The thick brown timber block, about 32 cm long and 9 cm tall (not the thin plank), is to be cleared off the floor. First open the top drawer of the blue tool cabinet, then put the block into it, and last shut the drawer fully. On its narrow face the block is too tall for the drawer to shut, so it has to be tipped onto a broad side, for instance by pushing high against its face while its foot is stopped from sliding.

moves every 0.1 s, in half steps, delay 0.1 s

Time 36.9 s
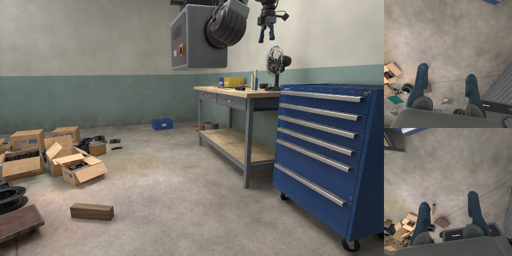C513 R591457527500600500529500404072e553404471 L554454598500600500529500404072e517395546

hold
R500506500 L500506500
R500518500e500518500 L500518500e500518500
R500536500e500536500 L500536500e500536500
R500552500e500550500 L500552500e501550499
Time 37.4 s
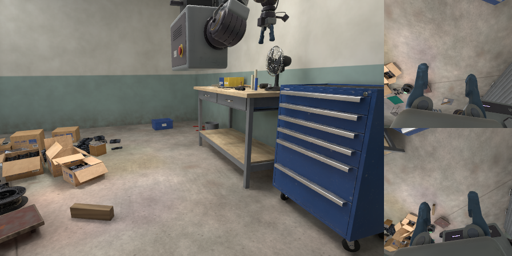C513 R591460527500600500529500404072e553406471 L554457598500600500529500404072e518398546

R500562500e501552499 L500562500e506554498
R500560500e501552499 L500560500e506552498
R500552500e500550500 L500552500e501550499
R500542500e500548500 L500542500e496548501
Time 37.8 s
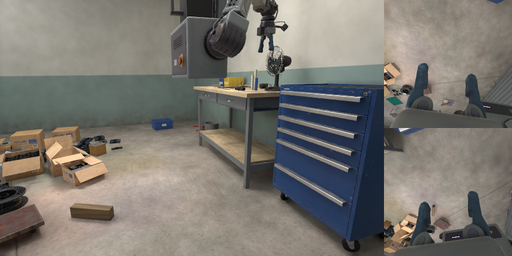C513 R591471527500600500529500404072e553416471 L554467598500600500529500404072e518407546

R500528500e497542500 L500526500e491540502
L500512500
hold
hold
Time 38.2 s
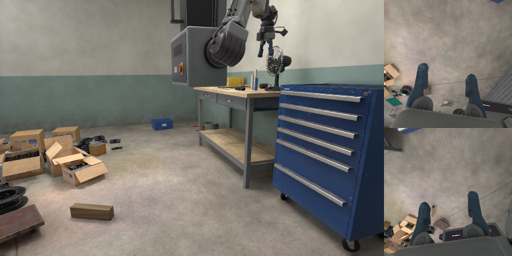C513 R591474527500600500529500404072e553421471 L554471598500600500529500404072e517412546

hold
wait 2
B499501496
B496504488
B493507480
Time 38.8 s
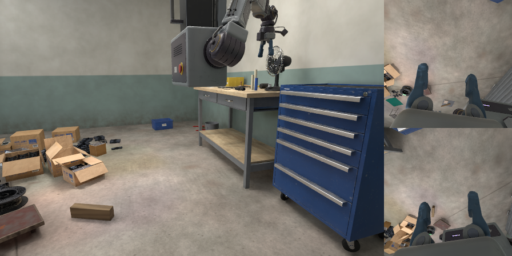C513 R591474527500600500528500404072e552421471 L555471597500600500528500404072e517412546

B491510473
B489512466
B487514459
B485517453
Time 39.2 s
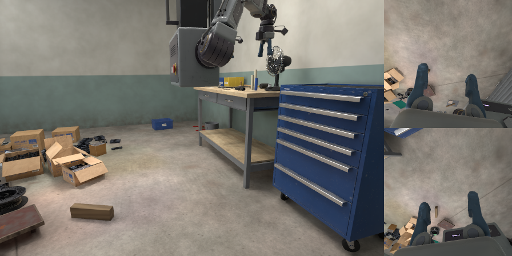C513 R589474522500600500519500402072e546421470 L559471596500600500519500402072e517412548

B483519447
B481521441
B479523435
B478525431
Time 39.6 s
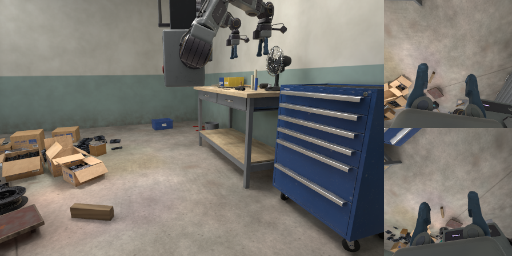C513 R582474513500600500500500400072e529421471 L567471591500600500500500400072e517412553

B477527427
B476528424
B476529421
B475529419
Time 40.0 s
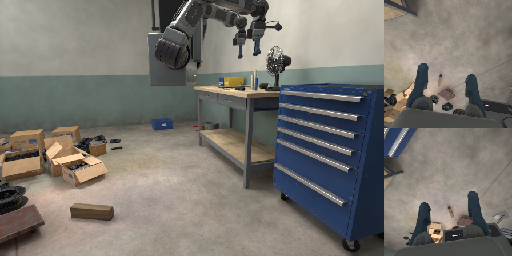C513 R571474504500600500477500403072e510421475 L575471584500600500477500403072e517412558

B475530418
B475530418
B475530418
B474530418
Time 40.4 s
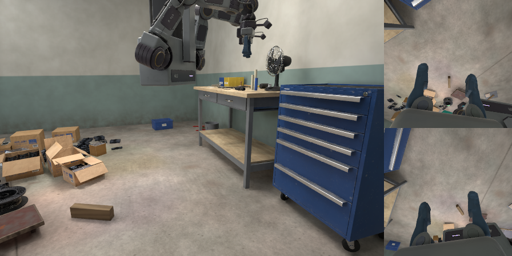C513 R559474498500600500453500412072e492421485 L582471574500600500453500412072e520412563

B475529420
B476528422
B477527425
B478525429
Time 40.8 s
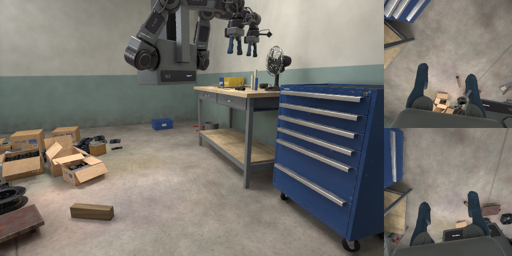C513 R546474495500600500435500424072e480421495 L586471564500600500435500424072e522412567

B479524434
B480522439
B482520444
B484518449
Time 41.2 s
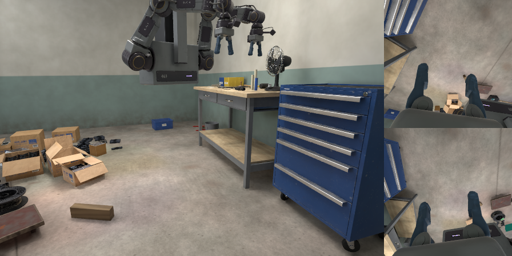C513 R535474495500600500422500438072e470421508 L587471555500600500422500438072e525412570

B486516456
B488513463
B490510470
B493508477
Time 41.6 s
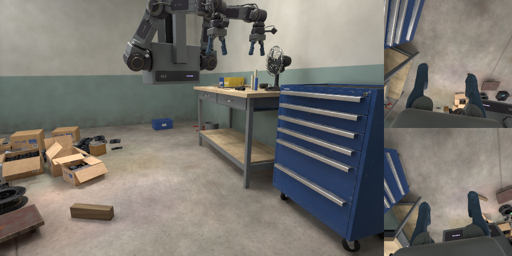C513 R528474496500600500414500449072e464421518 L587471549500600500414500448072e528412571

B495505485
B497503492
hold
hold
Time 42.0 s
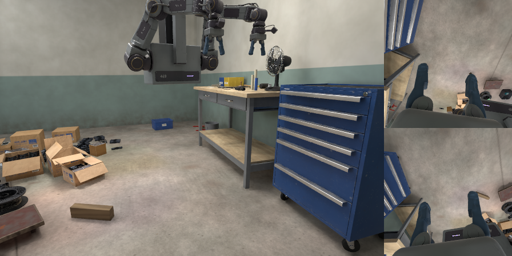C513 R525474496500600500412500452072e463421522 L587471547500600500412500452072e529412572

hold
L503502497
L518514490497496497500
L544534474495492494500
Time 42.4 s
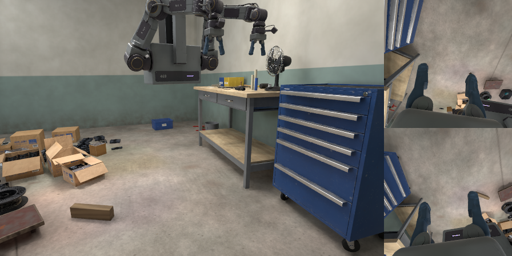C513 R525474496500600500412500452072e463421522 L587471546500600500412500452072e529412572

L577560461491486487500e549516465
L612586454489480478500e567528452
L646612459491476465500e583542440
L674634479496476453500e595560429
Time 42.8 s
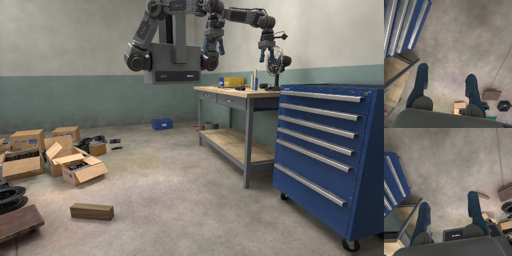C513 R525474496500600500412500452072e463421522 L606485539511599495419507442072e542417564

L696648510505478439500e602580428
L708650551516482427500e603600433
L703638590530490417500e600616441
L685616622543500413500e591626454
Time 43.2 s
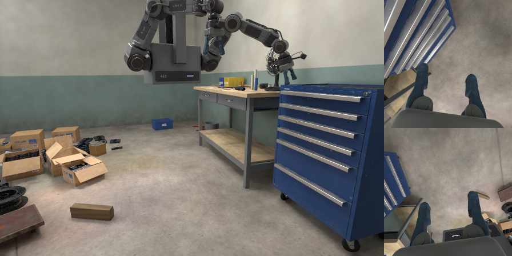C513 R525474496500600500412500452072e463421522 L637509543542591504432534435072e557428555

L659584640555510414500e580630469
L626554642563518420500e569628484
L594528630564522430500e555618496
L564510609562524443500e544604504
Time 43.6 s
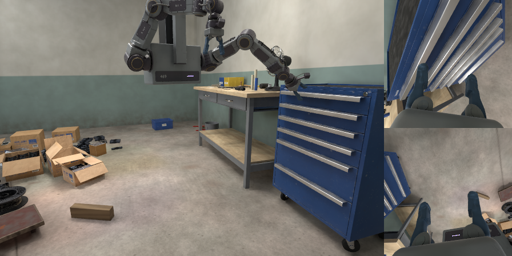C513 R525474496500600500412500452072e463421522 L664524568579556525457580459072e573451550

L540500582554522455500e532584509
L524496554540516470500e521560508
L512496529525510483500e512534508
Le505518503
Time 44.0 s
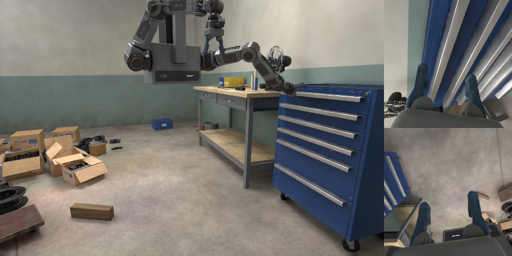C513 R525474496500600500412500452072e463421522 L671524582593526527475596491072e580467552

L501500504504502496500
hold
hold
hold
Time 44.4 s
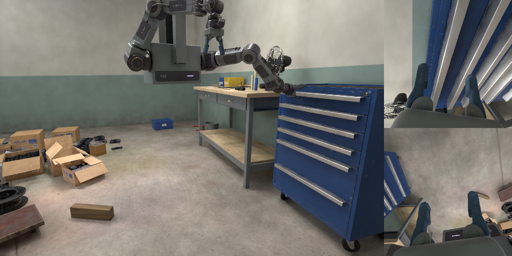C513 R525474496500600500412500452072e463421522 L671524583593524527477597493072e580468552

L519504507500500500478
L539510514
L560516522500498500500
L569516524
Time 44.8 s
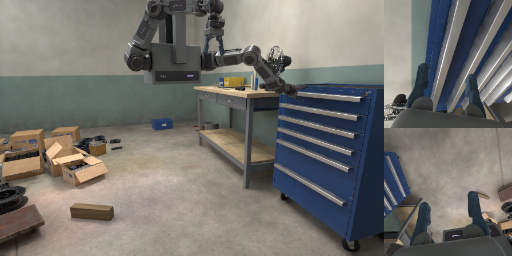C513 R525474496500600500412500452072e463421522 L677525585593524528477597493066e582473555

L565512522
L557508519
L547504514
L540502512
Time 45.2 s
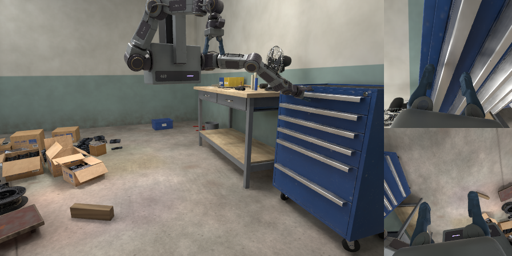C513 R525474496500600500412500452072e463421522 L688527588593524528477597493050e587481563

L526500509
hold
hold
L501500499500500500460
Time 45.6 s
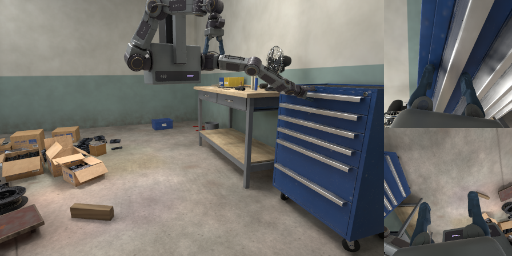C513 R525474496500600500412500452072e463421522 L691527590593524528477597493050e588484567

L501500499500500500460
L500500500500500500460
L500500500500500500460
L500500500500500500462
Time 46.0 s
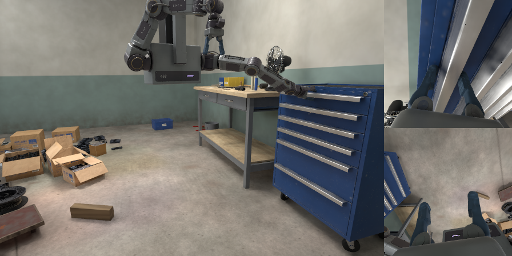C513 R525474496500600500412500452072e463421522 L691527589593524528477597493029e588484567

hold
hold
hold
hold
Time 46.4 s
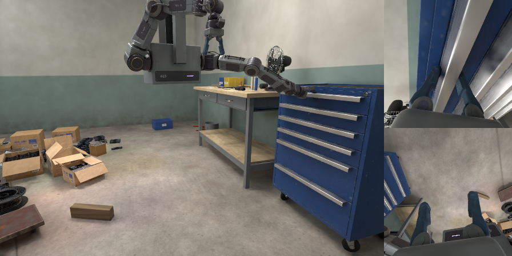C513 R525474496500600500412500452072e463421522 L691528589593524528477597493025e588485567

L500498500499500501500
L499498499
L485498495
L464498489
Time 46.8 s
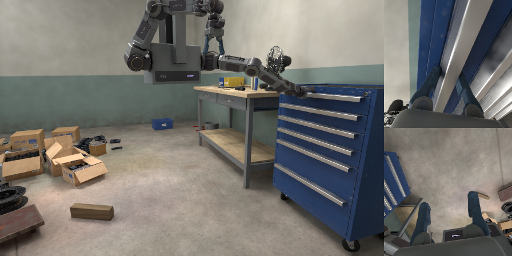C513 R525474496500600500412500452072e463421522 L691527589593523528478597494025e588485567

L436498482
L411498475
L397498471
L394498471
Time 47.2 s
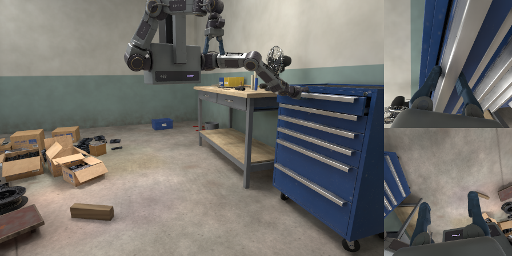C513 R525474496500600500412500452072e463421522 L676527585594522527479597494025e582474555

L393498469
L393498469
L390498469
L390498469
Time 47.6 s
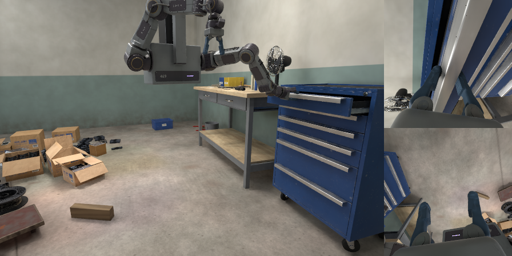C513 R525474496500600500412500452072e463421522 L655527579593522528478597493024e574467545

L390498469
L391498468
L398498470
L407498473
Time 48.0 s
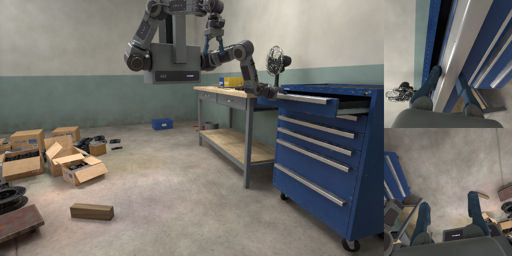C513 R525474496500600500412500452072e463421522 L637527574593522528479597493024e567465539

L428498479
L449498484498502504524
L474498491
hold
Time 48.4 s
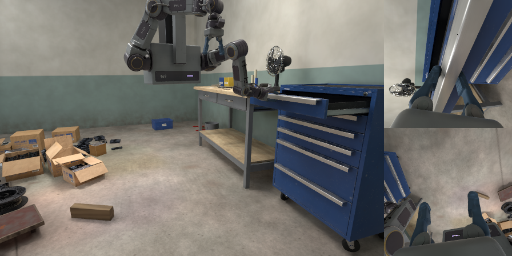C513 R525474496500600500412500452072e463421522 L625527570593522528479597493028e558465533

hold
hold
hold
L496500498501500501524
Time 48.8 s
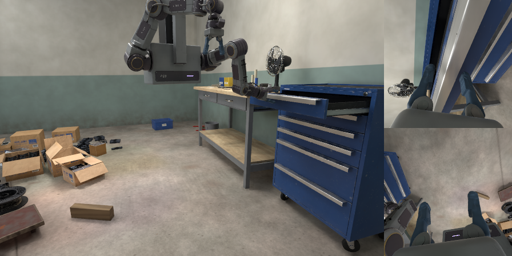C513 R525474496500600500412500452072e463421522 L624527569593524528477597493048e557464533

L479500494500500506500
L458504486498500510500
L445528474493500519500
L441558464493500528500
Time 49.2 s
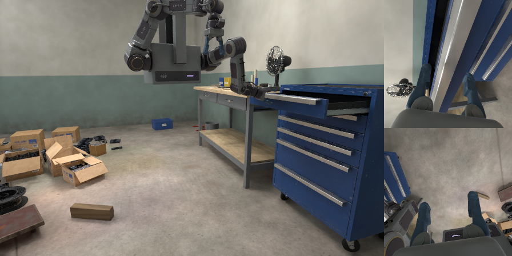C513 R525474496500600500412500452072e463421522 L620528568592528527473596492066e555462532

L452590457491500535500
L463610455491500538500
L467620457490500541500
L464620460490504541500
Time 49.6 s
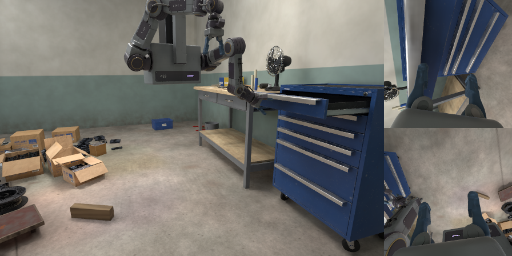C513 R525474496500600500412500452072e463421522 L612544560584548525454588486072e554462532

L454616466492508542500
L446610476495514542500
L437600489498518540500
L433588500499524538500
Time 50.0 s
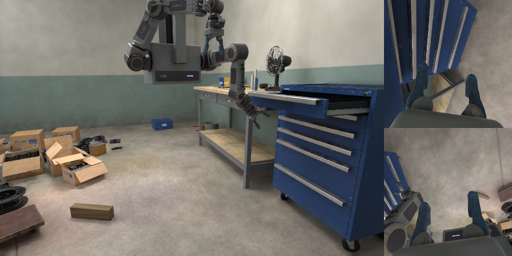C513 R525474496500600500412500452072e463421522 L603565554571568519433573486072e558469533

L426578510501528537500e518530508
L424572517502530536500
L422568518504528534500
L424566520504530534500
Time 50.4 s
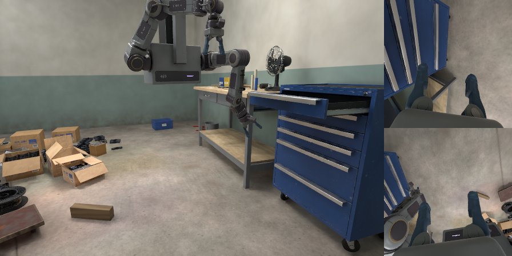C513 R525474496500600500412500452072e463421522 L591579556557582509418557499072e561475534

L422566518502530533500
L422566521502530533500
L422566521502530533500
L422566521504530534500
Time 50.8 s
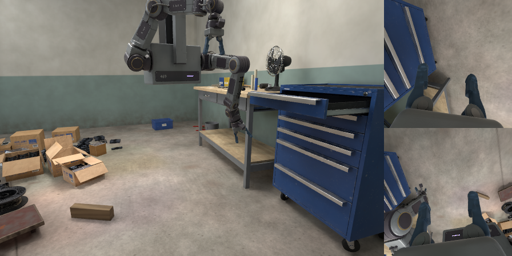C513 R525474496500600500412500452072e463421522 L576591559540592501409539516072e561483534

L424566520504530534500
L422564518505530533500
L424562520504528531500
L428560518504526531500
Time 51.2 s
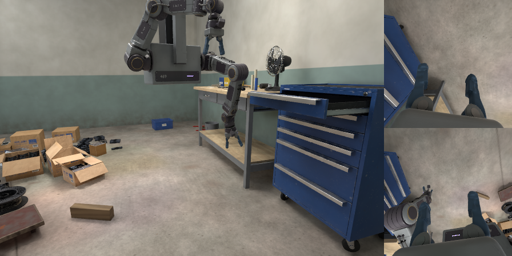C513 R525474496500600500412500452072e463421522 L563603562521598498408520534072e560492536

L440548516503522527500
L457536512502518520500
L476520506
L489508502500504506500
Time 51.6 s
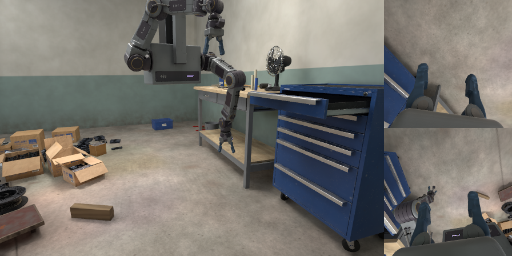C513 R525474496500600500412500452072e463421522 L553611565506600497411507545072e558501538

hold
hold
hold
B499500501
B497499505
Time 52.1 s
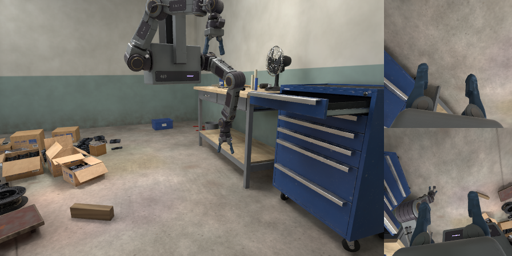C513 R525474496500600500412500452072e463421522 L552612565505600497412505546072e558502538

B493498510
B490496517
B486494523
B483493528
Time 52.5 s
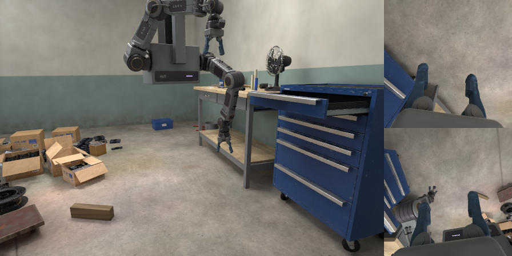C513 R526474499500600500414500450072e462421524 L550612569505600497410505544072e557502543

B480492533
B477491538
B473489544
B470488549
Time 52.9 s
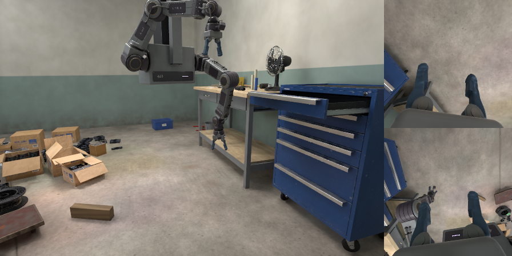C513 R525474511500600500419500441072e460421529 L543612582505600498406506534072e552502557

B468487553
B466485557
L500500500 B463484562
B461483566
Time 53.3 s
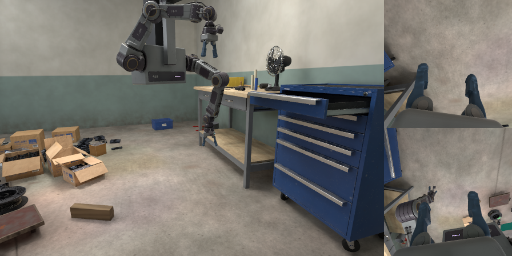C513 R522474529500600500430500429072e455421536 L528612602505600498402506519072e541502579

B459482569
B457481572
B455480575
B454479577
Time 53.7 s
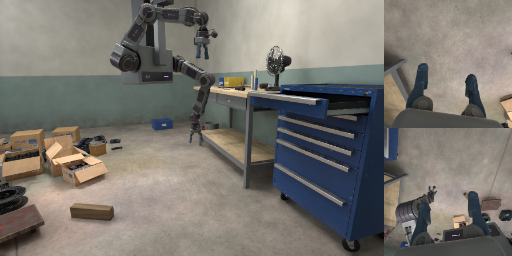C513 R514474552500600500446500416072e447421544 L505612625506600500400506498072e522502604

B453479579
B452479581
B451478583
B450477584
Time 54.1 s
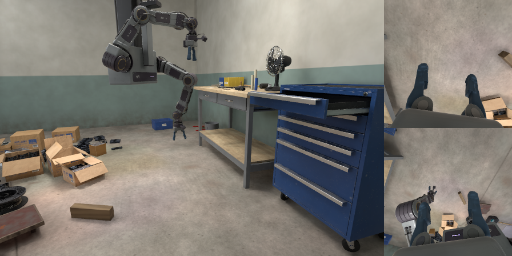C513 R499474575500600500468500405072e435421552 L472612643506600501404506474072e494502628

B450477585
B450477585
B450477585
B450477584
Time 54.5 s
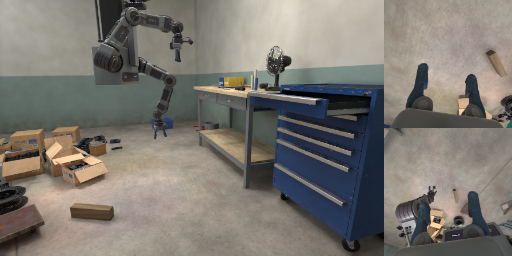C513 R474474597500600500497500400072e418421557 L429612655505600503415506447072e449502648

B451478583
B452478582
B453479580
B453480578
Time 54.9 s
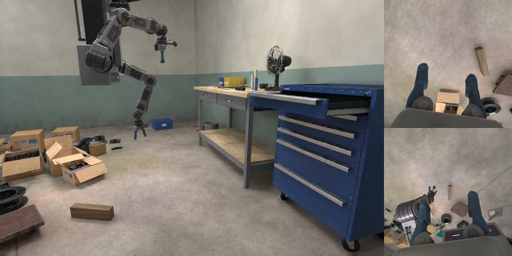C513 R452474609500600500519500402072e408421557 L394612655504600504429506430072e421502652

B455480575
B457481573
B459482570
B460483566
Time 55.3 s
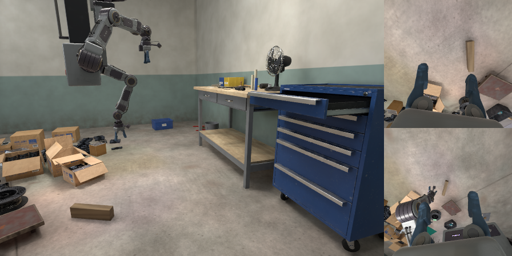C513 R423474615500600500544500410072e392421554 L355612645503600504450505414072e378502649

B462484562
B465485558
B468486554
B471488549
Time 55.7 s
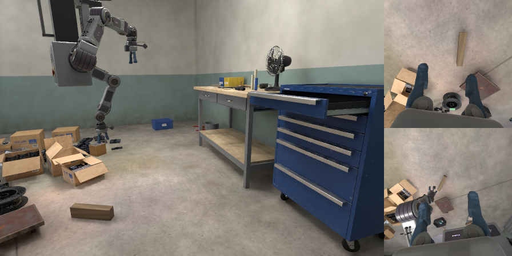C513 R404474615500600500558500419072e385421550 L332612633502600505465505407072e358502643

B473489544
B476490539
B479492535
B483493529
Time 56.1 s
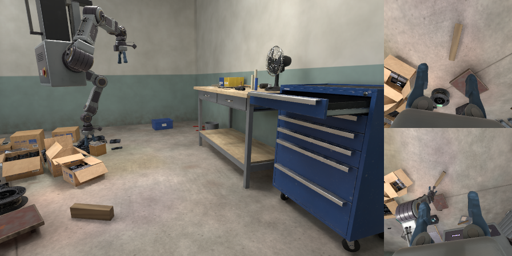C513 R388474613500600500569500427072e379421546 L315612621502600505478506403072e339502634

B486494523
B489496518
B493498512
B496499506
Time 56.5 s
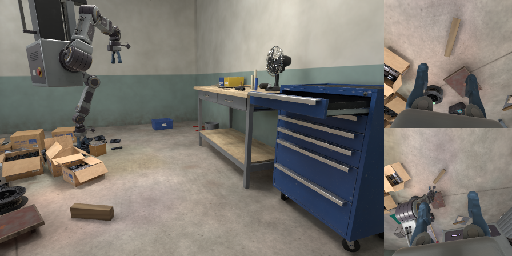C513 R379474611500600500574500433072e375421543 L306612613501600505486505401072e328502627

hold
hold
hold
hold
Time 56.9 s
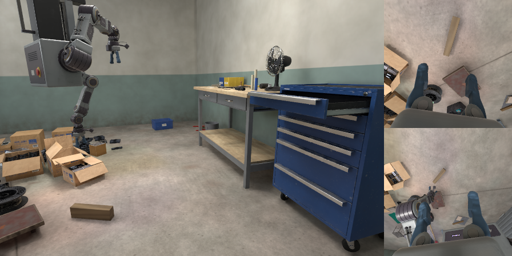C513 R379474611500600500575500434072e375421543 L305612612501600505486505401072e328502627

hold
hold
R500502500 L500502500
R500506500 L500506500
R500512500e500514500 L500512500e500512500
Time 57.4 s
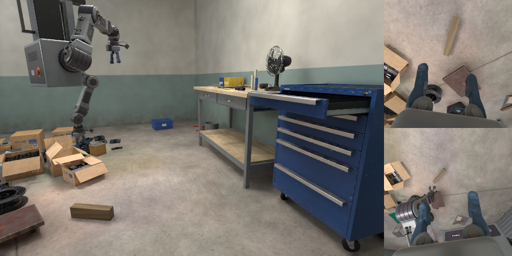C513 R379474611500600500575500434072e375421543 L305612612501600505486506401072e328502627

R500520500e500524500 L500520500e501520501
R500528500e500534500 L500528500e501530501
R500536500e500538500 L500536500e500536500
R500544500e500544500 L500544500e500544500
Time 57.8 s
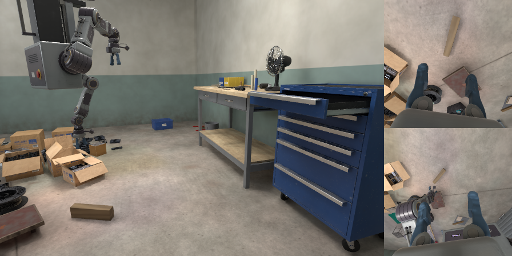C513 R379478611500600500575500434072e375424543 L305615612501600505486505401072e328505627

R500552500e500548500 L500552500e499550499
R500558500e500550500 L500558500e499556499
R500560500e501550501 L500560500e497558497
R500556500e500550500 L500554500e499554499
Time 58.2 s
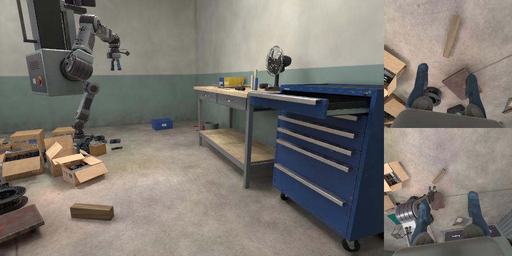C513 R379487611500600500575500434072e375433543 L305624612501600505486505401072e327514627

R500552500e500550500 L500552500e500552500
R500550500e500550500 L500550500e500550500
R500550500e500550500 L500550500e500550500
R500550500e500550500 L500550500e500550500
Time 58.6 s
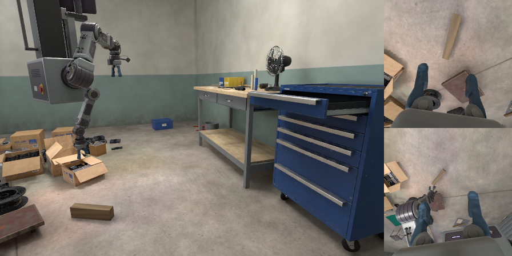C513 R379497611500600500575500434072e375442543 L305634612501600505486505401072e327524626

R500550500e500550500 L500550500e500552500
R500548500e500550500 L500548500e500550500
R500550500e500550500 L500550500e500550500
R500550500e500550500 L500550500e500550500
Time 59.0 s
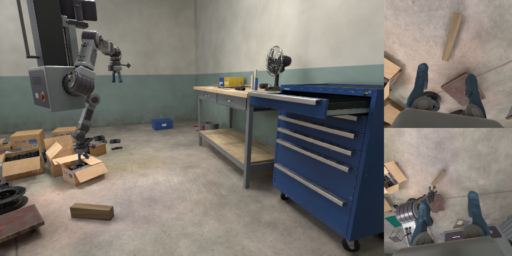C513 R379506611500600500575500434072e376451543 L305643612501600505486505401072e327533626

R500552500e500550500 L500552500e500552500
R500550500e500550500 L500550500e500550500
R500548500e500550500 L500548500e500550500
R500548500e500550500 L500548500e500548500
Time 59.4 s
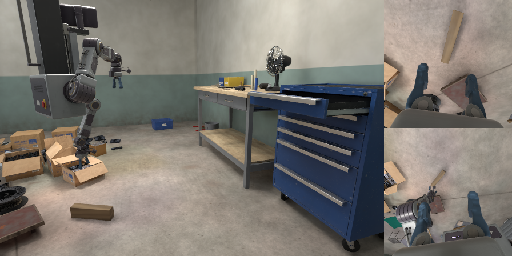C513 R379515611500600500575500434072e376460543 L305652612501600505486505401072e327542626

R500548500e500550500 L500548500e500548500
R500552500e500550500 L500552500e500552500
R500552500e500550500 L500550500e500550500
R500550500e500550500 L500550500e500550500
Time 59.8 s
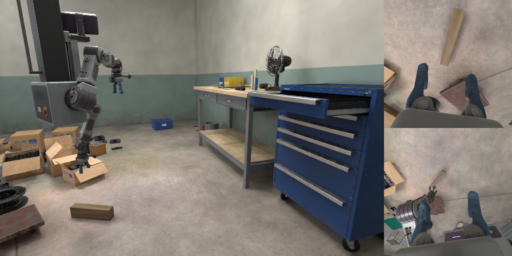C513 R379523611500600500575500434072e376468543 L305661612501600505486505401072e327551626

R500548500e500550500 L500548500e500548500
R500546500e500550500 L500548500e500548500
R500550500e500550500 L500550500e500550500
R500550500e500550500 L500550500e500550500
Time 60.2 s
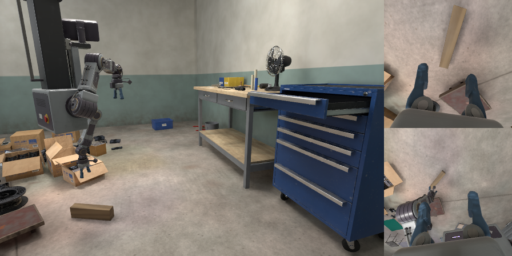C513 R379532611500600500575500434072e376477543 L305670612501600505486505401072e327560626

R500552500e500550500 L500552500e500552500
R500550500e500550500 L500550500e500550500
R500550500e500550500 L500550500e500550500
R500550500e500550500 L500550500e500550500
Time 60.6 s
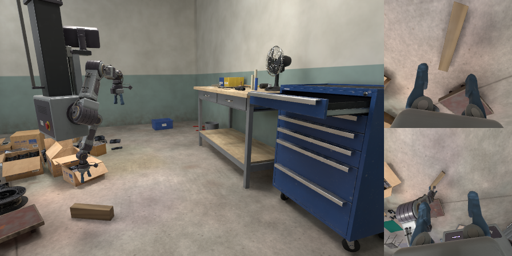C513 R379543611500600500575500434072e376489543 L305680613501600505486505401072e327571626

R500550500e500550500 L500550500e500550500
R500550500e500550500 L500550500e500550500
R500550500e500550500 L499548499e500550500
R500550500e500550500 L500550500e500550500
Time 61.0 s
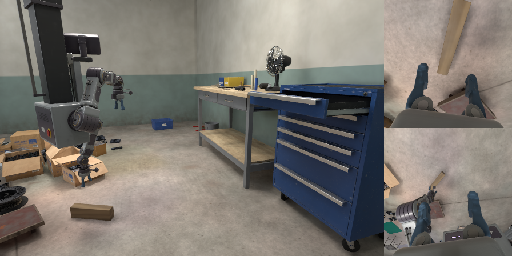C513 R379552611500600500575500434072e376498543 L305689613501600505486505401072e327580626

R500548500e500550500 L500548500e501548501
R500548500e500550500 L500550500e500550500
R500550500e500550500 L500550500e500550500
R500550500e500550500 L500548500e500550500
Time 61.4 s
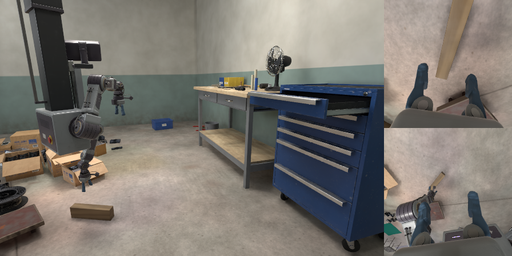C513 R379559611500600500575500434072e376504543 L305697612501600505486505401072e327587626

R499550499e500550500 L500548500e500548500
R500546500e499550499 L500546500e501548501
R500542500e499550499 L500544500e503544503
R500536500e499548499 L500536500e503538503
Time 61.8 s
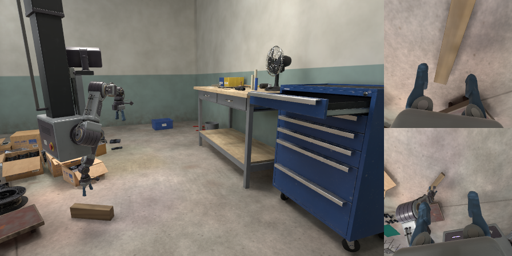C513 R379568611500600500575500434072e376513543 L305705612501600505486505401072e327595627

R500528500e499536499 L500528500e503530503
R500520500e500524500 L500520500e501520501
R500512500 L500514500
hold
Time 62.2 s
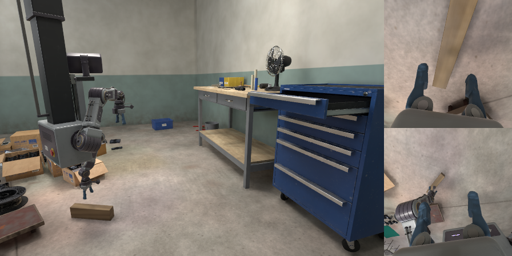C513 R379574611500600500575500434072e375521543 L305711612501600505486506401072e328602627

hold
hold
hold
L504518502
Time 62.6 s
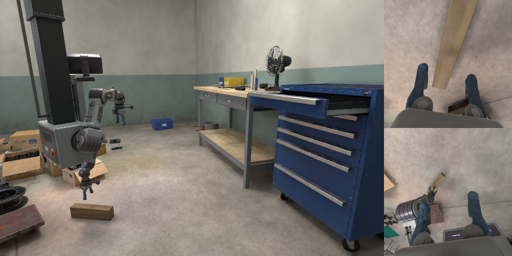C513 R379574611500600500575500434072e375521543 L305712612501600505486505401072e328602627

L505540503
L508564503
L510580502
L508582503
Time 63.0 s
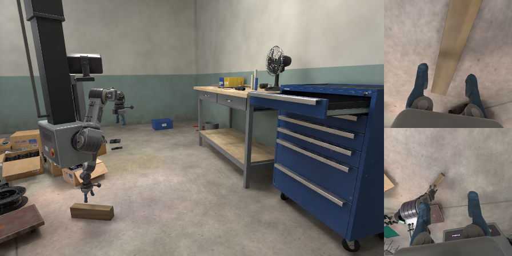C513 R379574611500600500575500434072e375521543 L306722613501600505486505401072e325610624

L505576503
L503560503500498500500
L501546504
L500536503
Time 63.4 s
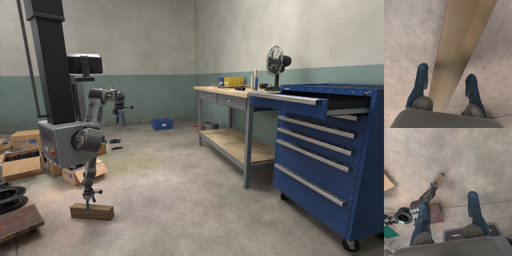C513 R379574611500600500575500434072e375521543 L307734614501600505487505401072e320619619

L501530501
L500518500
hold
hold
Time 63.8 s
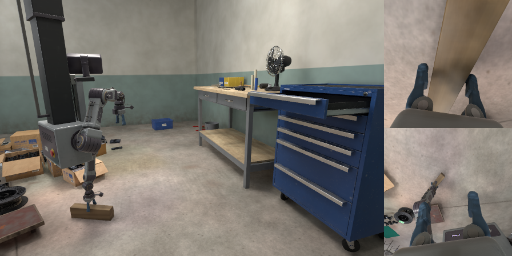C513 R379574611500600500575500434072e375521543 L307737614501600505487505401072e318622616

L501500501501500501460
L501500501501500501460
L501500499500500500460
hold
L500500500500500500460
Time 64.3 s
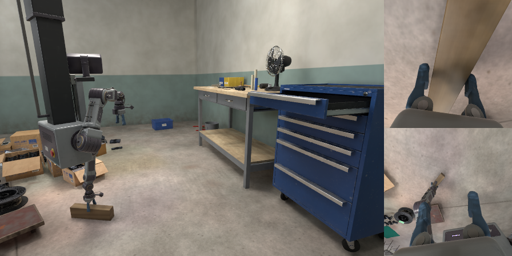C513 R379574611500600500575500434072e375521543 L307737614500600505487505401065e318622616

L501500504500500500490
L501500504500500500490
L501500504500500500490
hold
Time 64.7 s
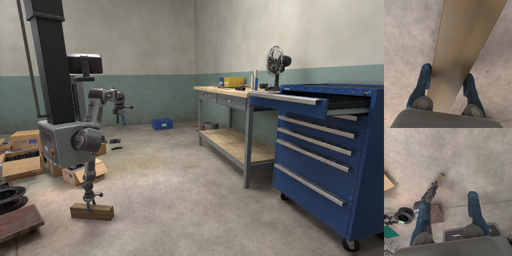C513 R379574611500600500575500434072e375521543 L307737613501600505487505401060e318622616

L501492504
L501480504
L500464503
L500452503
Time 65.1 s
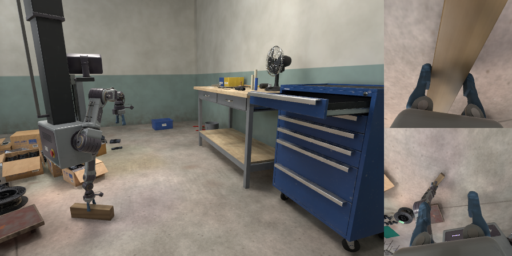C513 R379574611500600500575500434072e375521543 L307736614501600505487505401060e319622617

L502440506500498500500
L505436509500496500500
L513432518500494500500
L517428525500490500500
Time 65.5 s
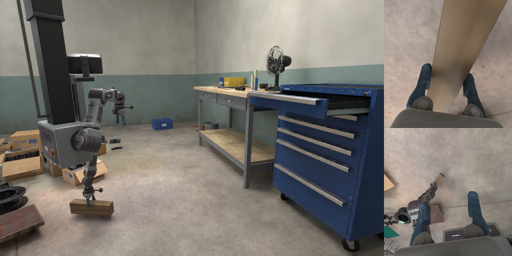C513 R379574611500600500575500434072e375521543 L308727614501600505488505401060e323613622

L522422531500488500500
L524418533500486500500
L524418533500486500500
L524418533500486500500
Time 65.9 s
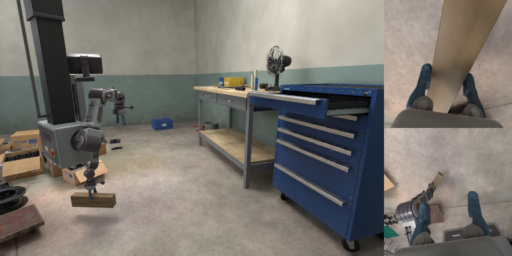C513 R379574611500600500575500434072e375521543 L311713619500600505495505400060e328600628

L524418533500486500500e504418523
L524418533500486500500e502414520
Re500504500 L525418534500486500500e498416515
L525418534500486500500
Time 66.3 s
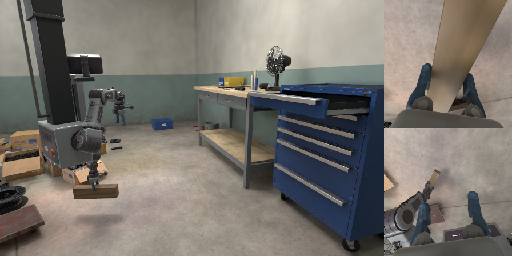C513 R379574611500600500575500434072e375521543 L316697625499600505506505400060e329581633

L525418531500486500500
L525418531501486499500
L525416531501486499500
L524416530501486499500
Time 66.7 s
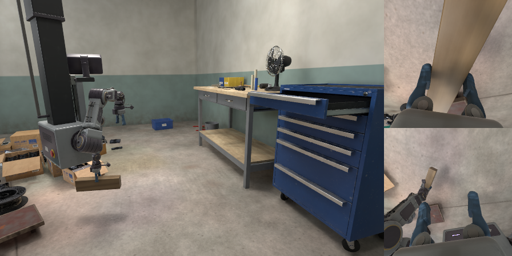C513 R379574611500600500575500434072e375521543 L319684630499600505514505401060e329569633

L522414528500486500500
L523414525500486500500
L523412523500488500500
L523412520501488499500
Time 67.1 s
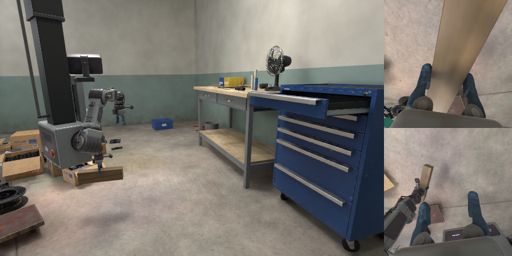C513 R379574611500600500575500434072e375521543 L324667636498600505524505403060e326549629

L522412515501488499500
L520412514501486499500
L519412512500486500500
L521410511500486500500
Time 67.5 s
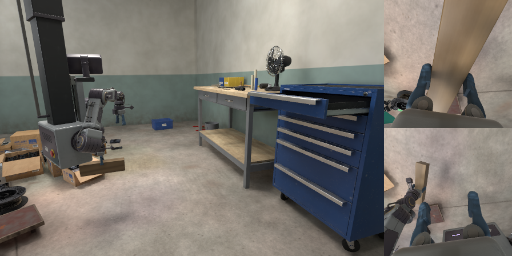C513 R379574611500600500575500434072e375521543 L327652638498600505532505405060e321536622

L519410510500488500500
L519410507501488499500
L519410507501488499500
L519410507501488499500
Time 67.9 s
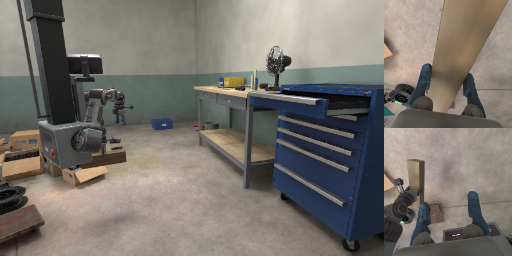C513 R379574611500600500575500434072e375521543 L330638639497600505539505408060e317527615

L521408508500488500500
L521408508500486500500
L521408508501486499500
L519410507501488499500
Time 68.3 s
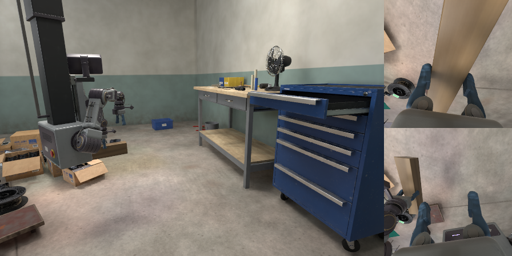C513 R379574611500600500575500434072e375521543 L334620640497600504548505412060e309518604

L519410507501488499500
L521410508500488500500
L521414508500488500500
L519422507501490499500
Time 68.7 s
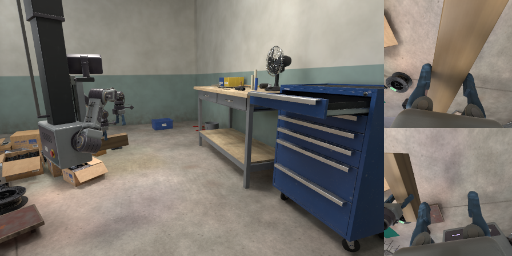C513 R379574611500600500575500434072e375521543 L336606641497600504554505416060e305514598

L515438505501492499500
L510454505501494499500
L505472503
L503486503
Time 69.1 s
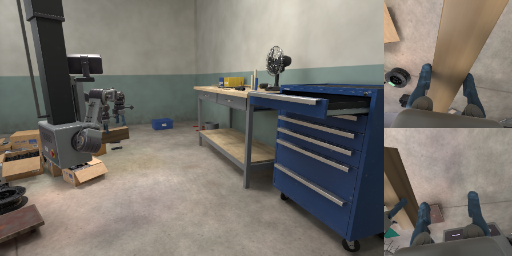C513 R379574611500600500575500434072e375521543 L339595642496600504559505419060e303513594

hold
hold
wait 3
L503496503
hold
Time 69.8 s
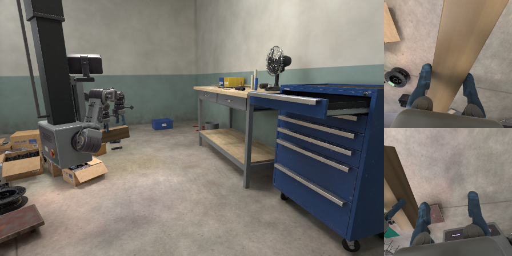C513 R379574611500600500575500434072e375521543 L339594642497600504559505420060e303513594

hold
L500494503
hold
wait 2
R501496501 L501492501
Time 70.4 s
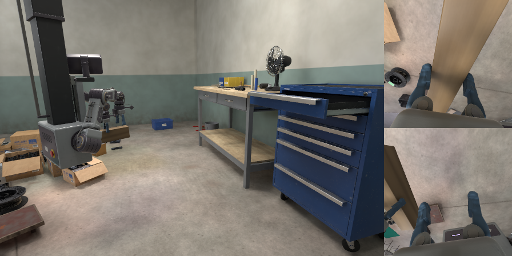C513 R379574611500600500575500434072e375521543 L339594642497600504559505420060e303513594

R501490501e500488500 L501486501e499488501
R501484501e500478500 L501478501e499478501
R499476501e500470500 L500470500e499470501
R501468501e500466500 L500462500e499466499
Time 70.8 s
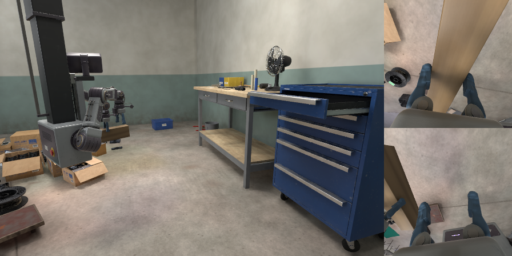C513 R379572611500600500575500434072e375519543 L340592642497600504560505420060e303511595

R500460500e500460500 L500454500e499458499
R501452501e500454500 L501446501e499452499
R500446503e500450500 L500440503e497448497
R500438503e497448500 L500434503e496448496
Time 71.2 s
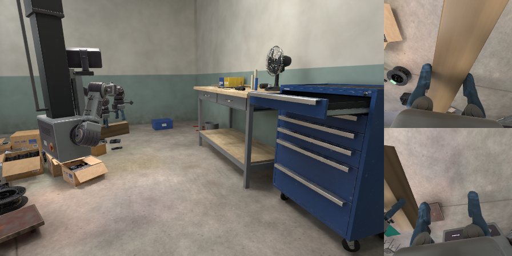C513 R379565611500600500575500434072e375513543 L340584642497600504559505420060e303504595

R500438500e499448499 L500434503e495448494
R500444500e499450499 L500440500e497448497
R500448500e500450500 L500444500e497448497
R501448501e500450500 L500444500e499448499
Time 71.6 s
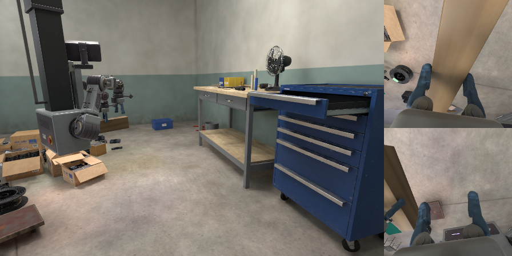C513 R379554611500600500575500434072e375503543 L339574642497600504559505420060e302495594

R500448503e500450500 L501444501e500448497
R500452503e500450500 L501446501e501450499
R500452500e500450500 L501446501e499450499
R500452500e500450500 L500448500e499450499
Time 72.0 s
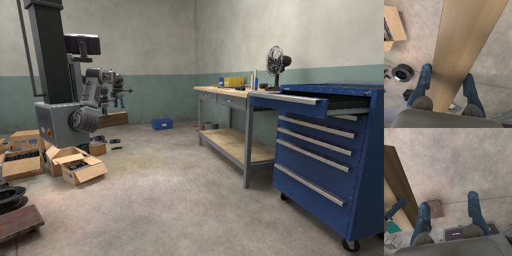C513 R379544611500600500575500434072e375492543 L340564642497600504560506420060e302484594

R500450500e500450500 L500446500e499450499
R501450501e500450500 L499446501e499450499
R501452501e500450500 L500446503e499450499
R500448500e500450500 L501444501e499450499
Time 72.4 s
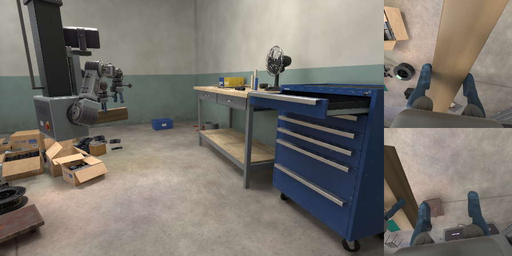C513 R379536611500600500575500434072e375485543 L339556642497600504559505420060e302477594

R499450501e500450500 L501444501e499450499
R499450501e500450500 L500444500e499450499
R501452501e500450500 L500446500e499450499
R501452501e500450500 L500448500e499450499
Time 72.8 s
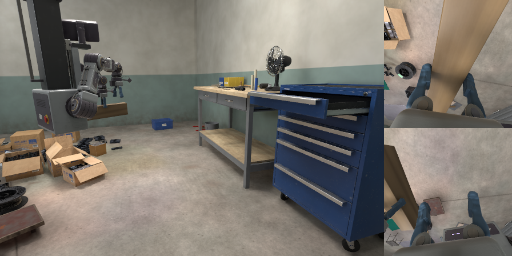C513 R379527611500600500575500434072e375477543 L339547642497600504559505420060e302468594

R500452500e501450501 L501448501e499450499
R500448500e500450500 L501444501e499450499
R500448500e500450500 L500442503e499450499
R501450501e500450500 L499444501e499450499
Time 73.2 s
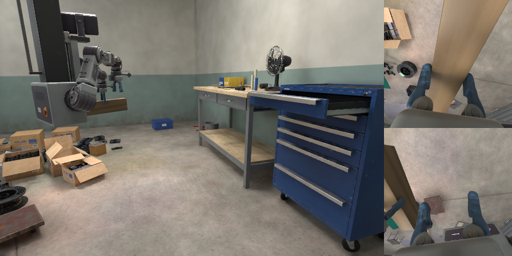C513 R379518611500600500575500434072e375468543 L340538642497600504559505420060e302459594

R500452503e500450500 L500448500e499450499
R499450501e500450500 L500446500e499450499
R500450500e500450500 L500446500e499450499
R500448500e500450500 L501444501e500450497
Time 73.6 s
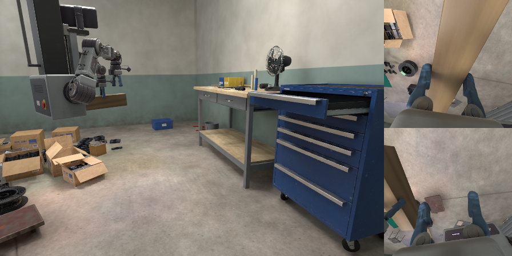C513 R379508611500600500575500434072e375456543 L339528642497600504559505420060e302448594

R501452501e501450501 L501446501e500450497
R501450501e500450500 L501446501e499450499
R500452500e500450500 L499446501e499450499
R500450500e500450500 L499446501e499450499
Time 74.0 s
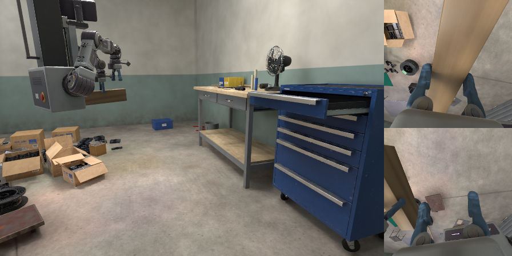C513 R379501611500600500575500434072e375450543 L340520642497600504559505420060e302442594

R499448501e500450500 L500444500e499448499
R500448503e500450500 L501442501e499448499
R501450501e500450500 L501444501e499448499
R501450501e500450500 L501444501e499448499
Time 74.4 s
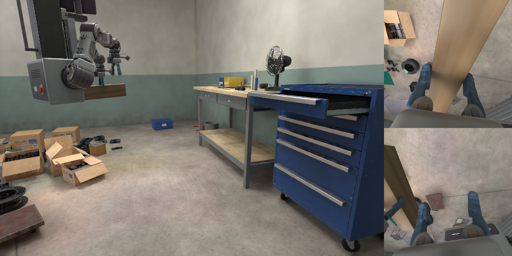C513 R379492611500600500575500434072e375441543 L340511642497600504559505420060e302433594

R500450500e500450500 L500446500e499448499
R500450500e500450500 L500446500e499448499
R500450500e500450500 L500446500e499448499
R499454501e500450500 L500448500e500450500
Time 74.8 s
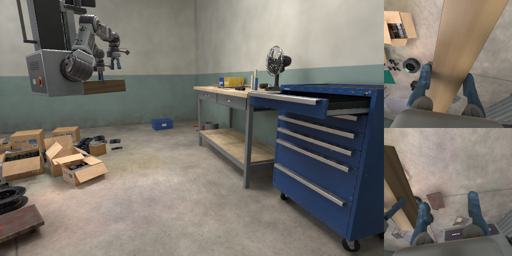C513 R379483611500600500575500434072e375432543 L340502642497600504559505420060e302423594

R499460501e501450501 L501454501e501450501
R500468500e501458501 L500462503e503458503
R501476501e501470501 L500470503e503470503
R501484501e500482500 L500478500e500482500
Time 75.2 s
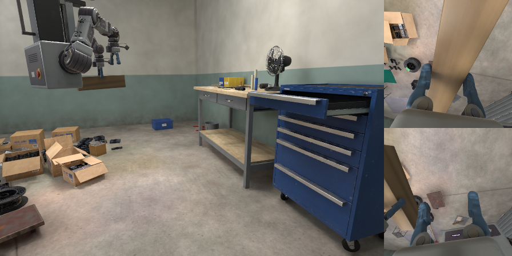C513 R379476611500600500575500434072e375423543 L340496642497600504559505420060e303415595

L500486500e499492499
R500494500 Le499498499
hold
hold
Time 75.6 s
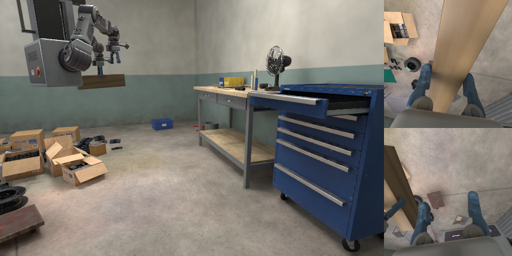C513 R379474611500600500575500434072e375421543 L339494642497600504559505420060e303413595

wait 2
B501500499
B503501495
B507503489
B510505483
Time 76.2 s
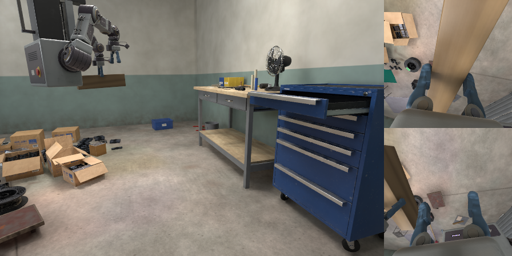C513 R380474611500600500574500433072e376421544 L341494643497600504559505419060e304413597

B514506477
B517507472
B521508466
B524509461
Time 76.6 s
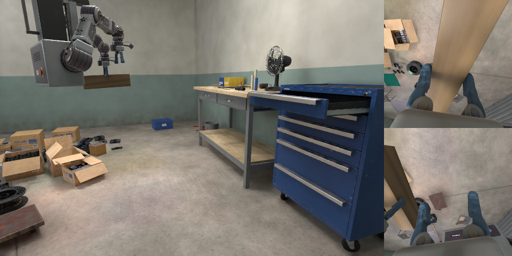C513 R388474613500600500569500427072e379421547 L351494648497600505552505415060e312413606

B527510456
B530512452
B533513447
B535513442
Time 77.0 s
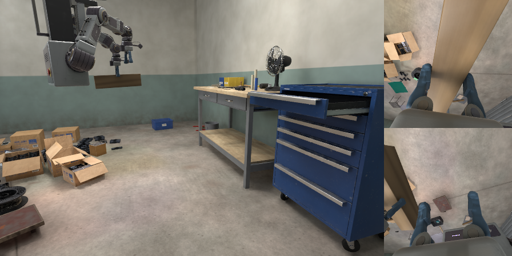C513 R401474616500600500560500420072e384421550 L369494655497600505542505409060e323413616

B538514438
B541515434
B543515431
B545516428
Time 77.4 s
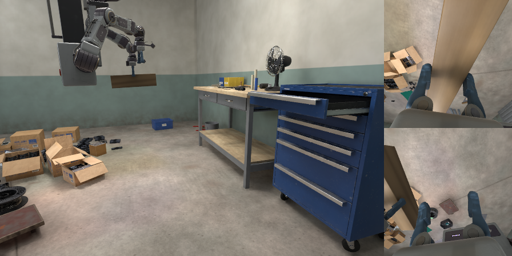C513 R421474616500600500544500410072e392421555 L397494661498600505524505403060e345413631

B547517425
B548517422
R501500501 B549517420
B550517418
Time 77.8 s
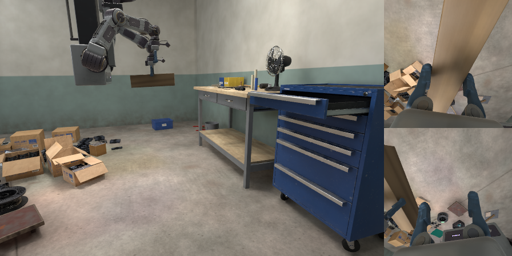C513 R449474611500600500519500402072e407421560 L437494660500600506498506400060e384413646

B552518417
B553518416
B553518416
B552518416
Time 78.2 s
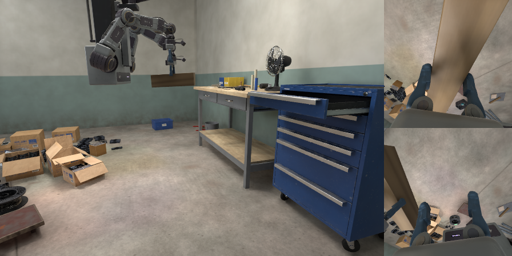C513 R475474599500600500493500400072e421421560 L476494649501600505473506404060e420413649

B552518416
B552518416
B551518417
B550518418
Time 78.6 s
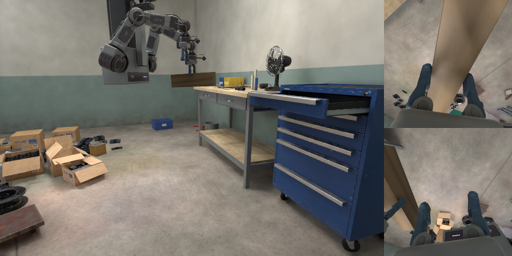C513 R494474583500600500471500404072e431421557 L506494632502600505452506412060e448413645

B550517420
B548517423
B546516426
B545516428
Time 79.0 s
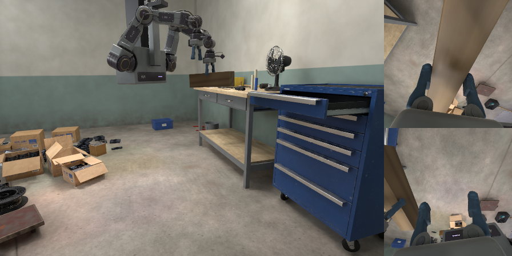C513 R510474561500600500449500414072e443421552 L534494606504600504432506427060e480413633

B543515431
B540515435
B537514439
B535513443
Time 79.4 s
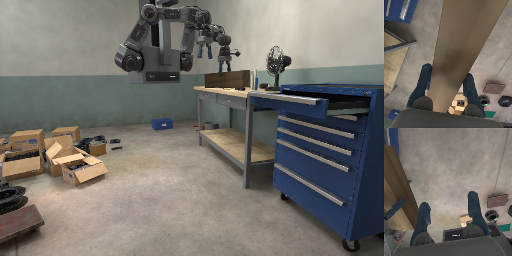C513 R520474540500600500432500427072e452421545 L552494578504600503418506443060e506413616

B533512447
B530511452
B526510457
B523509462
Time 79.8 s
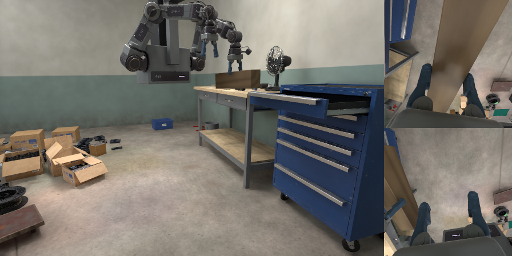C513 R523474522500600500421500439072e457421538 L562494554505600502410506457060e522413600

B520508467
B517507472
B513506478
B510504484
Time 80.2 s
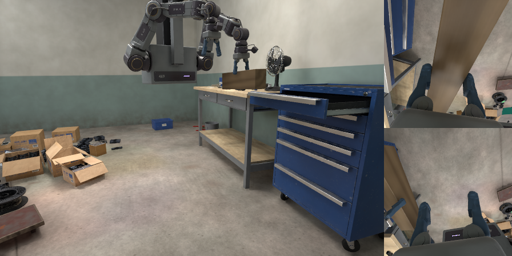C513 R524474510500600500415500448072e460421534 L566494539505600502406506467060e531413588

B506503490
B503501495
hold
hold
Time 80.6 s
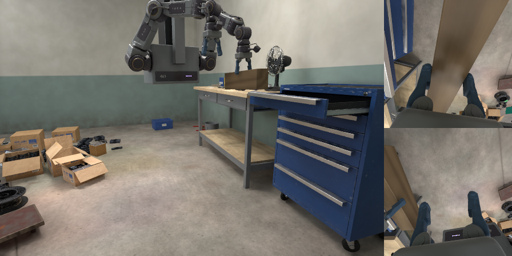C513 R524474507500600500413500451072e461421532 L567494533505600502405505470060e534413584

hold
hold
L514494506502500496500
L532494515503500492500
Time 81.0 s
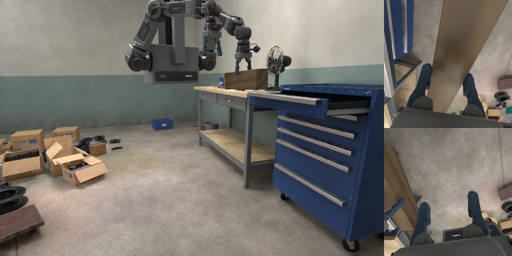C513 R524474507500600500413500451072e461421532 L567494533505600502405505470060e534413584

L555494526504500486500
L574492536504500480500
L592492547506500476500
L605490552507498472500
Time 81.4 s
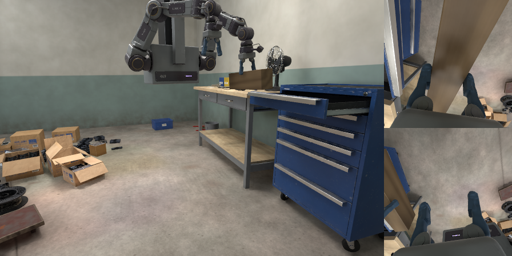C513 R524474507500600500413500451072e461421532 L575494538512599504405513471060e533413583

L611490556508498469500
L614490556509498468500
L616490558509498468500
L616490558509498468500
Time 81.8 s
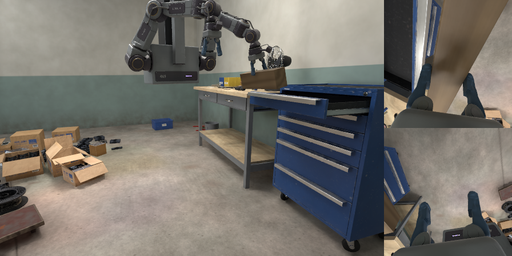C513 R524474507500600500413500451072e461421532 L596493549531595509410533473060e534414578

L614488559509500468500
L614488559509498468500
L614488559509498468500
L614488556509498468500
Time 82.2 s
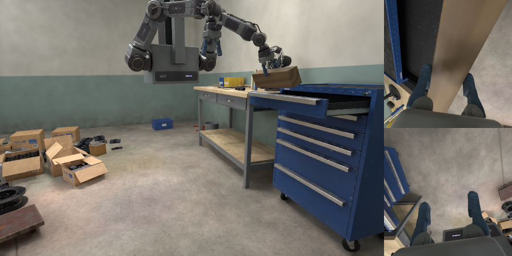C513 R524474507500600500413500451072e461421532 L614493558546588514416548475060e538416575

L614488556509500468500
L614490556509500465500
L610502555509500465500
L606516550509498468500
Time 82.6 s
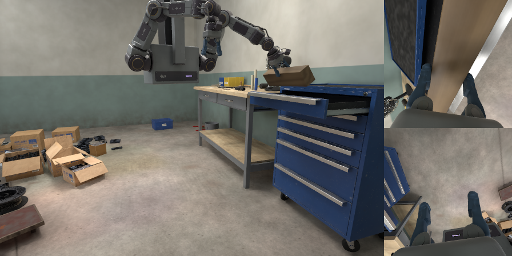C513 R524474507500600500413500451072e461421532 L634492569561577518426564478060e548421573

L595536541509498471500
L586552533507500472500
L574566526506500473500
L567574521506500476500
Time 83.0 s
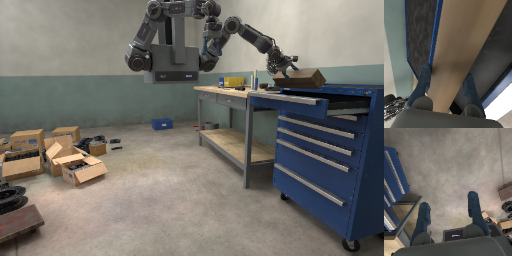C513 R524474507500600500413500451072e461421532 L652499577574564522439577482060e561430570

L561576518507500478500
L557576516507500481500
L551568516504500486500
L546560513
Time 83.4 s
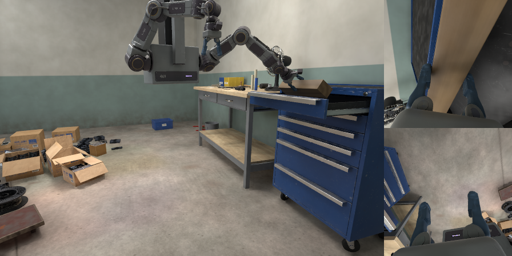C513 R524474507500600500413500451072e461421532 L663513581581553524449585485060e572445567

L536546511
L528534507502500496500
L518524505
L513520502
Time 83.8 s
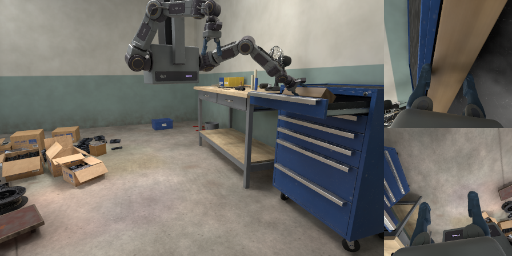C513 R524474507500600500413500451072e461421532 L670523583582551525451586485060e578456568

hold
L507506502500500497515
hold
hold
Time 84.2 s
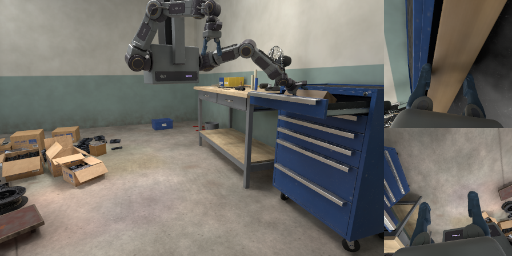C513 R524474507500600500413500451072e461421532 L672526584582551525451586486060e579460568

hold
hold
hold
L497498500
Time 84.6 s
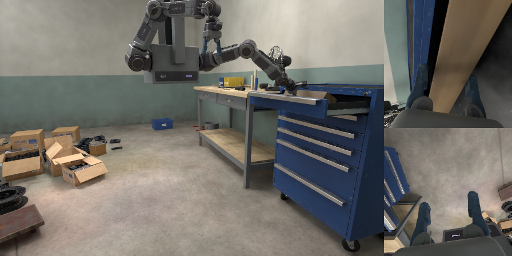C513 R524474507500600500413500451072e461421532 L672526584583550525452587486072e579460568

L490496498
L481494493
L472490490
L468490491
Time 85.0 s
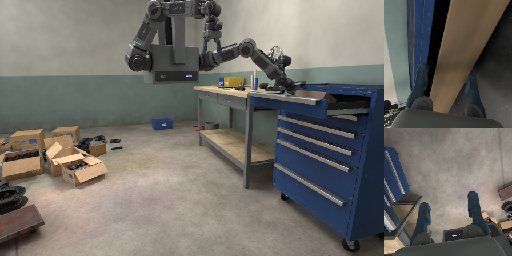C513 R524474507500600500413500451072e461421532 L670526583583550525452587486072e579459567

L468492491
L473492494
L482496495
hold
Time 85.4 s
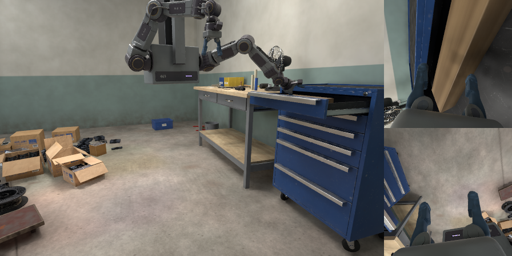C513 R524474507500600500413500451072e461421532 L664524581583550525452587486072e576455565

hold
L500500500
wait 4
L499500501
hold
hold
hold
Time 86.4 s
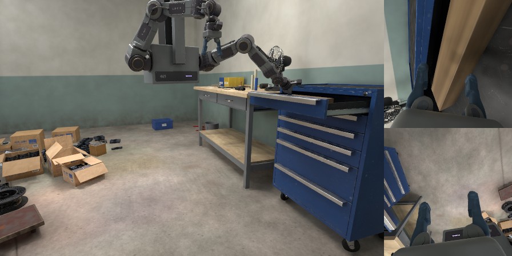C513 R524474507500600500413500451072e461421532 L664524581583550525452587486072e575454564

L482484495
L461468489500500500460
L436450482501498499460e454436487
L416440478502494496460
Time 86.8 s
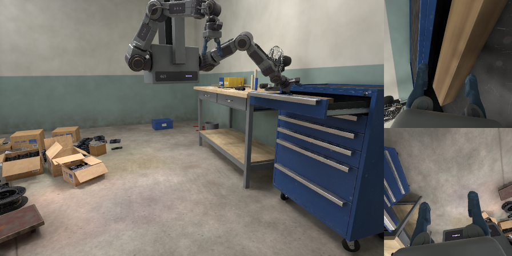C513 R524474507500600500413500451072e461421532 L659521580583550525452587486071e573451564

L398442473502490496460
L387452472502488496460
L379474469503492497462
L376494468501494499500
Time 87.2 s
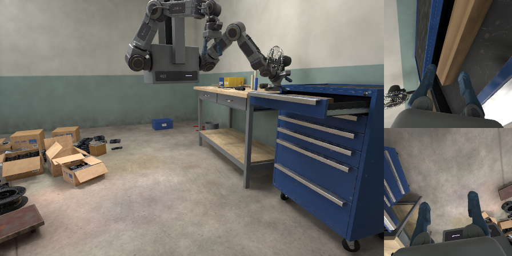C513 R524474507500600500413500451072e461421532 L638511574583547530455588484034e556437558

L379512469
L386526470
L413548478
L446568487
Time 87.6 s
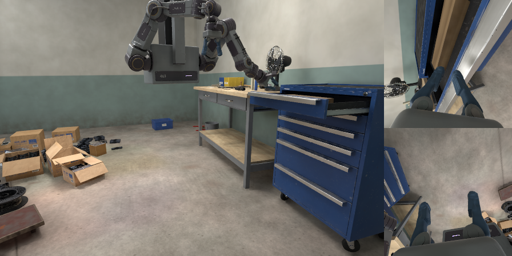C513 R524474507500600500413500451072e461421532 L620513568583547530456588483014e546436553

L475578496
L492576499
L504556502
L514532504
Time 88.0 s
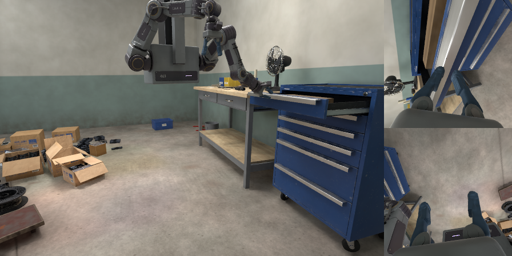C513 R524474507500600500413500451072e461421532 L616526567583547531456588483014e545446546

L521514506
L525504507
L532502509
L547500514
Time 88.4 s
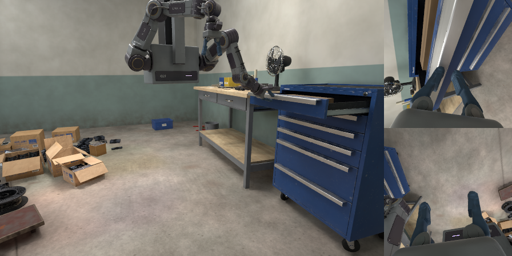C513 R524474506500600500413500451072e461421532 L619529568583547531456588483014e549450545

L568498520
L585498524
L602498527
L614498532
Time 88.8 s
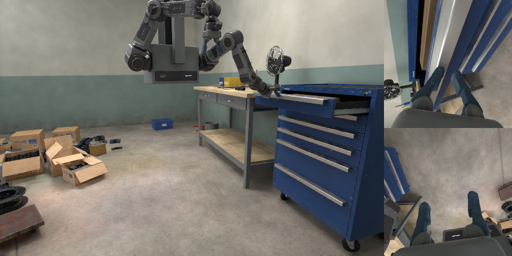C513 R524474507500600500413500451072e461421532 L631529572582547531456588483014e555451548

L621496534
L623496533
L623496533
L621496534
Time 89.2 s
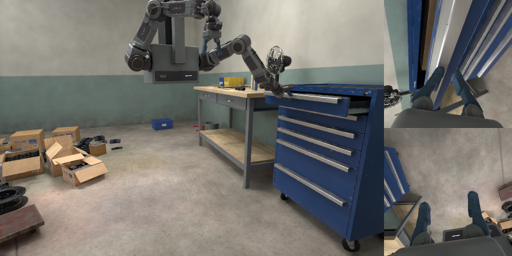C513 R524474507500600500413500451072e461421532 L654529579582547532456588483014e570458557

L617496533
L611498532
L596498527
L578498522
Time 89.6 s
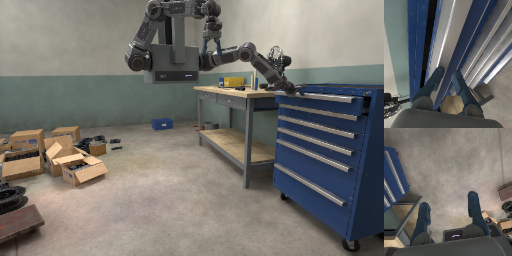C513 R524474507500600500413500451072e461421532 L672529584582547532456588483014e578465563

L556498515
L541498510
L531498508
L524498506
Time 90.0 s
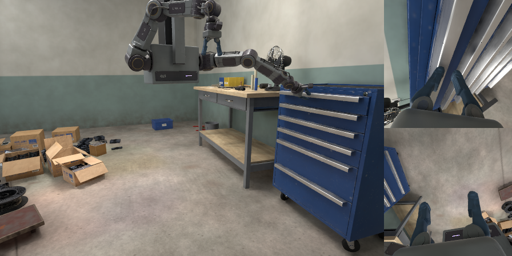C513 R524474507500600500413500451072e461421532 L682529587582547531456588484014e583473570

L514500504
L503500500
L490492495
L469484490500500500540
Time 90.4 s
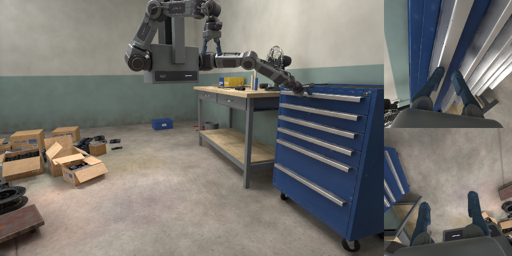C513 R524474507500600500413500451072e461421532 L683529588583547531456588484014e584475573

L439472482500500500540
L418462477500500500540
L408454475500500500540
L409454476500498500540
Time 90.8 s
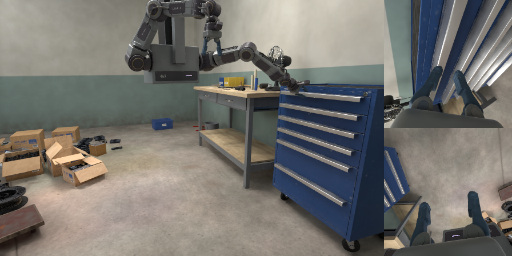C513 R524474507500600500413500451072e461421532 L673524584583547530456588484025e579464566

L423462480500498500540
L443472487501498501534
L466484492
hold
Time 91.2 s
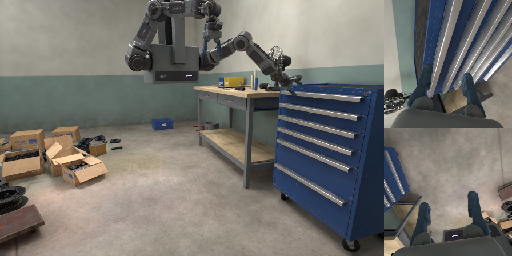C513 R524474507500600500413500451072e461421532 L660517580583547531456588483065e570450560

hold
hold
hold
hold
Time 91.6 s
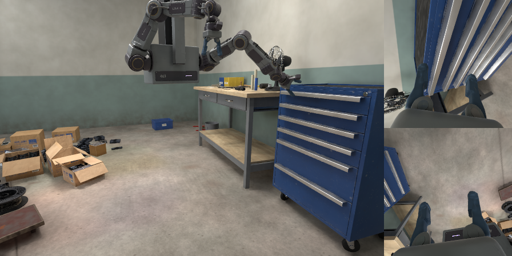C513 R524474507500600500413500451072e461421532 L659517580582547531456588483072e569450560

hold
hold
hold
hold
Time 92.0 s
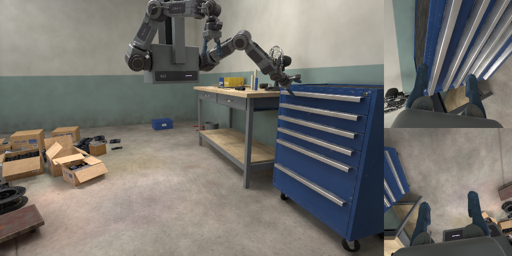C513 R524474507500600500413500451072e461421532 L659517580582547531456588483072e569450559

hold
hold
hold
hold
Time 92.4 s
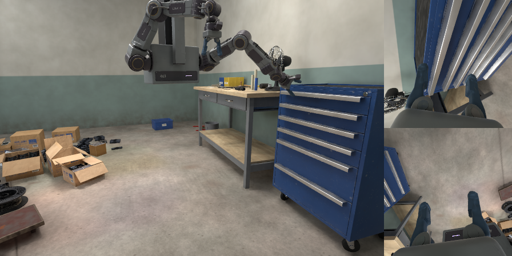C513 R524474507500600500413500451072e461421532 L659517580582547531456588484072e569450559

done
